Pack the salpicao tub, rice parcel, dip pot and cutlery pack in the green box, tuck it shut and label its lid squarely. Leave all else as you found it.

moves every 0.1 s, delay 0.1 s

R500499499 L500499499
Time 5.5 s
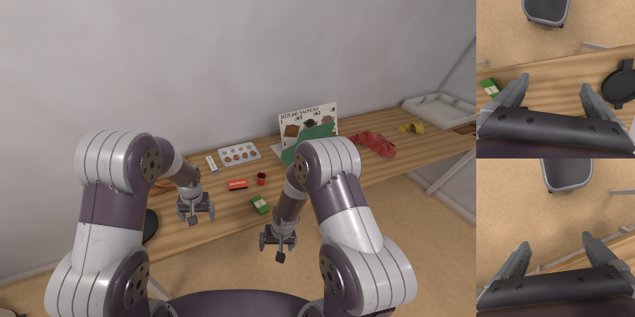C544 R536686325500600499400500499094e539560311 L466663342501600500400501499094e460550301

B502498500
B509494499
B518488498
B526481498
B534475497
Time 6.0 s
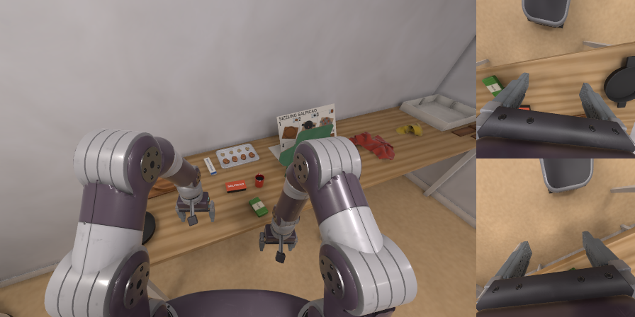C544 R537686326500600500400500499094e540560312 L467663343501600500400501499094e461550303

B541470497
B546467496
B550464496
B553462495
B555460495
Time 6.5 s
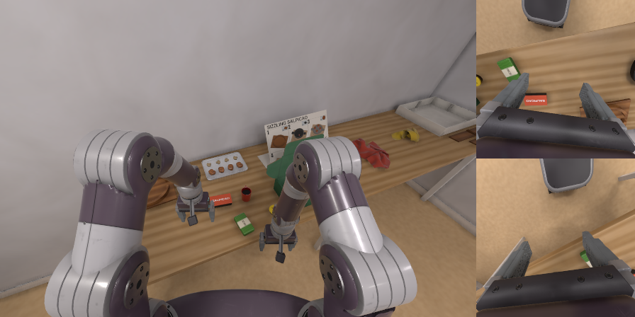C544 R536686325500600499400500499094e537560308 L466663343501600500400501499094e458550299

B555460495
B553462496
B549464496
B545467496
B540471496
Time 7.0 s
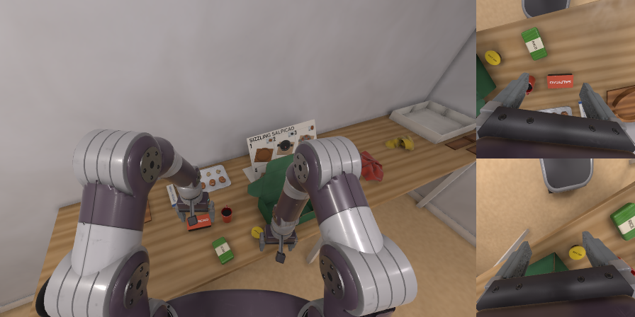C544 R536686325500600499400500499094e536560307 L466663342501600500400501499094e457550298

B533477497
B525482498
B516488499
B508495499
hold
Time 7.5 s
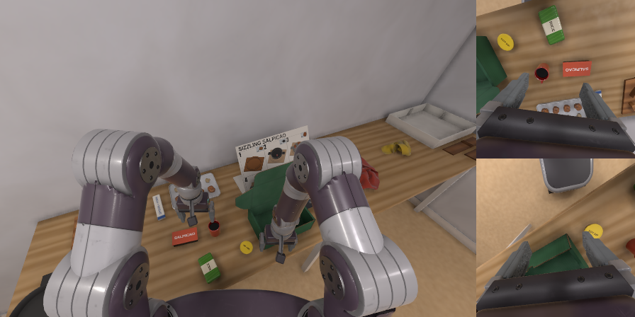C544 R536686324500600499400500499094e537560309 L466663341500600500400500499094e458549299

hold
hold
hold
hold
hold
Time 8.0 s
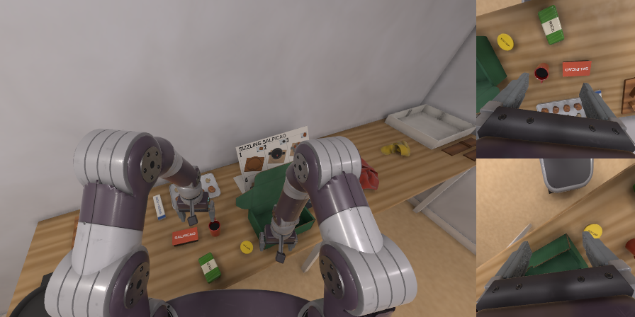C544 R536686325500600499400500499094e539560311 L466663342501600500400501499094e460550301

hold
hold
R486500496500497500500 L496506499500507500497
R473501494500494500500 L492514501500515500500
R468501494500492500500 L489517501500518500500
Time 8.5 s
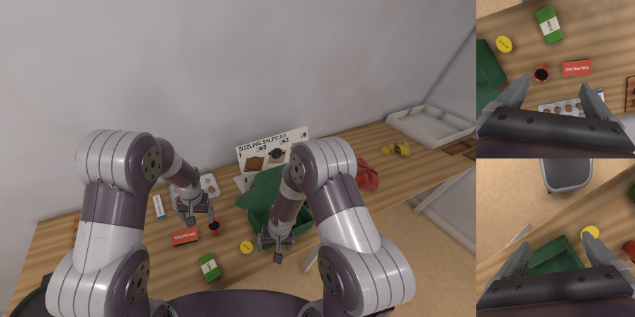C544 R532686325500600499400500496094e536560311 L465665343501600500400501506091e459550302

R468500494500492500500 L489516501500518500500
R468500492500493501500 L490515501500517500500
R468501492501493501500 L491516500501517500500
R468501493501492501500 L491516500501518500500
R467501493500492501500 L490516501500518500500
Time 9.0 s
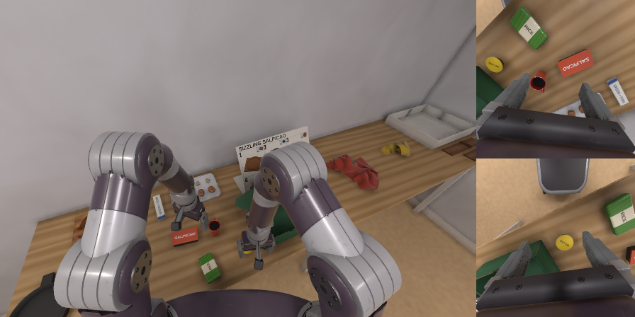C544 R515687321501600500402501482094e524561307 L459675343501600500408501539091e457556309

R467503493500492500500 L490516501500518500500
R468504494500492500496 L490516501501517501500
R470505494500493501500 L491516501501517501500
R471506494500493501500 L491515501500517500500
R472508495500493501500 L491515500500517500500
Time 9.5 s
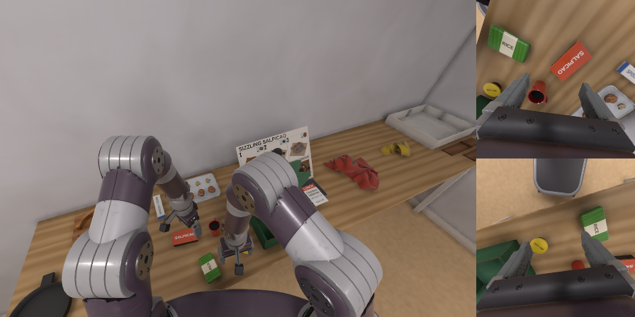C544 R499689319501600500405501468090e512565303 L454684345501600500426501567091e454562315

R473509495500493501500 L491516500501518500500
R475510496500493501500 L491516501501518500500
R475510497500493501500 L491516501500517501500
R475511497500494501500 L491515501500517501500
R476512497500494501500 L491515501500517500500
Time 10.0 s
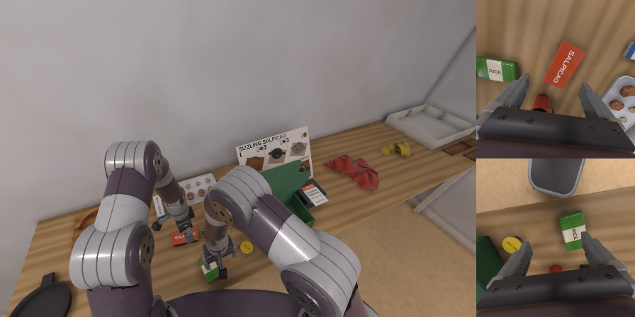C544 R484695317501600500410501457090e503571301 L449693346500600499452501588091e450570320

R476512497500493501500 L491516501501518500500
R478511497500494501500 L491515500501516500500
R486506497500496500500 L495508500501510500500
hold
R501499499500500501500 L501499499500500501500
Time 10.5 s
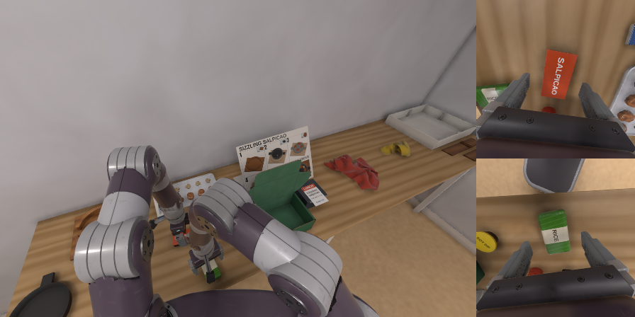C544 R474700316501600500415501448090e496578300 L445700346501600500476500597091e447576324

hold
hold
hold
hold
L501498499
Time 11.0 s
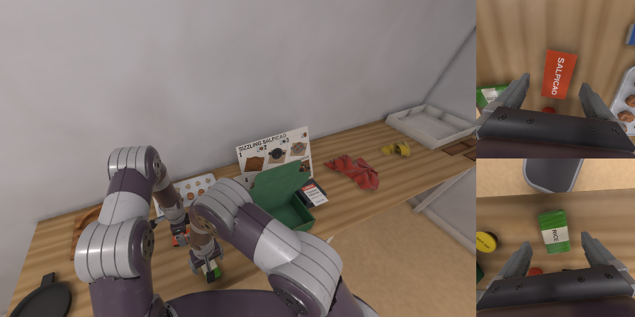C544 R474700316500600500414500448090e495578300 L445700346500600500476500597091e447576324

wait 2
R501499499
L501499499
hold
R501505499 L501504499
R501515499 L501514500
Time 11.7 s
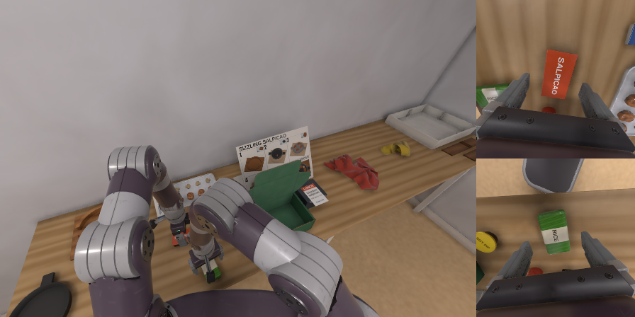C544 R474700316500600500414500448090e495578300 L445700346500600500476500597091e447576324

R501521500 L501521501
R501520500 L501521501
R501518500 L501518500501500500500
R501516499 L501515499
R502511498 L501510499
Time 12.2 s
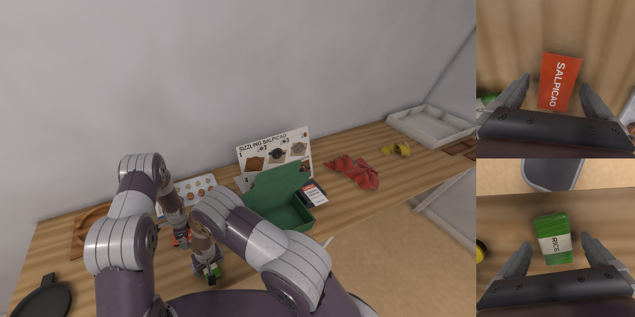C544 R474711316500600500414500448090e492587302 L445711346500600500476500597091e446585328

R501505499 L501504499
hold
L501499499
hold
R501499499500500500460 L501499500500500500460
R501499499500500500460 L501499500500500500460
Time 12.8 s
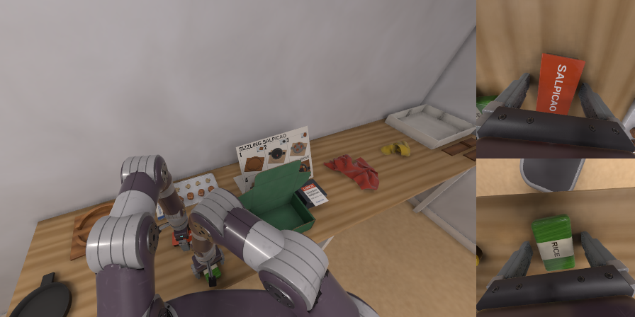C544 R474713316500600500414500448090e492590303 L445713347500600500476500597091e446588329

R501499499500500500460 L501499499500500500464
R501499499500500500485
hold
hold
R501489500 L501489499
R502470500 L501472499
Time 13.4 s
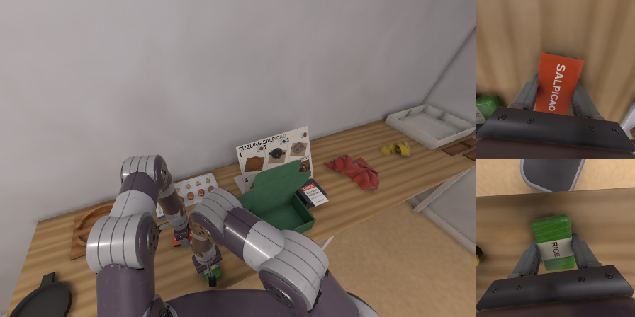C544 R475713316500600500414500448058e492589303 L445713346500600500476500597058e446588329

R510458504500501500500 L502461498500497500500
R524457510500502500500 L505459495500491500500
R535460516500503500500 L508462494500486501500
R541465520500504499500 L510466494499484500500
R545472522500504499500 L514472494499483500500
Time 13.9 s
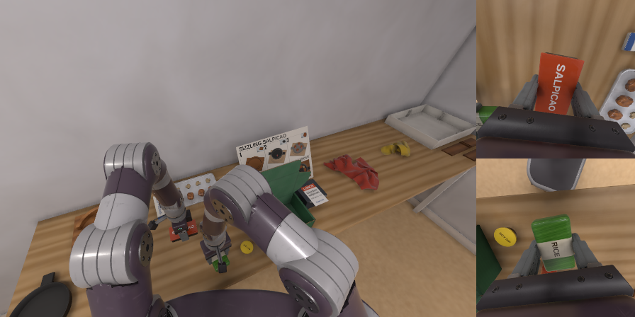C544 R485692322499600500413499451057e503572303 L447693345500600501461499592058e448572321

R547479524500503499500 L519478493500482500500
R550486525 L526484493500482500500
R552492526501501498500 L531490494500482500500
R553496527501502499500 L535495494500482500500
R553498527 L537497494500482499500
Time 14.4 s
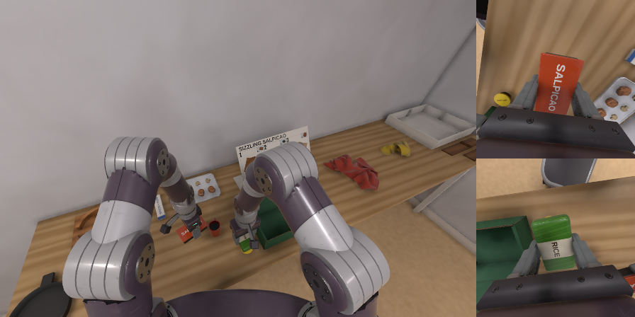C544 R510684335499600500411499455057e522563309 L459685342499600500433499574058e456563315

R552498526 L538498494500482499500
R552498526500501498500 L537498494500482499500
R552497526 L537498494500482499500
R552497526501501499500 L537498495500482499500
R552498526501502499500 L537498497500482499500
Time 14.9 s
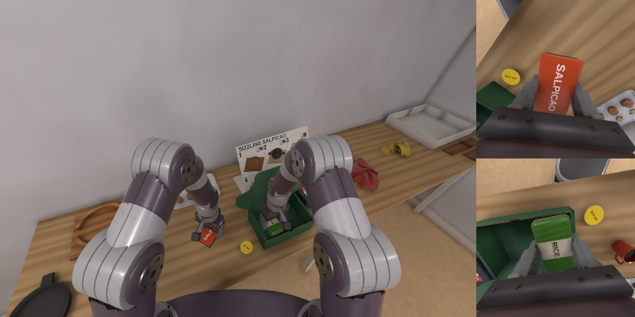C544 R537683350499600499410499457057e540564317 L479684339499600500412499547058e469563312

R552498526 L536499499500483499500
R552497527 L537500503500482500500
R552497527501501499500 L539500507500482500500
R552498526 L540500512500482499500
R551498526501501499500 L540501516501482499500
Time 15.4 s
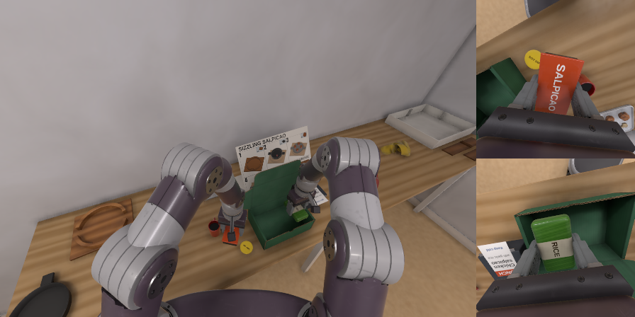C544 R564683364499600500409499459057e556569322 L499684341499600500401499516058e481565311

R539497520 L540501519501482499500
R519498509500501498500 L539502520501482499500
L538501521501482499500
L538501521501482499500
L539501521501482499500
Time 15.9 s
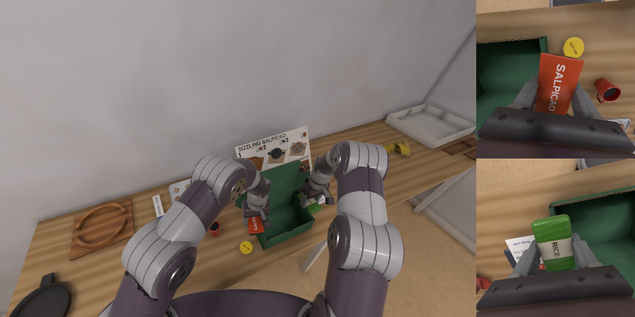C544 R577683371500600500408500460057e565574325 L520685351499600500402499482058e492574313

L539502522501483499500
L531501517501487499500
L515500508501493499500
hold
hold
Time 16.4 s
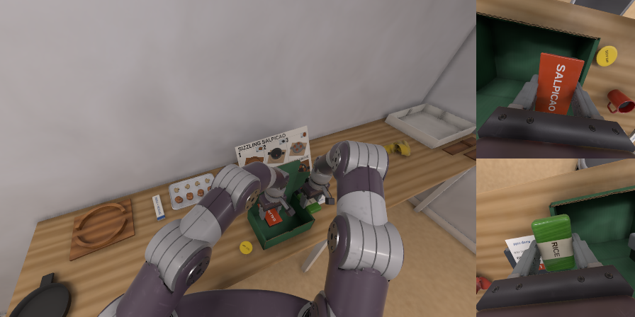C544 R577683371500600500408500460057e564574324 L535686359499600500408499460058e499586316

hold
hold
hold
L498499500
L498499499
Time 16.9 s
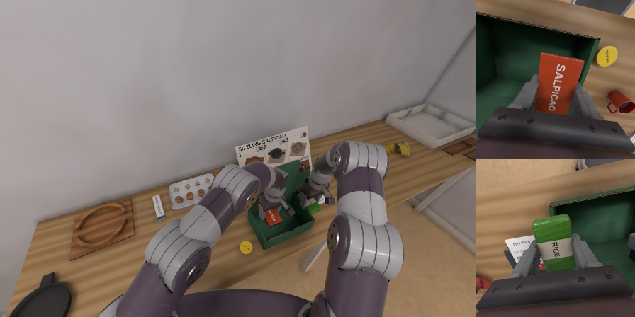C544 R577683371500600500408500460057e564574325 L535686359500600500408500460058e499586317

hold
hold
L499499499
L499502499
L499520499
L499540499
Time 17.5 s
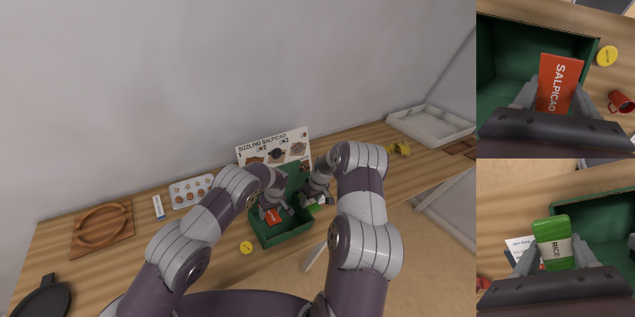C544 R577683371500600500408500460057e565574325 L535687359500600500408500460058e499586317

L499549499
L500547499
L499535498
L499521498501500499510
L499509499500500499509
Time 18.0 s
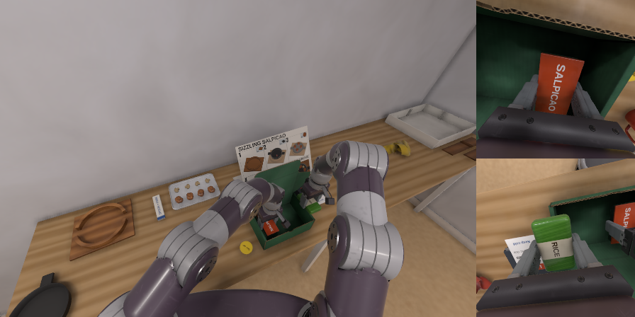C544 R577683371500600500408500460057e564574324 L535709359499600500408499460058e502604320

hold
hold
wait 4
L499499498
hold
hold
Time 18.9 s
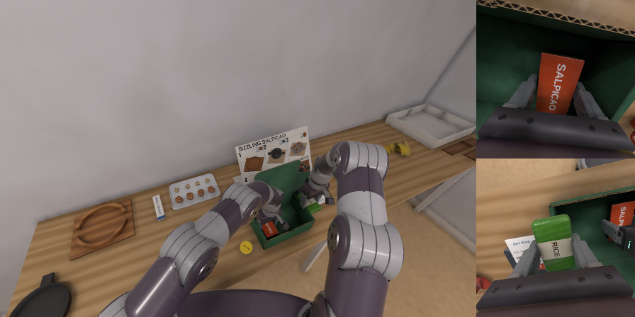C544 R577683371500600500408500460057e565574325 L535712359500600500408500460067e502606321

hold
L498475499
R497499499 L497451498
R487501499 L494442496
R475504499 L486448492
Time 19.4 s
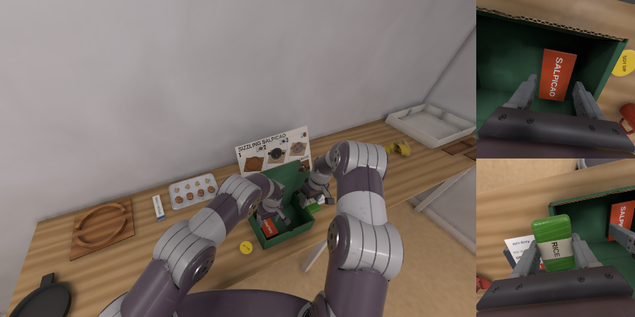C544 R576683371500600500408500460057e564574325 L534699359500600500408500460067e501597319

R470505500 L470464485
R471507500 L456481478
R478515500 L449491474
R486524500 L448494472
R493531499501500501500 L449496473
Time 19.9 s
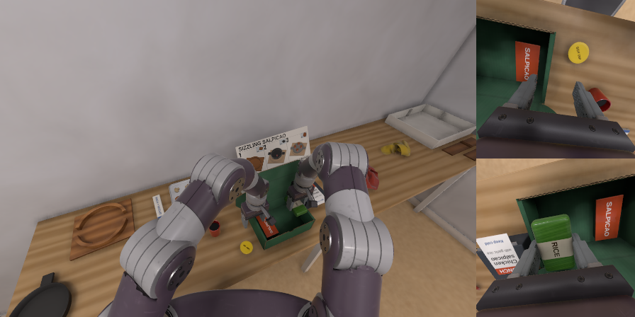C544 R564689371501600499408500460057e558577327 L515686350501600500408501460067e491575314

R498535499 L448496474
R500537499 L445496479
R499535500 L443497486
R499527499 L443500496
R500519499501500500510 L443502505
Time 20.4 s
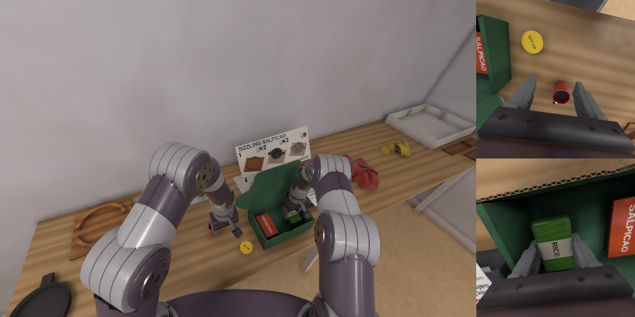C544 R563710371500600500408500460057e557593334 L484684340501600500408501460067e472564312

R500509499500500500509 L444503514500499501500
L445503520500498501500
L447504522
L447504523500499501500
L447504523500499501500
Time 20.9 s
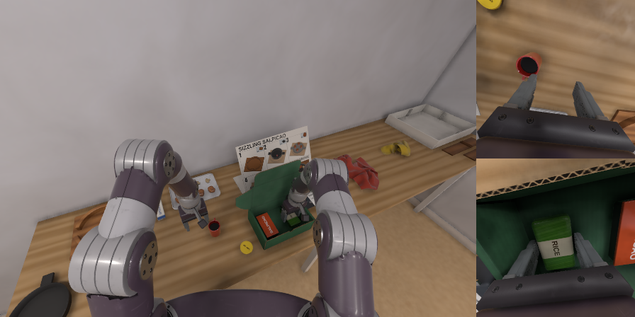C544 R563712371500600500408500460066e558596335 L458687350501600500409501459067e457566317

L447504524
L448504524501498502500
L447504524
L448506525
L450509527500499501500
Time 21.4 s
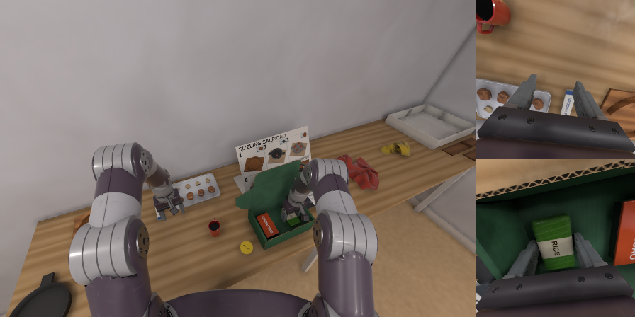C544 R563712371500600500408500460066e558596334 L430689363501600500410500457067e440574322

L453514529500498501500
L456518531
L459522534501499501500
L464522533
L478514520
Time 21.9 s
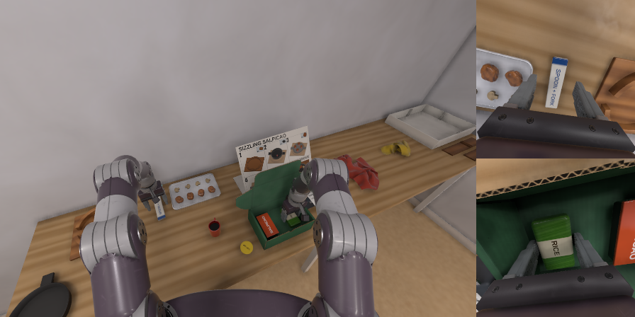C544 R563712371500600500408500460066e558595334 L407699380501600499411500455067e427594329

hold
hold
L501499499501499501500
hold
R500500500
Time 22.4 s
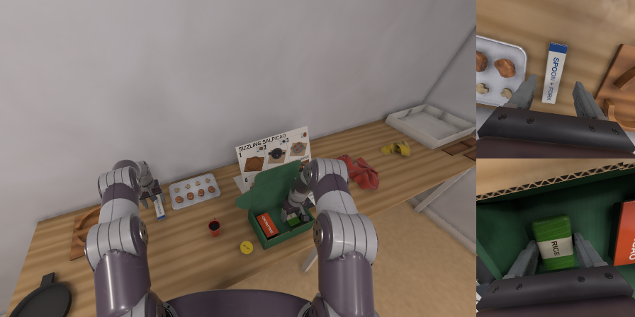C544 R563712371500600500408500460066e558595334 L404701384500600500411500454067e424602331

hold
hold
L501498498
L502498498
hold
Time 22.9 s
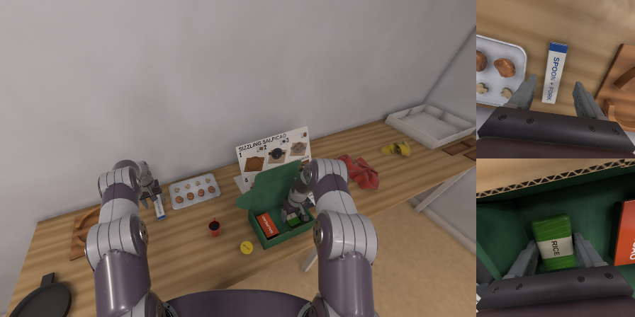C544 R563712371500600500408500460066e558596334 L404701383500600500411500454067e424602331

hold
hold
R500476499
R500452498
R498443497
R495448495500499500520
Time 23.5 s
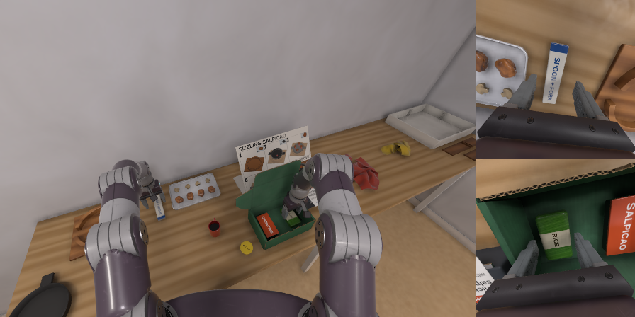C544 R563703371500600500408500460066e558587331 L404701383500600500411500454067e424602331

R489463491500493500500
R483479486499486500500
R478491482499482500500
R474496481499481500500
R473497480499481500500
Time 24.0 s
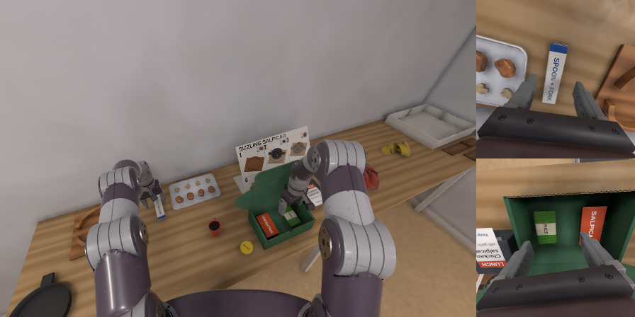C544 R556686366500600501416501445086e553572324 L404701384500600500411500454067e424602331

R473498479499482500500
R474498480500482501500
R473499480500481501500
R470499478500481500500
R467499475499482500500
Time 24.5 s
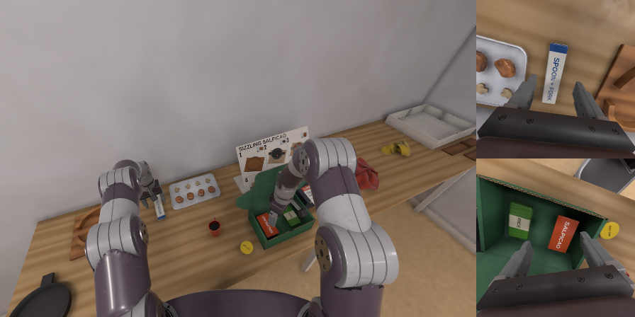C544 R539685355500600501444501417086e541567319 L404701384500600500411500454067e425602331

R465499474499482501500
R464500474500482501500
R465500475500482501500
R466501476500481501500
R469508477499482500500
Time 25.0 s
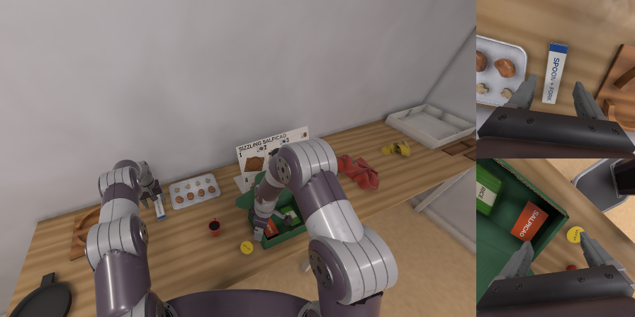C544 R522685343500600501471501404086e531565314 L404701384500600500411500454067e425602331

R474517481499483500500
R483533488500486501500
R493543494500490501500e484534521 Le500502500
R499530498500495501500
R501511499
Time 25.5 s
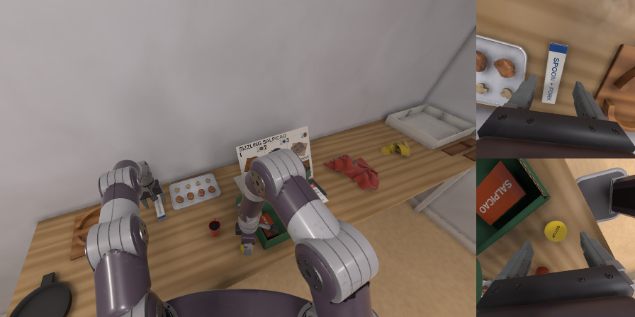C544 R511699335501600500499500400086e520575317 L404702384500600500411500454067e425603332

hold
hold
R501513499 L502509500
R501527499 L503520503
R501529499 L502522503
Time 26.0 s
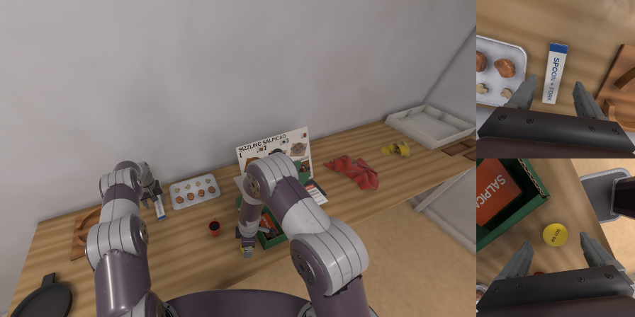C544 R511704335500600500501500400086e519579319 L404704384500600500411500454067e425605332

R501523499 L501518501
R501512499 L501515499
R501503498 L501513498
L501507498
L501502499
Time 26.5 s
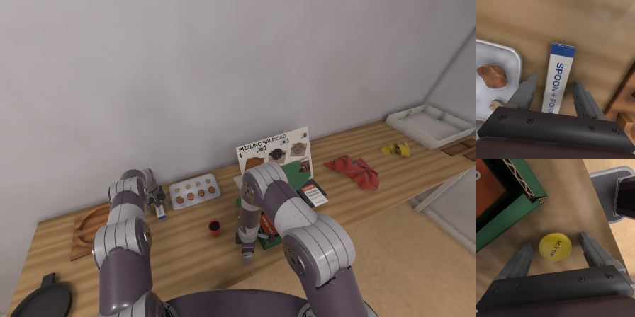C544 R511714334500600500501500400086e517588322 L405714385500600500411500454067e425615332

hold
hold
R501499499500500500460 L501498499500500500460
R501499499500500500460 L501498498500500500460
R501499499500500500460 L501498499500500500460
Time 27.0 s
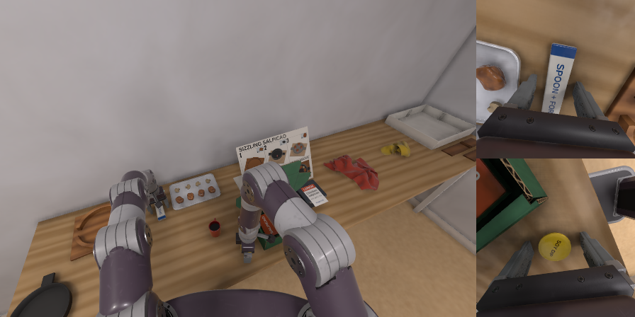C544 R511714334500600500501500400069e517588322 L405715385500600500411500454049e425615332

R501499499500500500488 L501499499500500500488
R500497500 L501496499
R500482500 L502480498
R500466499 L504464497500501500500
R500463500 L509465494500507500500
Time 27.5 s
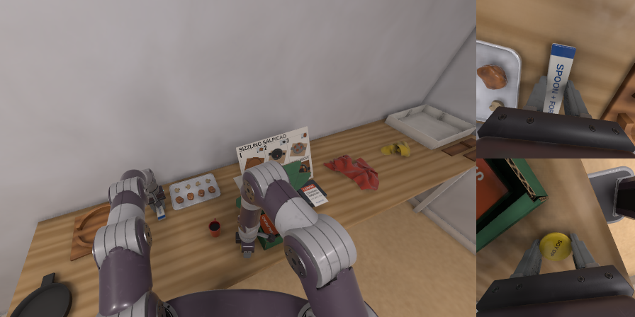C544 R511711334500600500501500400053e518585320 L405712384500600500411500454033e425612332

R499468502 L514475492500513500500
R497472504 L517483491500517500500
R496475505 L519487490499519500500
R496476505 L521488490499519500500
R497475505 L521487490500518500500
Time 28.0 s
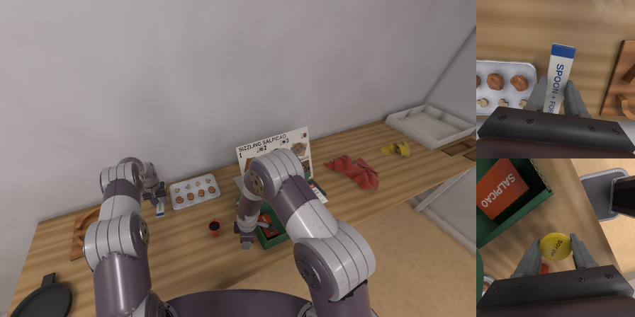C544 R509695336500600500501500400053e520572315 L412700381500600500403500477033e429596331

R497475505 L521487489500518499500
R497477505 L520487489499519499500
R498486503500499500500 L520488489499519500500
L520488490500518500500
R501499499 L520488490500518500500
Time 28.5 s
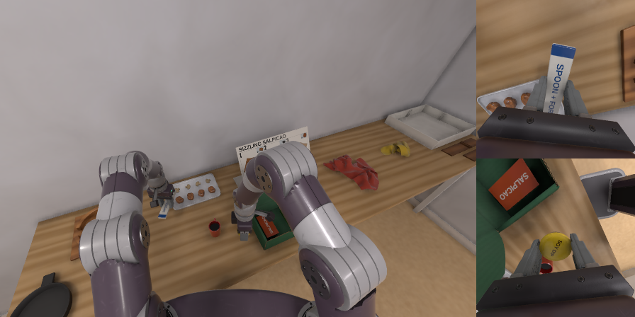C544 R507683339500600500501500400053e522564311 L423693376500600500401500512033e435586328

L520487490499519500500
L520488489499519500500
L520488489500518499500
L520488489500518499500
L520488489499518500500
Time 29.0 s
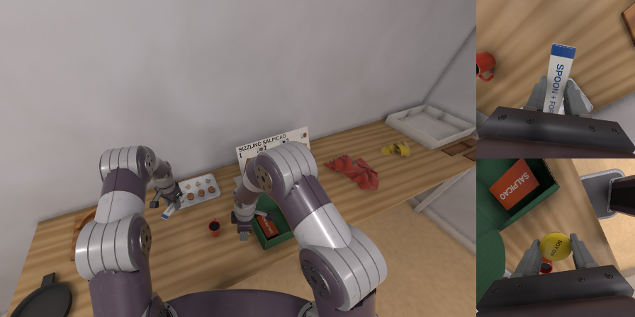C544 R507683339500600500501500400053e522564310 L433687371500600501411499545033e441577325

L520487490499519500500
L519488490500517500500
L512493493500510500500
hold
hold
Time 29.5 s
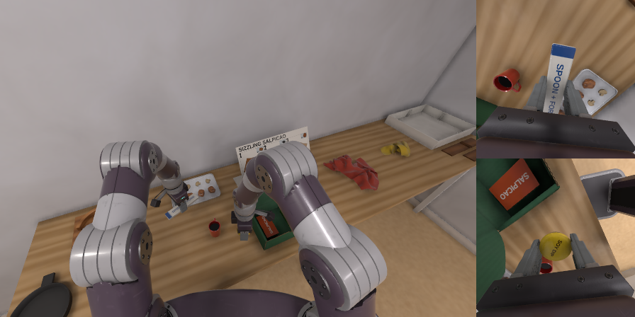C544 R507683339500600500501500400053e522564311 L442682366499600501428499570033e447571321

hold
L500499499500500500500
hold
B499495503
B497487508
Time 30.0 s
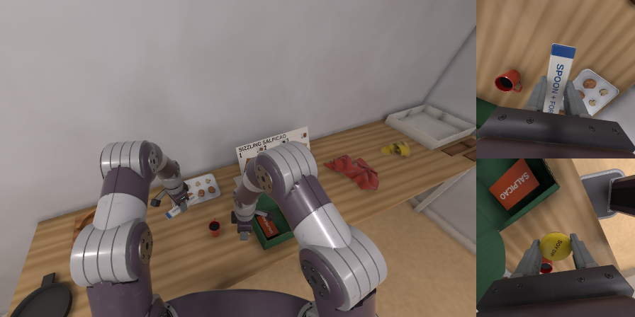C544 R507683339500600500501500400053e522564310 L442682366500600500429500570033e447571321

R502499499 B495477513
B493468518
B492459523
B491451527
B490445531
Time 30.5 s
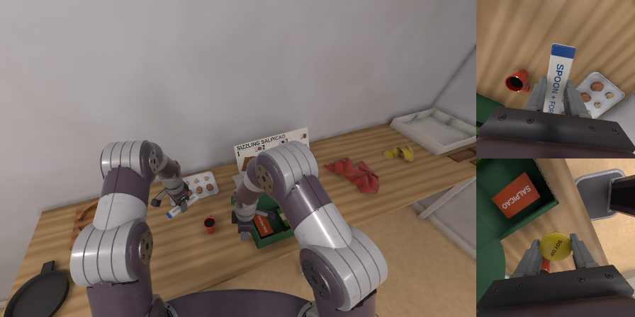C544 R508683339500600500501500400053e523564310 L443682366500600500429500570033e448571321

L501499500 B488440534
B488437536
B488433538
B487432539
B487432538
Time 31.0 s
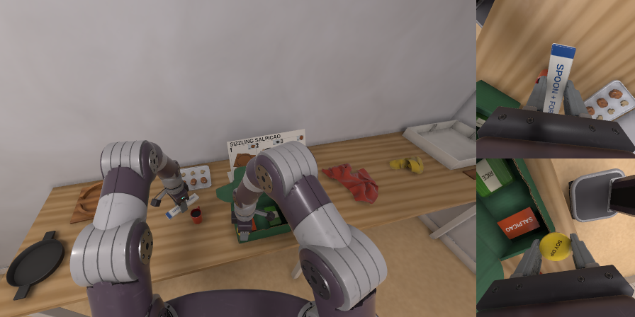C544 R508683340500600500501500400053e523564311 L443682366500600500429500570033e448571322

B488434537
B488437535
B489442533
B490448530
B491454526
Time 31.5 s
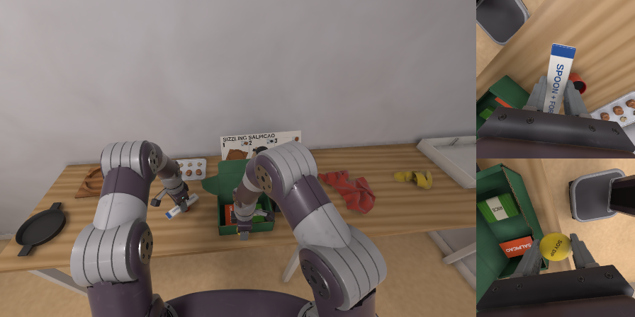C544 R507683340500600500501500400053e521564311 L442682366500600500429500570033e446571322

B492462521
B494471517
B496480511
B498490506
hold
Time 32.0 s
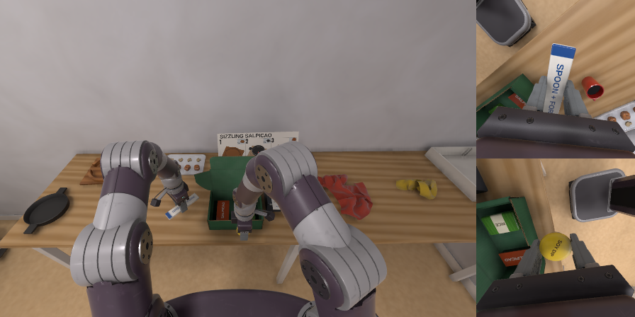C544 R507683340500600500501500400053e521564311 L442682366499600500429500570033e446571322

hold
hold
hold
hold
R498501517
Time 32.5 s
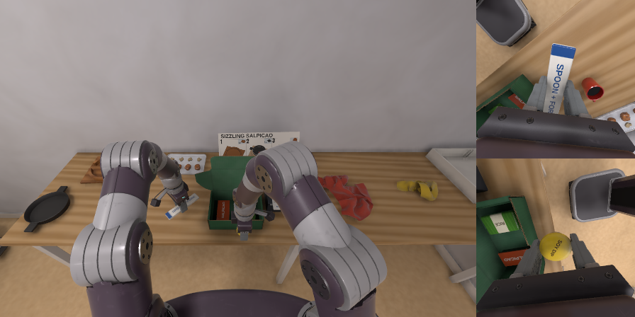C544 R507683339500600500501500400053e523564310 L442682366500600500429500570033e447571321

R493502536
R492503544
R492504544
R492503543
R492503543
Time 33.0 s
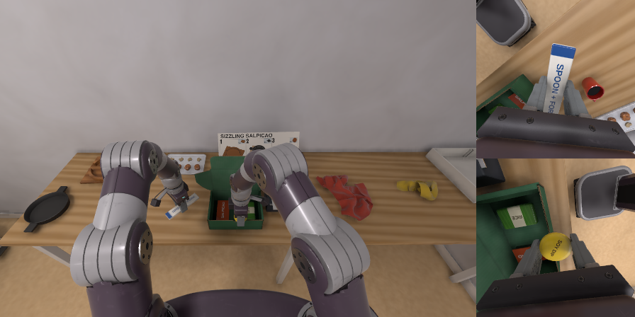C544 R504685356500600499502499400053e522572318 L442682366500600500429500570033e447571321

R492503543
R492503540
R495501525
R499500509
hold
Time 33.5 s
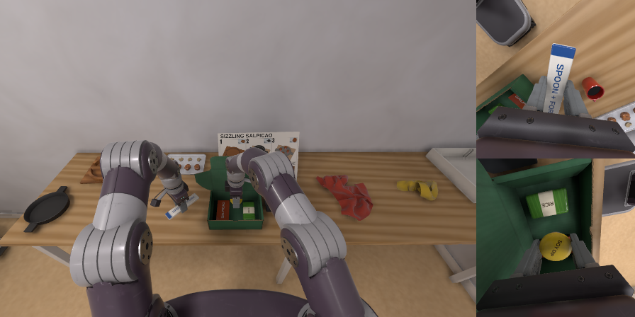C544 R500687377500600499502499400053e520585327 L442682366500600500429500570033e447571321

hold
hold
hold
R500521500500501500500
R500543501
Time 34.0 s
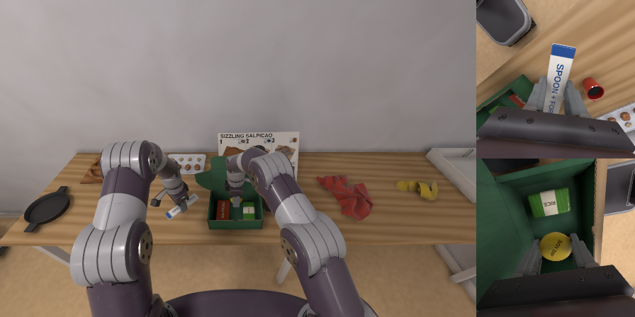C544 R500687378500600500502500400053e520585328 L442682366500600500429500570033e447571321

R501553500
R501550500501500501500
R501537499
R501522499501500501510
R501510498
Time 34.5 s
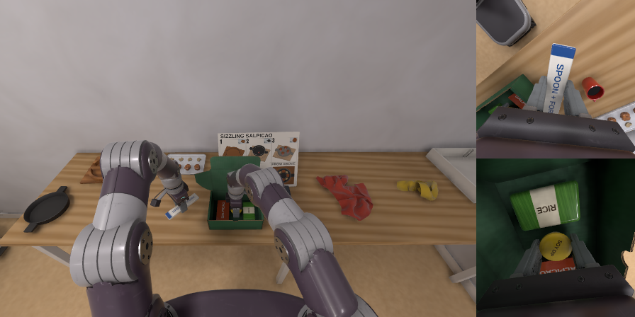C544 R499710378500600499501499400053e519604332 L442682366500600500429500570033e447571321

hold
R500499499501500500500
hold
hold
hold
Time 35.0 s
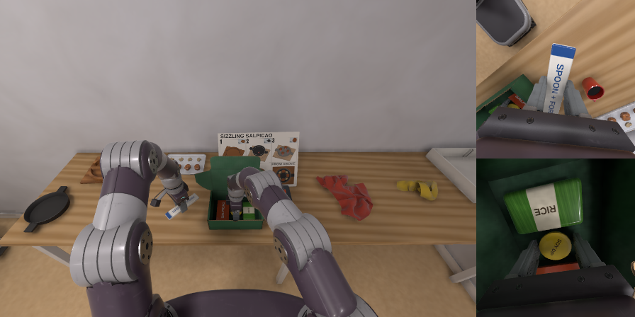C544 R499713378500600500501500400063e518606332 L442682366500600500429500570033e447571321

R501477499 L512500502500505500500
R501456499 L524500505500511500500
R503447499 L529500506500513500500
R506448499500501500504 L529500506501513500500
R516452500501502500500 L528501506501513500500
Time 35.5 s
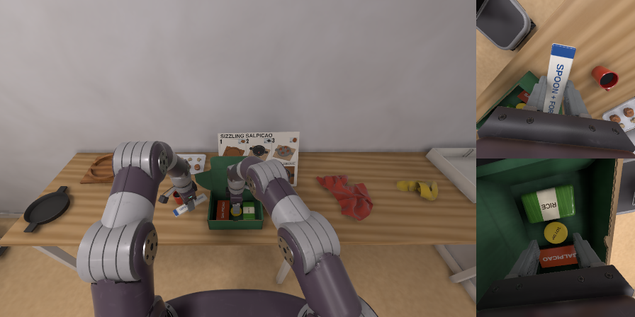C544 R500693378499600501500501400067e520589329 L453683369499600500442500581033e453572323

R528457500502503500500 L528501506500513499500
R537462500503504500500 L528501506500512499500
R542466500504504500500 L529501507500513500500
R544468500505504500500 L536502507500515500500
R543468500505505500500 L543502509500516499500
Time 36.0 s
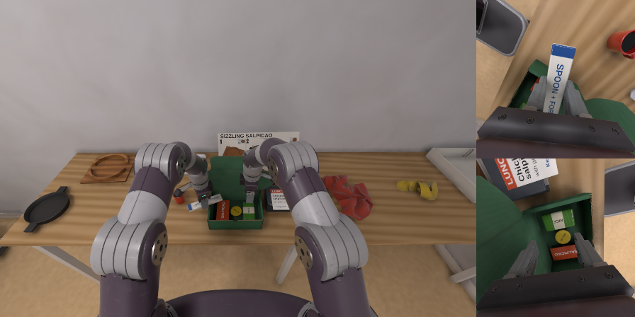C544 R517675379499600508494508400067e530574324 L467684372499600499462500592033e460575324

R543468502505505500500 L547503510501517499500
R542469506504503500500 L549504510501518499500
R536474516503498502500 L550504510501518500500
R529481526502492504500 L547504509500516500500
R519494528501490505500 L529502506500510499500
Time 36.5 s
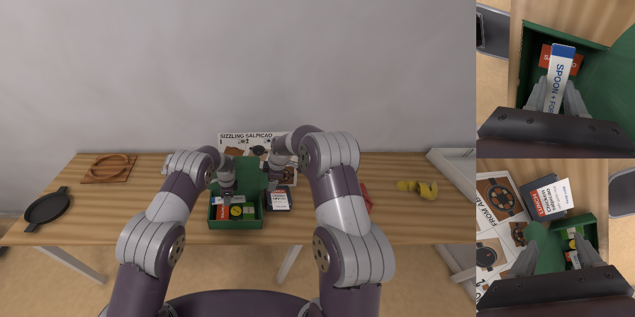C544 R538659386494599516494515401067e545563320 L495686378499600500496500600033e477585328

R509508524501492504500 L510500502
R501519515501496502500
R497524507
R497516502
hold
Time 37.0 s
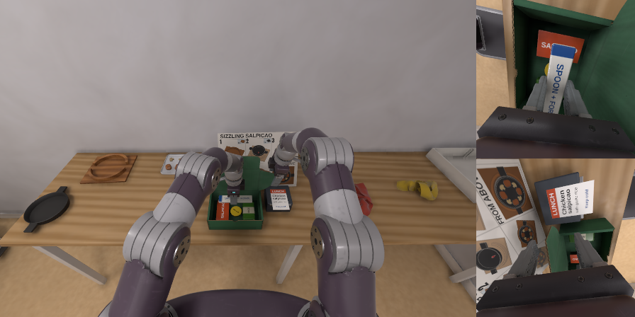C544 R540668394489598515501515401067e547572326 L498687378500600500499500600033e478585327

hold
R500499498
hold
hold
R499499499 L499500499
R498499498 L498500500
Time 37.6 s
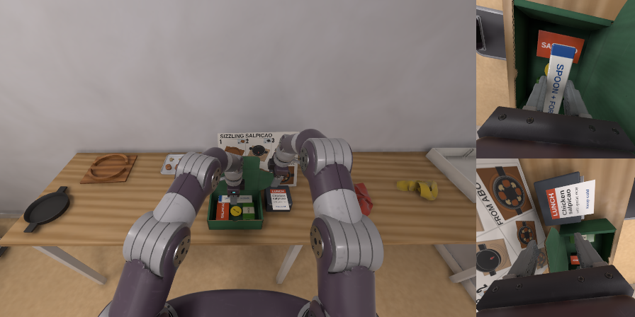C544 R540668394489598516500516401067e547573327 L497687378500600500499500600033e478586327

hold
R499499499
hold
hold
L499517498
L498535497
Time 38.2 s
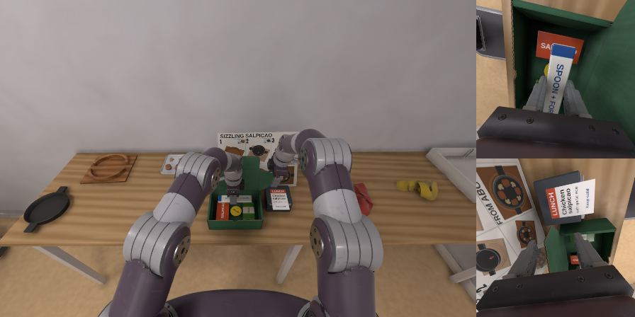C544 R540668394489598516500516401067e547573326 L497687379500600500499500600033e478586327

L498541498
L499536499
L499527499
L499517498501500500519
L500508499
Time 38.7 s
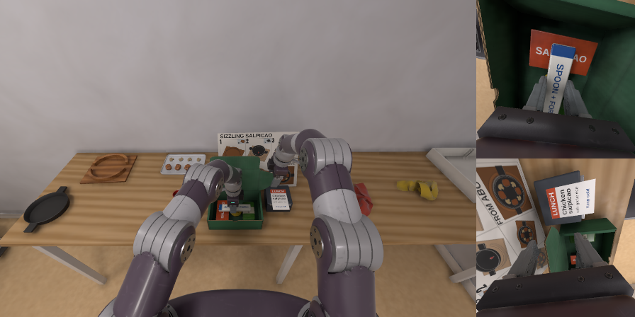C544 R540668394489598516500516401067e547573326 L497705378500600499499501600033e479599331

hold
hold
hold
hold
L499476499
L498454499500500500514
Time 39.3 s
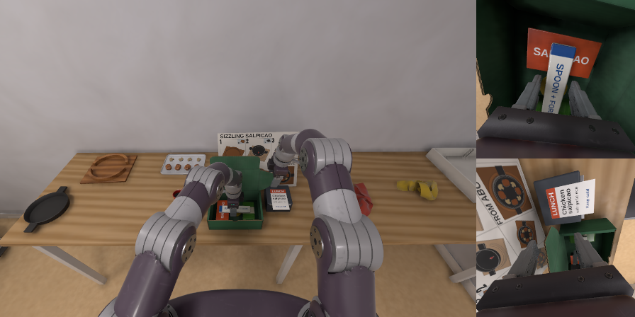C544 R540668394489598516500516401067e547573326 L497707378500600499499501600052e479601331

L491446498501500500500
L483449498502498500500
L471456499503497500500
L461462499504496500500
L457465499505495500500
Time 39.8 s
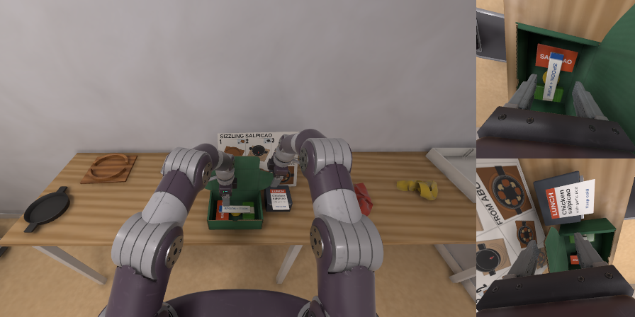C544 R540668394489598516500516401067e547573327 L487681378500600504496496600066e473580326

L456465499505495500500
L456465500505495500500
L456466502505496499500
L461471513504501497500
L468478523502506496500
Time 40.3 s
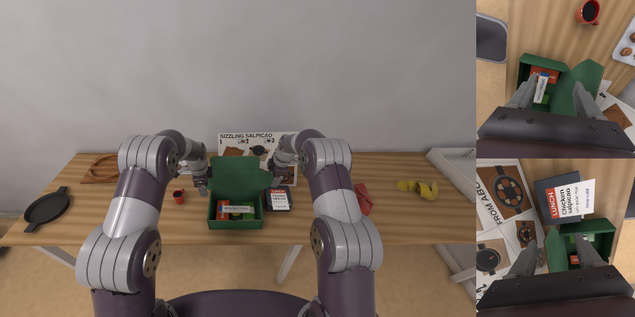C544 R540668394489598516500516401067e547573327 L465663380502599515488486598066e460564317

L478491528501508496500
L487506527501508496500
L496519518501505497500
L501525508
L502517502
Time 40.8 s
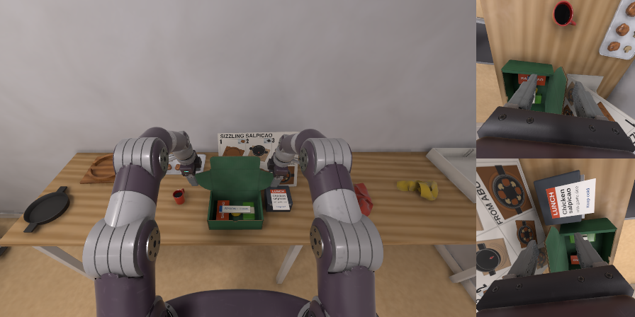C544 R540668394489598516500516401067e547573326 L457665392511598515499485599066e452570323

L501505499
hold
hold
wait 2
L501500499
hold
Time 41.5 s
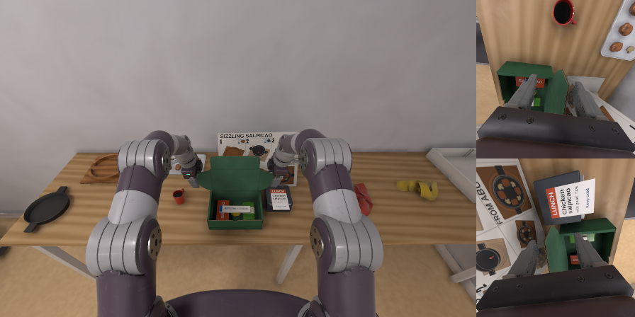C544 R540668394489598516500516401067e547573326 L457668393510598516499484599066e452573325

L501499499
hold
hold
hold
R500499498500500500464 L501499499500501500464
R500499497500500500460 L502499499500501500460
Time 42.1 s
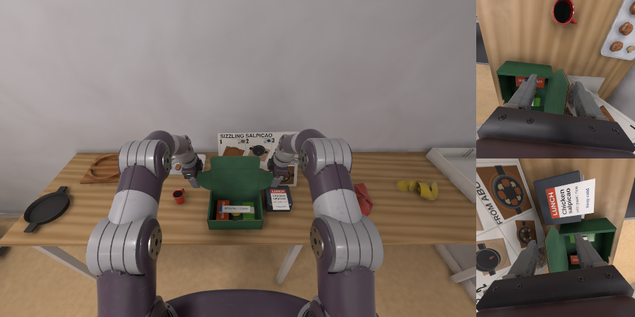C544 R540668394489598516500516401067e547573326 L457668393510598516499484599066e452573325

R500499498500500500460 L502499499500500500460
R500499499500500500467 L501499499500500500470
hold
hold
hold
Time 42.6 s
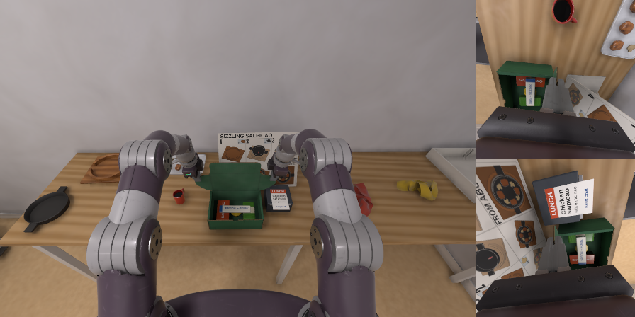C544 R540668393489598515500515401002e547573327 L458668393510598516500484599002e452574325

R500499499501502500500 L500500499500498500500
R500499496500508501500 L501500496500492499500
R500500493500515502500 L501501493499485498500
R499500491500519503500 L502501491499481497500
R498500491499520503500 L502501491499480497500
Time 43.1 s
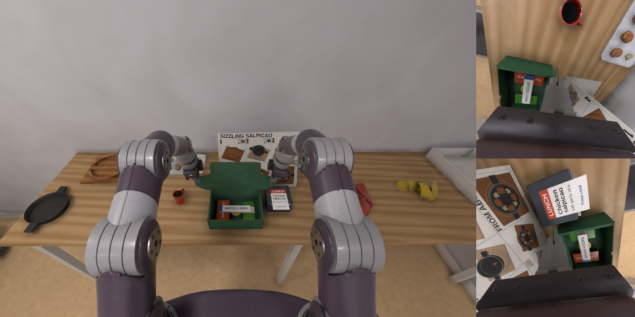C544 R540668392489598516485514402002e547572326 L458668392510598516485485598002e452573325

R498499492498519503500 L503500491498480497500
R497499492498519503500 L504500492498481498500
R496499492499519502500 L504500492498481498500
R495499492499520502500 L504500491498481498500
R495499492499519502500 L505500492498481498500
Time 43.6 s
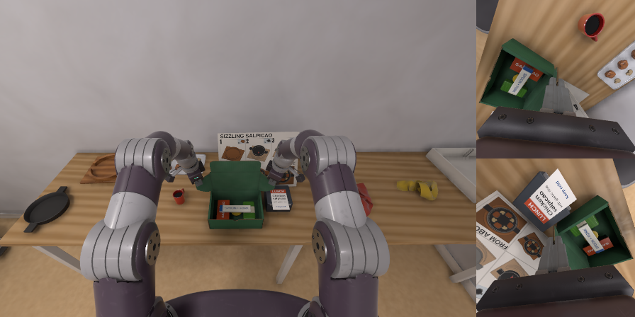C544 R538669387491598517450511414002e546569323 L460669387509598518450489586002e454570322

R495499493499519502500 L506500492498480498500
R494499494499519502500 L506500493498480498500
R493498494498520502500 L506499494498481498500
R493498494498520502500 L507499494498481498500
R493499495499519502500 L507499495499481498500
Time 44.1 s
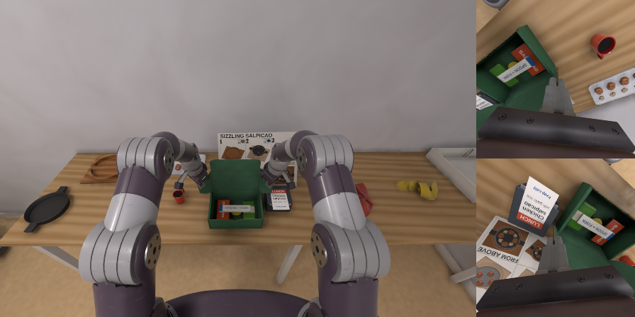C544 R535669384494598517422506437002e543567322 L463669384507598517422494562002e456568320

R493499495499519502500 L508499495499481498500
R492498495499520502500 L508499496499480498500
R492498497499520502500 L508499497499480499500
R492498497499520502500 L508499497499480499500
R492498498499520502500 L509499498499480499500
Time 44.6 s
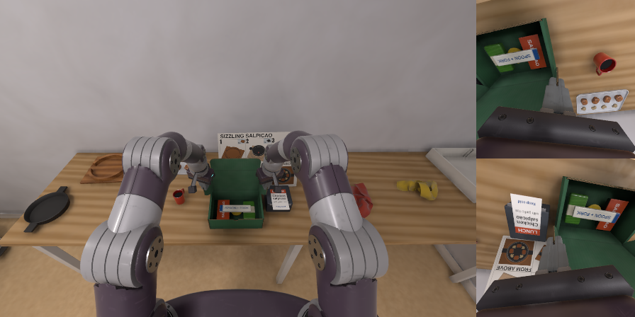C544 R530669383497599517405502469002e540566321 L468669383503599517405497530002e460567320

R491498499499520501500 L509499499499480498500
R491498499499520501500 L508498500499480499500
R491498499499520501500 L508498500499481499500
R492498501499520501500 L508498501499480499500
R492498501499518501500 L508498501499481499500
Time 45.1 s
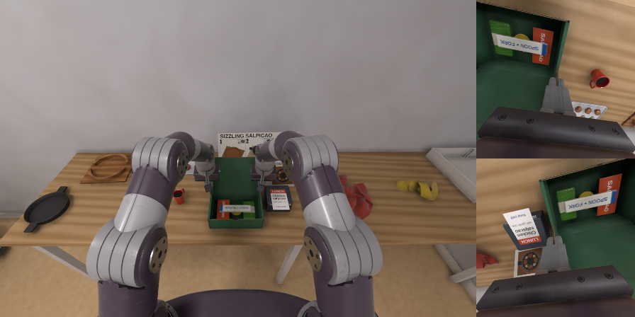C544 R525668383501599515400500505002e536567321 L473668383499599514400500495002e463568320

R496498500500512501500 L504499500500488499500
R501497499500506501538 L500498499500494499538
R509490500500506506500 L492491500500493495500
R515483501500510511500 L485483501500490489500
R518480501500512513500 L482480501500489487500
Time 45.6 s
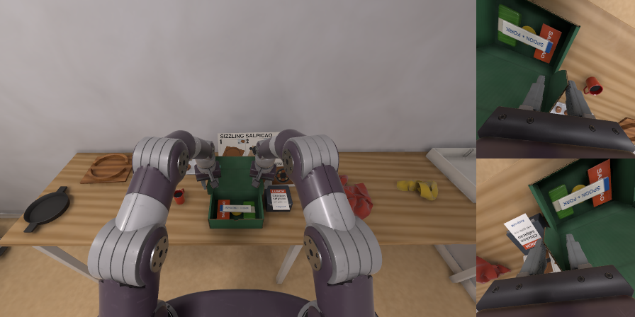C544 R526666383497599513403494523040e536567321 L472666383503599513403506476040e463568320

R518480502500512514527 L482480501500488486527
R517484504500511514500 L483484504500488486500
R516488507500511513500 L484488507500488487500
R515493511499512513500 L485493511500489487500
R514496513499512514500 L486496513500489486500
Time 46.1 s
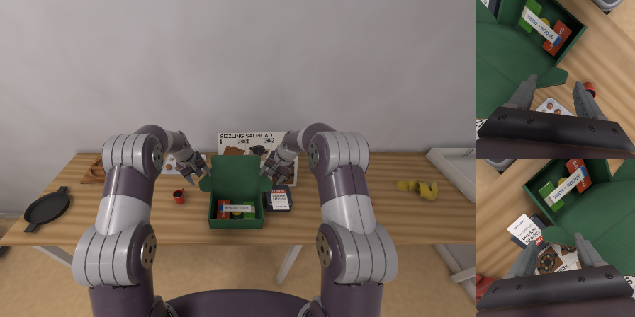C544 R535657387476596516415471544067e548563319 L463658387524596516415529455067e452564319

R512498514500511514500 L488498513500488486500
R510499513500511513500 L490499513500488487500
R508501513500512513500 L493501513500488487500
R504503512500512513500 L496503512500488487500
R501505512500511513500 L500506511500489487500
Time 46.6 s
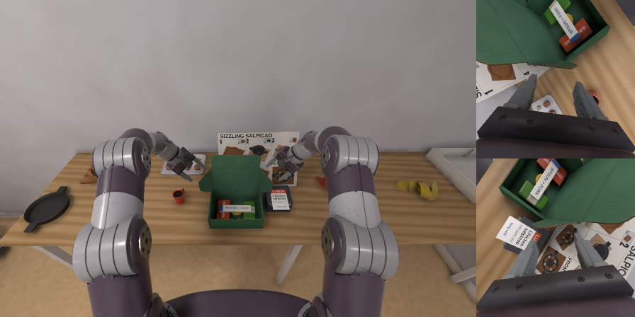C544 R540658394457587522436453561067e557569323 L458658394543587523437547438067e443570322

R499507511501511513500 L502508511501488487500
R495512509501512514500 L505512509501488486500
R493515506500511513500 L507514507501489487500
R495510503500507508500 L505510503500493492500
hold
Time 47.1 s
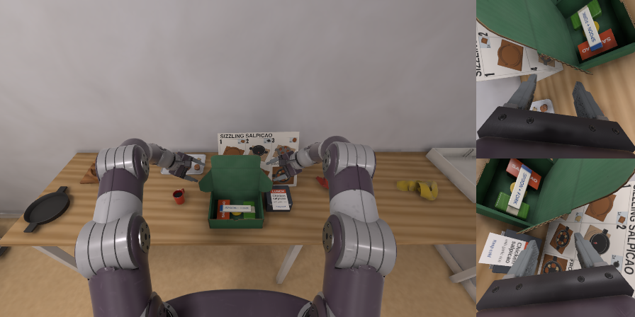C544 R539664400443576532462442572067e561576327 L459664400557575533463559428067e438578325

hold
L501499498
hold
hold
R492501493496500500500 L510501493497500500500
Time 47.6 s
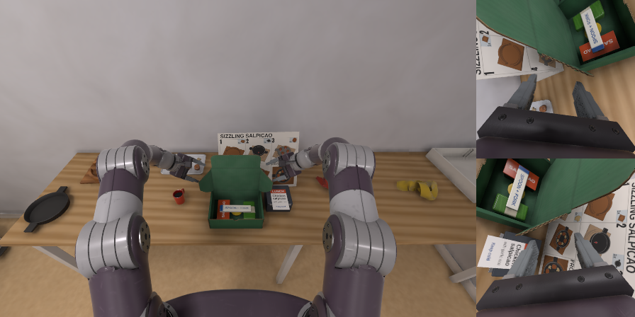C544 R538664400443575533464441572067e561577327 L460664400557575533465559428067e438579326

R483503487493500500500 L520503486493500500500
R478503485492500500500 L525502485492500500500
R476502487493500500500 L526501487493500500500
R476500492496499500500 L525500492496500500500
R478499495 L521500495
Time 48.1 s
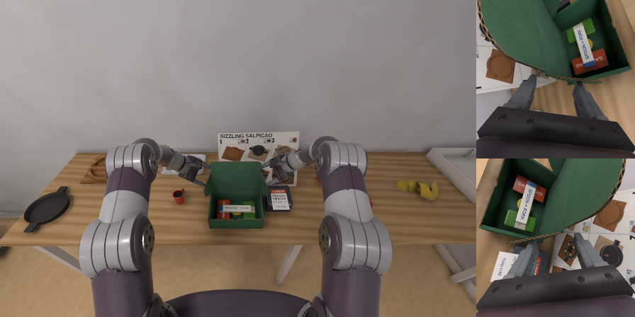C544 R528665395443579524464450578067e557576327 L471666394557578525465551422067e443577326

R487502493501500500500 L513502494501500500500
R495505489503500501500 L505504489502500499500
R500505483504500501500 L502506482504500499500
R501506478504500500500 L501507478505500500500
R500509475505500500500 L501509475505501500500
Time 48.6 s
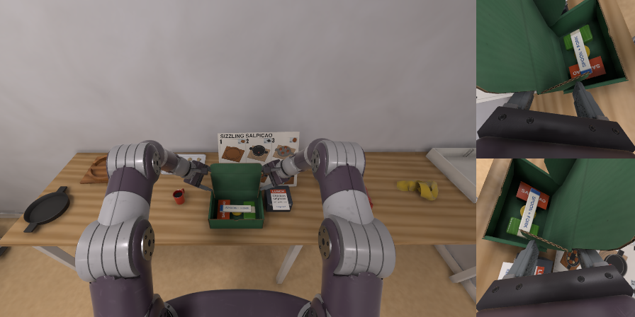C544 R524668389443577527463447576067e554574325 L475668389557577528465554423067e447575323

R500511475505500501500e501497494 L501511474504501500500
R500514475e501499497 L500515474503500500500
R500517476 L500517476
R500519478 L501519477
R500520480 L501521479
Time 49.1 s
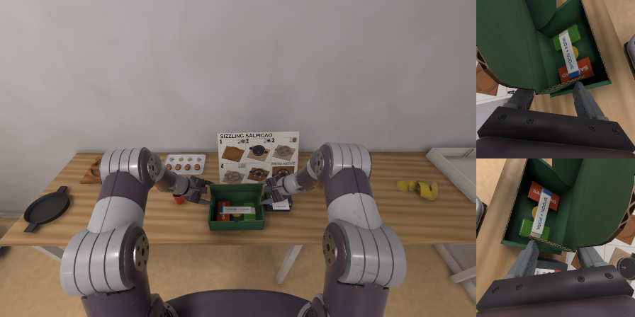C544 R524675376442576531464442573067e554572322 L475675376557575532465558427068e446574319

R499522482 L501522481
R499520485 L501521485
R500512491 L500513491
L500505496
hold
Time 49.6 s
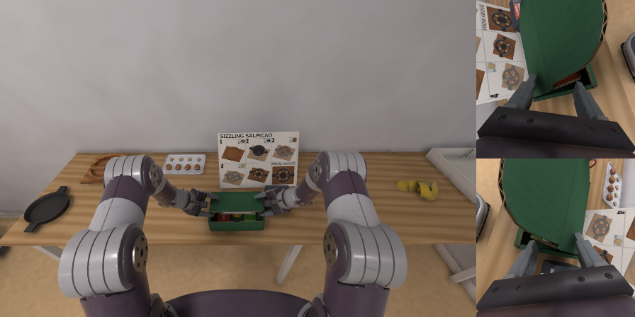C544 R524685369442576531464443573067e555578323 L475684369557575532465558427068e445579319

hold
R507480506 L493481507499499500500
R515460511500500499500 L486464516499498500500
R517452501500504495500 L484462528498498500500
R514453487501509491500 L488471535495499501500
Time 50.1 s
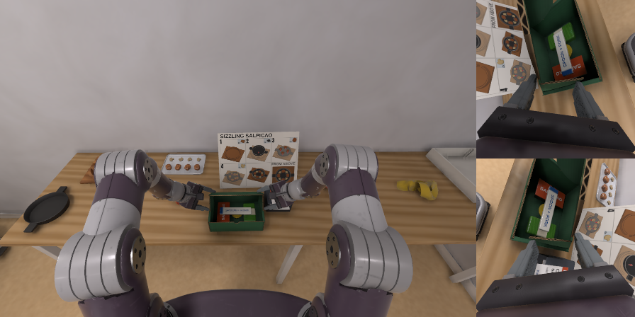C544 R528674372444577531463443574067e556572320 L471675374557576532466558426067e444574317

R510452480501512489500 L496483531492496502500
R507455479501513489500 L504494523490491504460
R500464482502514490500 L510501517489489504460
R493474486502514490500 L512504514489488505460
R487481489503514489500 L513506513489488505472
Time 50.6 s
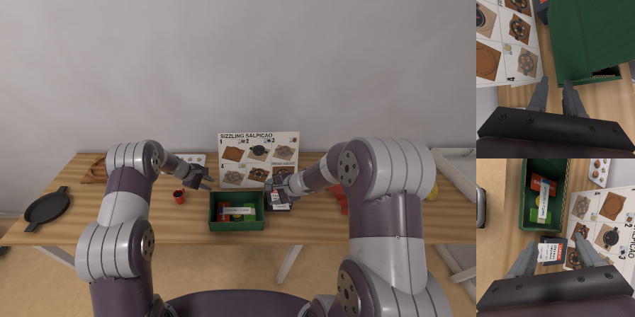C544 R532652363468584544471447580067e550549298 L472670388550583525474541413022e447573324

R483485491504514490500 L513506514489488505500
R480488491504514490500 L513505513489487505500
R479489492504514490500 L514505512489487505500
R475492493504513493500 L514506510489488504500
R469494495504512497473e482506496 L514508510489488504500e507512507
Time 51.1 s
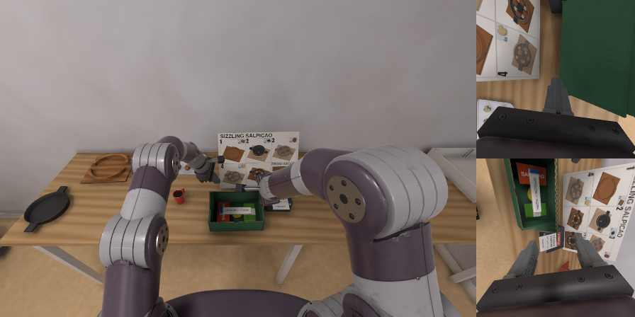C544 R520645359500583556484445582067e538544285 L481675396536592514494517402000e456581331

R459498498504510505500e490505498 L517511509491490504500e515523512
R453502500503507510500 L523517509494493503500
R469503500502504508500 L529526506497496502500
R489500500 L531529503
L522521500
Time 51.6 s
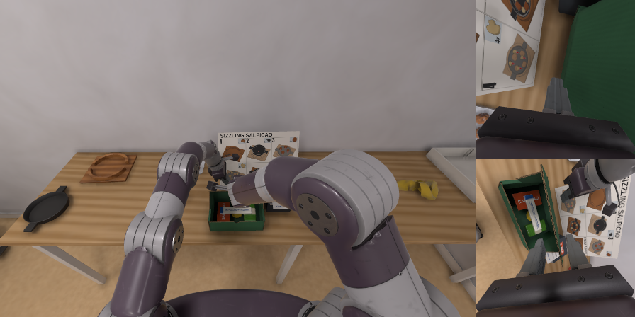C544 R504644359500580560499440580040e532547285 L492684399530595507504506400000e464592335

L509506499
hold
hold
R499499499
hold
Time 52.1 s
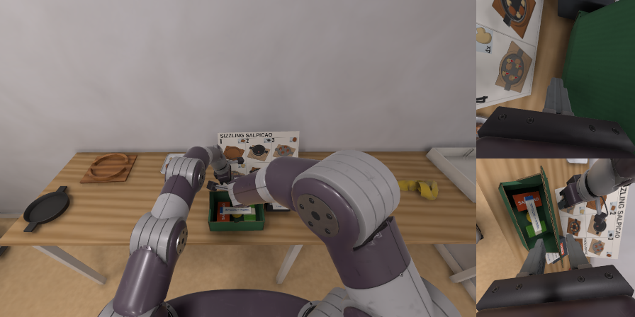C544 R504644359499580560499440580040e532547285 L496687400531595508504506400000e467597337

R498505504500500500485 L504501497
R494516512499500500500 L512504493
R492523518498500500500 L513506492
R492524518 L507505493
R494517513 L502502494
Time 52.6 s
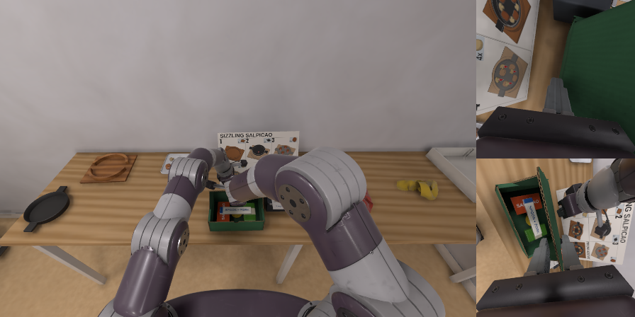C544 R501652365500581558499442581025e527552291 L499689397530595508504507400000e469597336

R497507504
hold
hold
R500499500501500500475
L500500500
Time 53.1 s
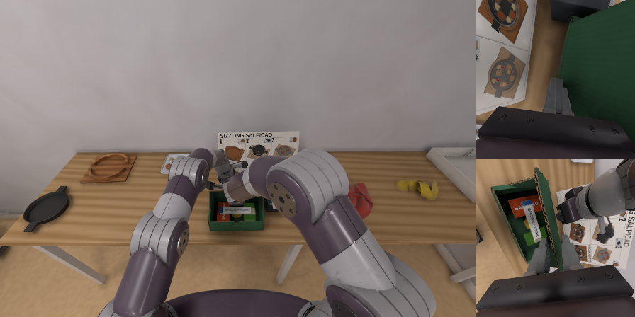C544 R500655367499581558499442581025e525555295 L500690396531595508504507400000e469596336

hold
hold
R501500498504500501500
R501501496511500501500
R501503494516500501500
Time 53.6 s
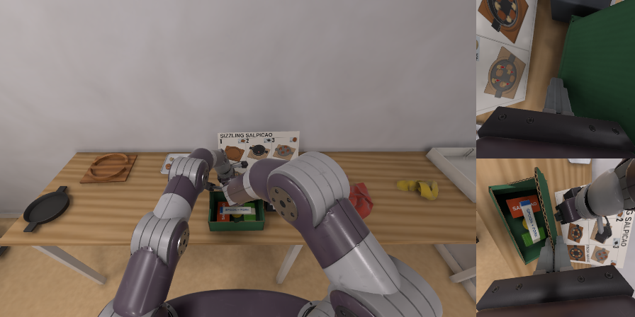C544 R500655367499578562498438578007e526556294 L500690396531595508504506400000e470596336

R501503494518500501500
R501503494518500501500
R500503495518500501500e495518495
R500503496519500501500e489518501 Le500500501
R499503497519500500500e485521505
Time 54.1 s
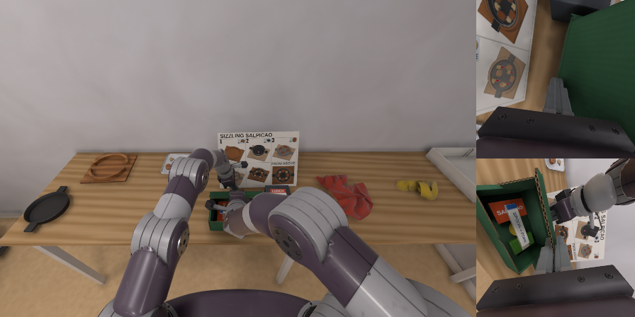C544 R500658365499555583499417555007e526568287 L500690397531595508504507400000e469597336

R499504496519500500500
R500504496519500501500
R500504497520500501500e481530511
R500504497519500501500e480531513 Le501501501
R500505498519500501500e481534513 Le501501501
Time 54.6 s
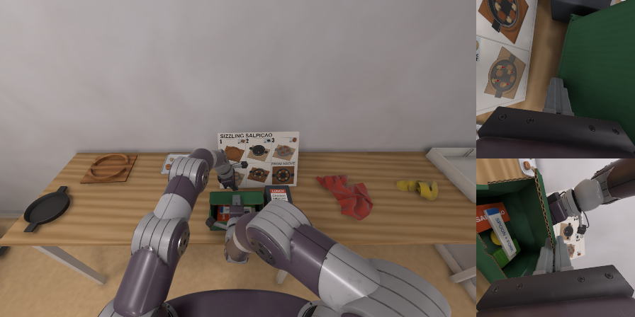C544 R500661363498524597499403524007e518580290 L500690397531595508504507400000e469596336

R500505498519500501500e484538512 Le501501501
R500505498519500501500
R501505498519500501500
R501505499519500501500
R501505499518500501500
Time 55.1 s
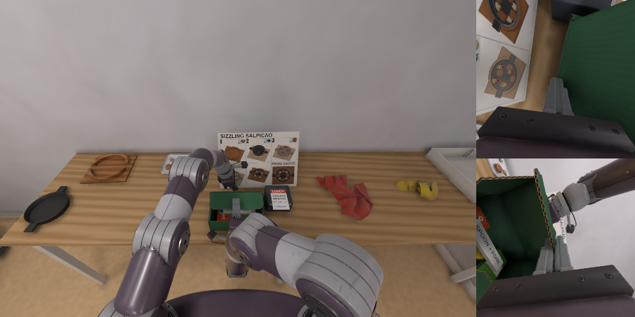C544 R500664363498490599500400490007e511600295 L500690396531595508504507400000e470596336

R501505500518500501500
R501505500518499501500
R502504500514499501500
R502502499507500501500
R501500499
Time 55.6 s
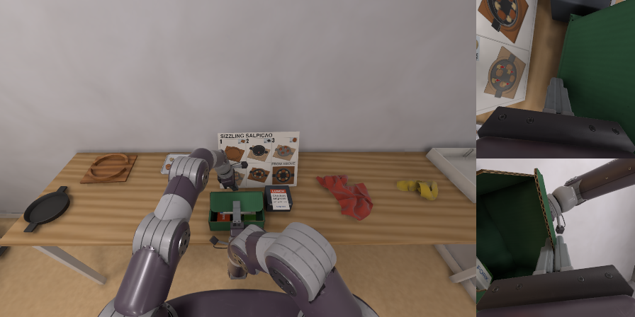C544 R500667363498462592500408462007e511621299 L500691396531595508504507400000e470596336

hold
hold
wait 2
R502499500
hold
hold
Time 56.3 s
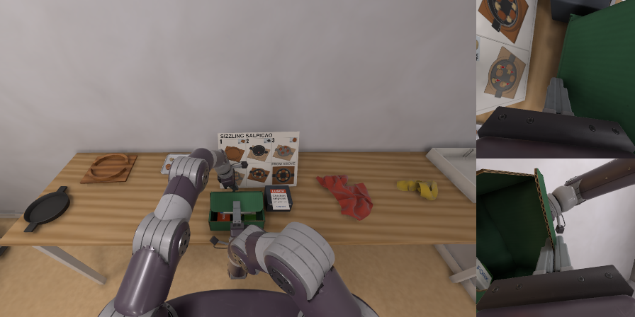C544 R500667363498462592500408462007e511622299 L500690396531595508504507400000e470596336

hold
R501499499500500501540
R501499499500500501540
R501499499501500501529
hold
R501506501496500500500 L500500499
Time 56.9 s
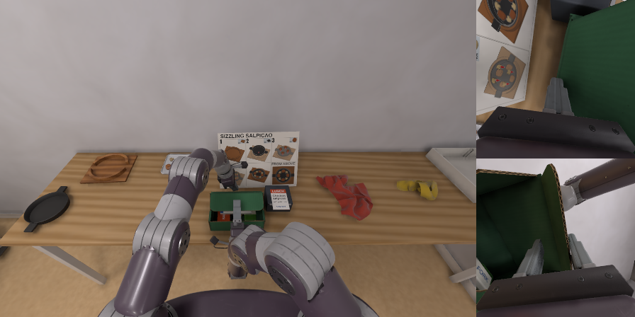C544 R500667363498461592501408461051e511622299 L500691396531595508504507400000e470596336

R501518505489500500500 L500501499
R501522505484500500500
R500518501481500500500 L501501499
R500513497480500500500 L501501498
R500512496480500500500
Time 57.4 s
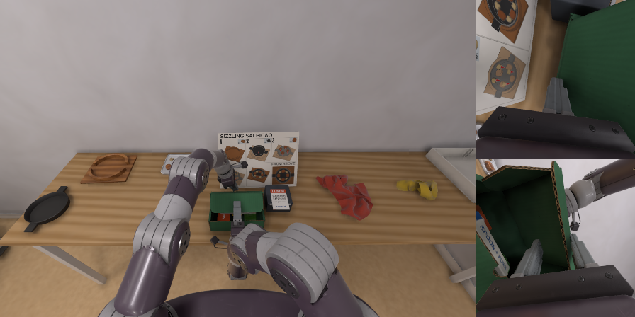C544 R501674365498481598501402481052e510618299 L500691397531595508504507400000e470597336

R500510497480500499500
R500509497479499499500e500467500 Le499501500
R500507497479499500500
R500506498480500500500
R500506497480500499500
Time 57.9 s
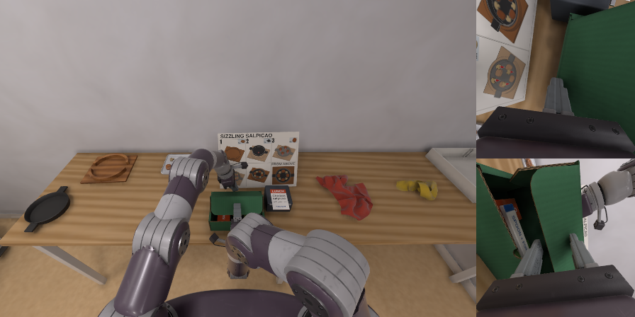C544 R501680362498517599500401517051e510602297 L500691397531595508504507400000e470597337

R500507496480500499500 L500501498
R500508494479500500500
R500509493479500500500 L501500497
R500511491480500499500
R500514490480500499500 L501500497
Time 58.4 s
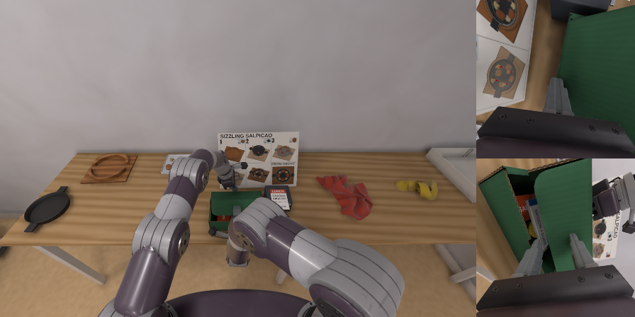C544 R501684359498551586499414551051e513588297 L500691397531595508504507400000e469597336

R500517490480500500500 L500501497
R500519490480499500500 L500501497
R500520491485499500500 L500501497
R500521492492500500500 L500500497
R500516490 L500500497
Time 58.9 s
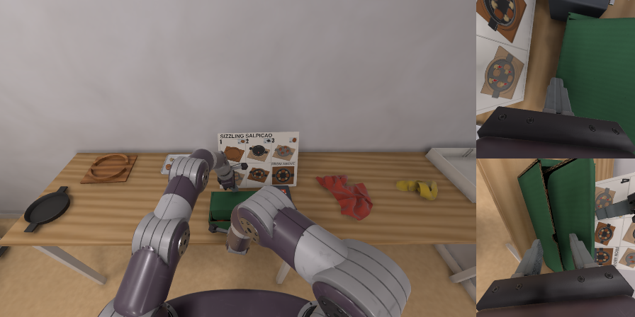C544 R501693353499575566498434575051e515583299 L500692396531595508505507400000e469596336

R500506486
R502496483504500500500
R505488482512500500500
R505488485513500500500
R503493493
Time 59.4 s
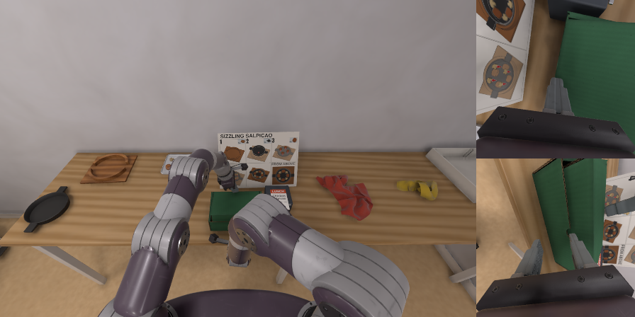C544 R502694345499570571499429570051e512586293 L500692395531595508505507400000e470596336

hold
hold
hold
hold
R521499505508500500500 L500492501
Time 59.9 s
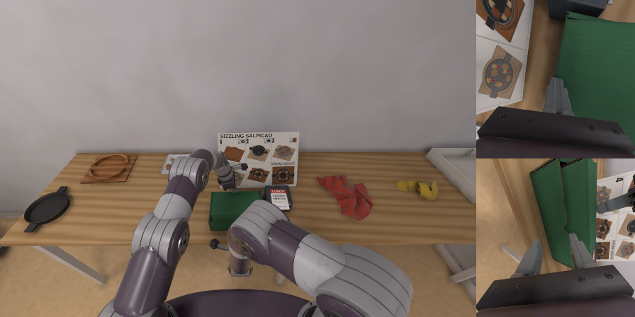C544 R503693344499568574499426568051e512586293 L500692395531595507504506400000e470596336

R543499511515500500500e518520514 L500484499
R553499512517500501500e523526522 L502482484499500505500
R554499512518500501500e526531530 L503483467498501510500
R552499513518500500500e531536536 L503483459497501513500
R551500514518501500480 L502484457496500513500
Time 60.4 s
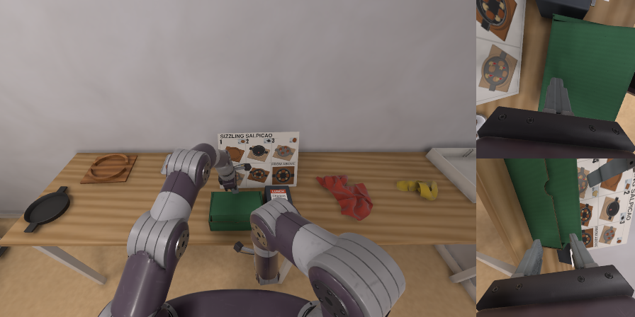C544 R525693350498546589499411546051e521596302 L500685386522597506503505400000e472586332

R548501520517501500500 L502485458496500513500
R545502526516501500500e554534521 L502488460497501512500e510486489
R542502532515501500500 L501506470497501509500
R536503533514501500500 L500525482498500507500
R521501521509501500500 L500532490
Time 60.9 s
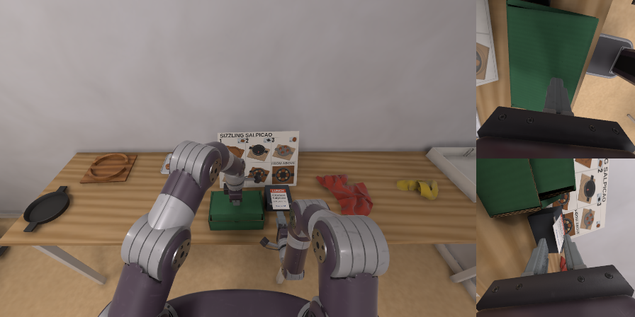C544 R548693365499519598500402519031e546613315 L501682368502600501502501400000e479573323

R507500507 L500529494499500501500
L499522496
R500499498 L498515497
L498508498
hold
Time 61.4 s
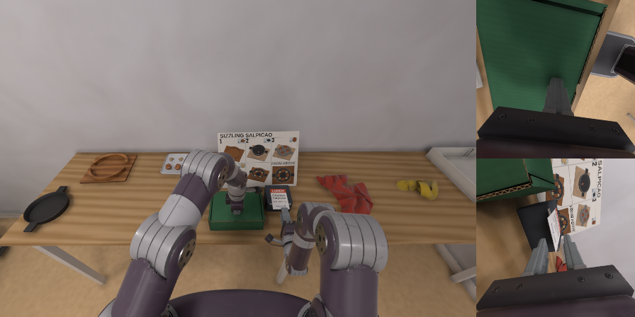C544 R552694368499514599500401514031e552617316 L501694366500600500502500400000e482582326

hold
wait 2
R498499500
R497499500
hold
hold
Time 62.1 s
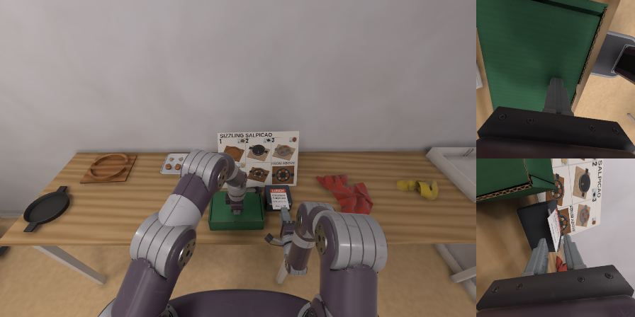C544 R551694369500514599500401514031e552618316 L501694367500600500502500400000e482582326

hold
R497501508500500500494 L490487505
R496502516 L481474513500500499500
R497501517 L473473522501500497500
R498501513500500500476 L466479527501500496500
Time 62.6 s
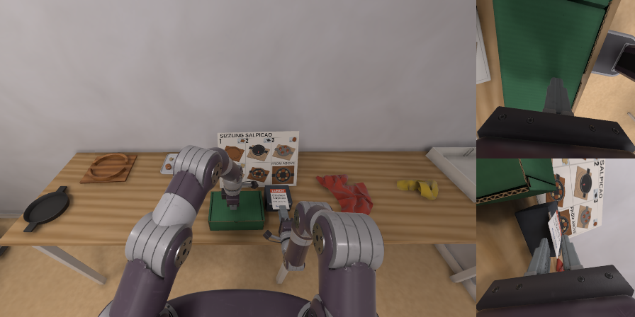C544 R551695373500514599501401514025e551618317 L496687370502600501502501400000e479579326

R499500507 L464483530501500496500
R500498503 L466485529501500496500
R500490503 L479492518
R500479500 L493497506
R499467498
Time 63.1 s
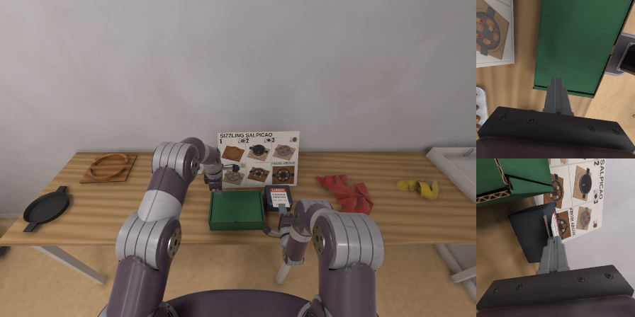C544 R551692376500514599500401514000e551617317 L481681383508600501502501400000e467579329

R496461497
R482467495
R467477493
R456489492
R451497491
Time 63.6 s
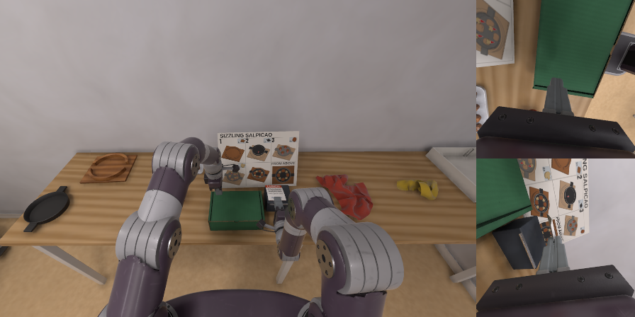C544 R541677374500515599500401515000e543601315 L481681383508600502502502400000e466578330

R451501489 L499499499
R451502489500499500500
R451502489
R451502489
R452502489500499500500
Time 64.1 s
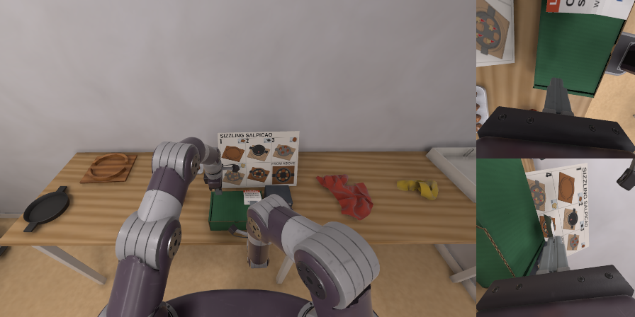C544 R515678369499514599500401514000e520601308 L481681383508600502502502400000e466578330

R455502490
R472501493
hold
hold
hold
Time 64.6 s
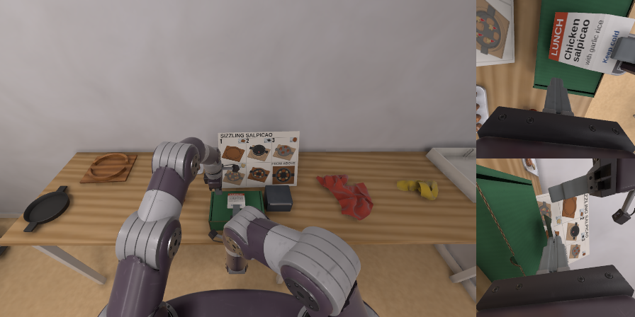C544 R500679366499514599500401514000e507603301 L481681383508600502502502400000e467578330

hold
R500499499
hold
R501499499
hold
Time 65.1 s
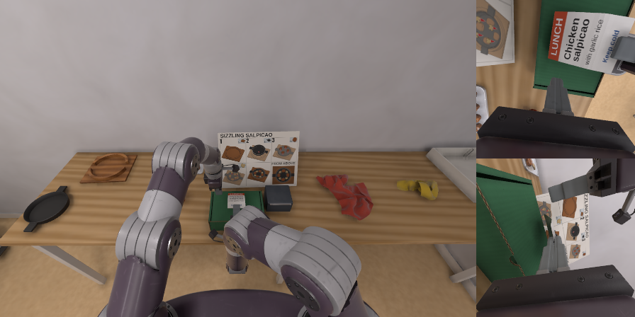C544 R500679366498514599500401514000e508603301 L481681383508600502502502400000e467578330

hold
hold
R501503497 L520506503500500499500
R501508496500499500500 L539513507501499498500
R502514497 L543518507
R502518498 L537519505
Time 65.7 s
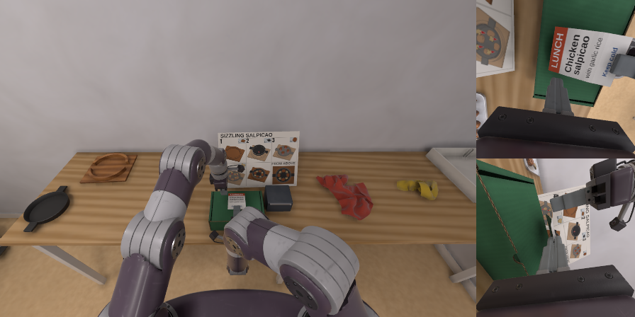C544 R501681365498514599500401514000e508605301 L490684385509600502503502400000e471583331

R500519498 L524517502
R499515498 L511514500
R499509498 L504512499
R500503498 L501509499
L500504500
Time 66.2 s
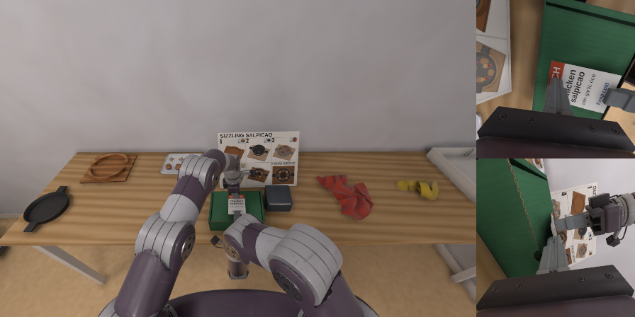C544 R501690365498514599500401514000e506613302 L500693386509600502503502400000e478593333

R501498499500500500514
R501495498
R501494496
R502495487500500501500
R506495479 L500502499
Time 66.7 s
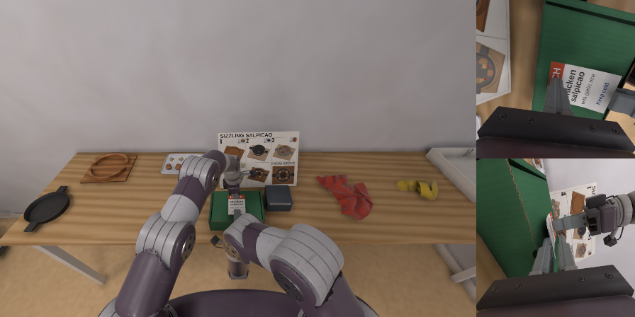C544 R501688364498514599499401514015e506612302 L500693387509600503503502400000e477593333

R520490481 L501497498
R536485489 L501491494499501501500
R545484495 L501490482499501505500
R548486498 L501497471498500508500
R548487500 L501506476499500507500
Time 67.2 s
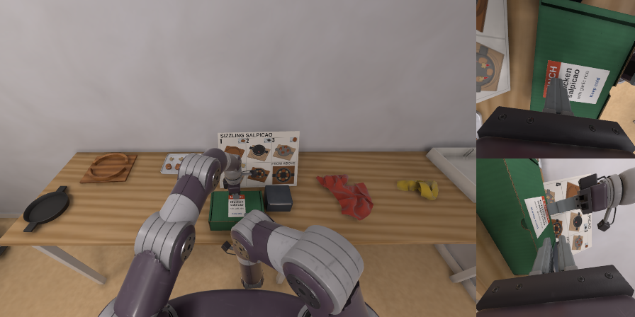C544 R514683357497515599500401515015e513606301 L500691383506600502502501400000e479589331

R547488501 L501512489
R547489502 L500509497499500501500
R547490502501500499536 L499502499
R548490502 L499496497
R545490502 L499490493
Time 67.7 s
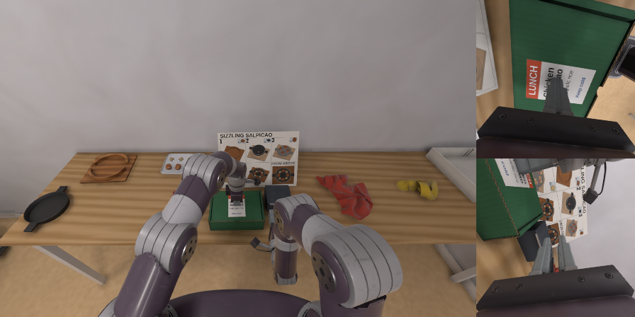C544 R539677358497515599500401515023e538601311 L501694377500600500502500400000e481589330

R527492501 L500490481
R509496499 L500496471
L499506477
L499512489
L499510496
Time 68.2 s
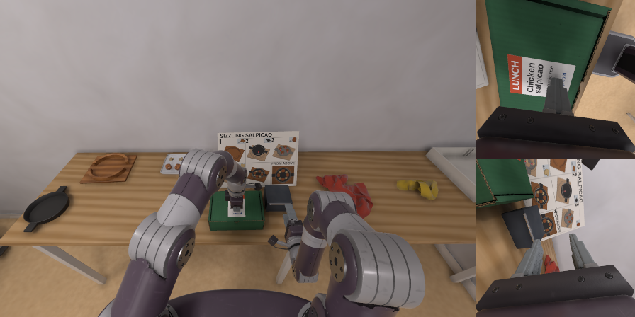C544 R551675359497514599500401514051e553599311 L501693368500600500503500400000e482583327

hold
hold
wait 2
R499500500
hold
hold
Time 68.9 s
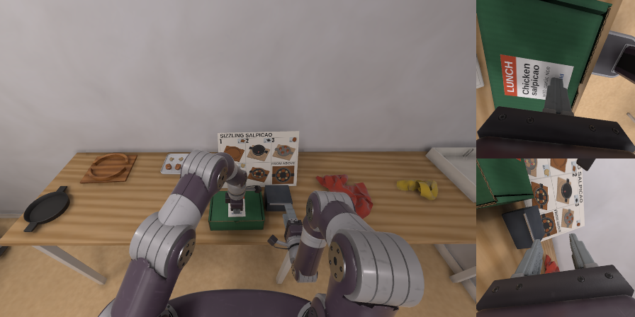C544 R551675359497514599500401514051e553599311 L501694368500600500503500400000e482583327

hold
L497484499
L491467498
R499498499 L477465498
L463475497
L455481497
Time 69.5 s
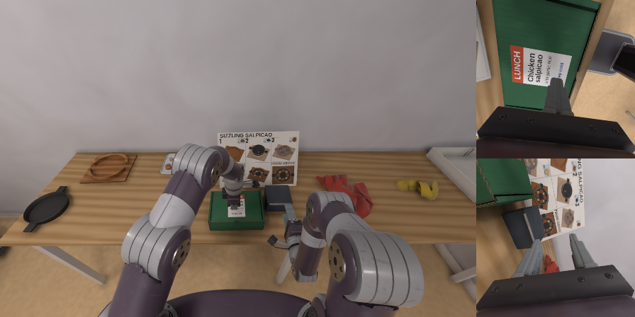C544 R551675359497514599500401514051e553599311 L496684367500600500503500400000e478575323

L454483497500500500540
L454483496500500500540
L454484496499500501540
L455484497499500501516
L458485498
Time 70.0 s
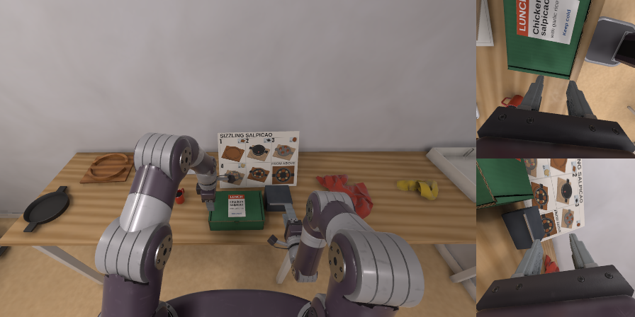C544 R551675359497514599500401514051e553599311 L470674366500600500502500400050e461564320

L472490498
hold
hold
hold
hold
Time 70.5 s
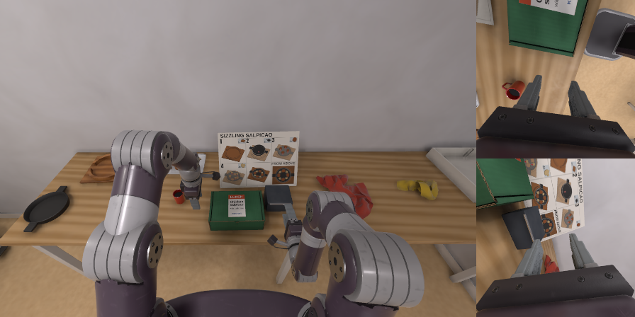C544 R551675359497514599500401514051e553599311 L461671366500600500503500400050e457562319

hold
hold
hold
hold
hold
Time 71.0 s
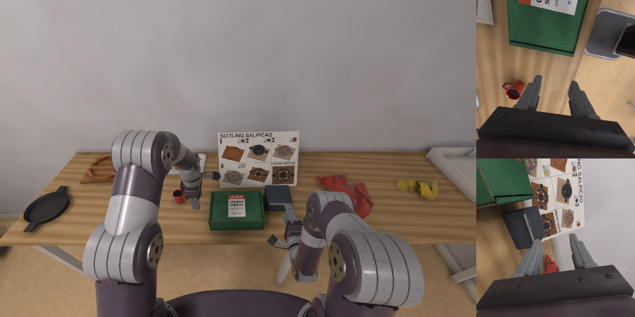C544 R551675359497514599500401514051e553599311 L461671366500600500503500400050e457562319

hold
hold
hold
hold
hold
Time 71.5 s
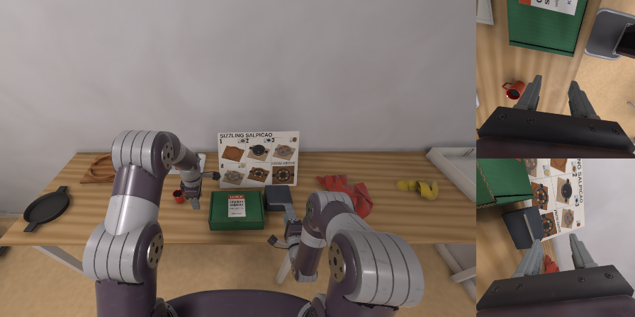C544 R551675359497514599500401514051e553599311 L461671366500600500503500400050e457562319

done
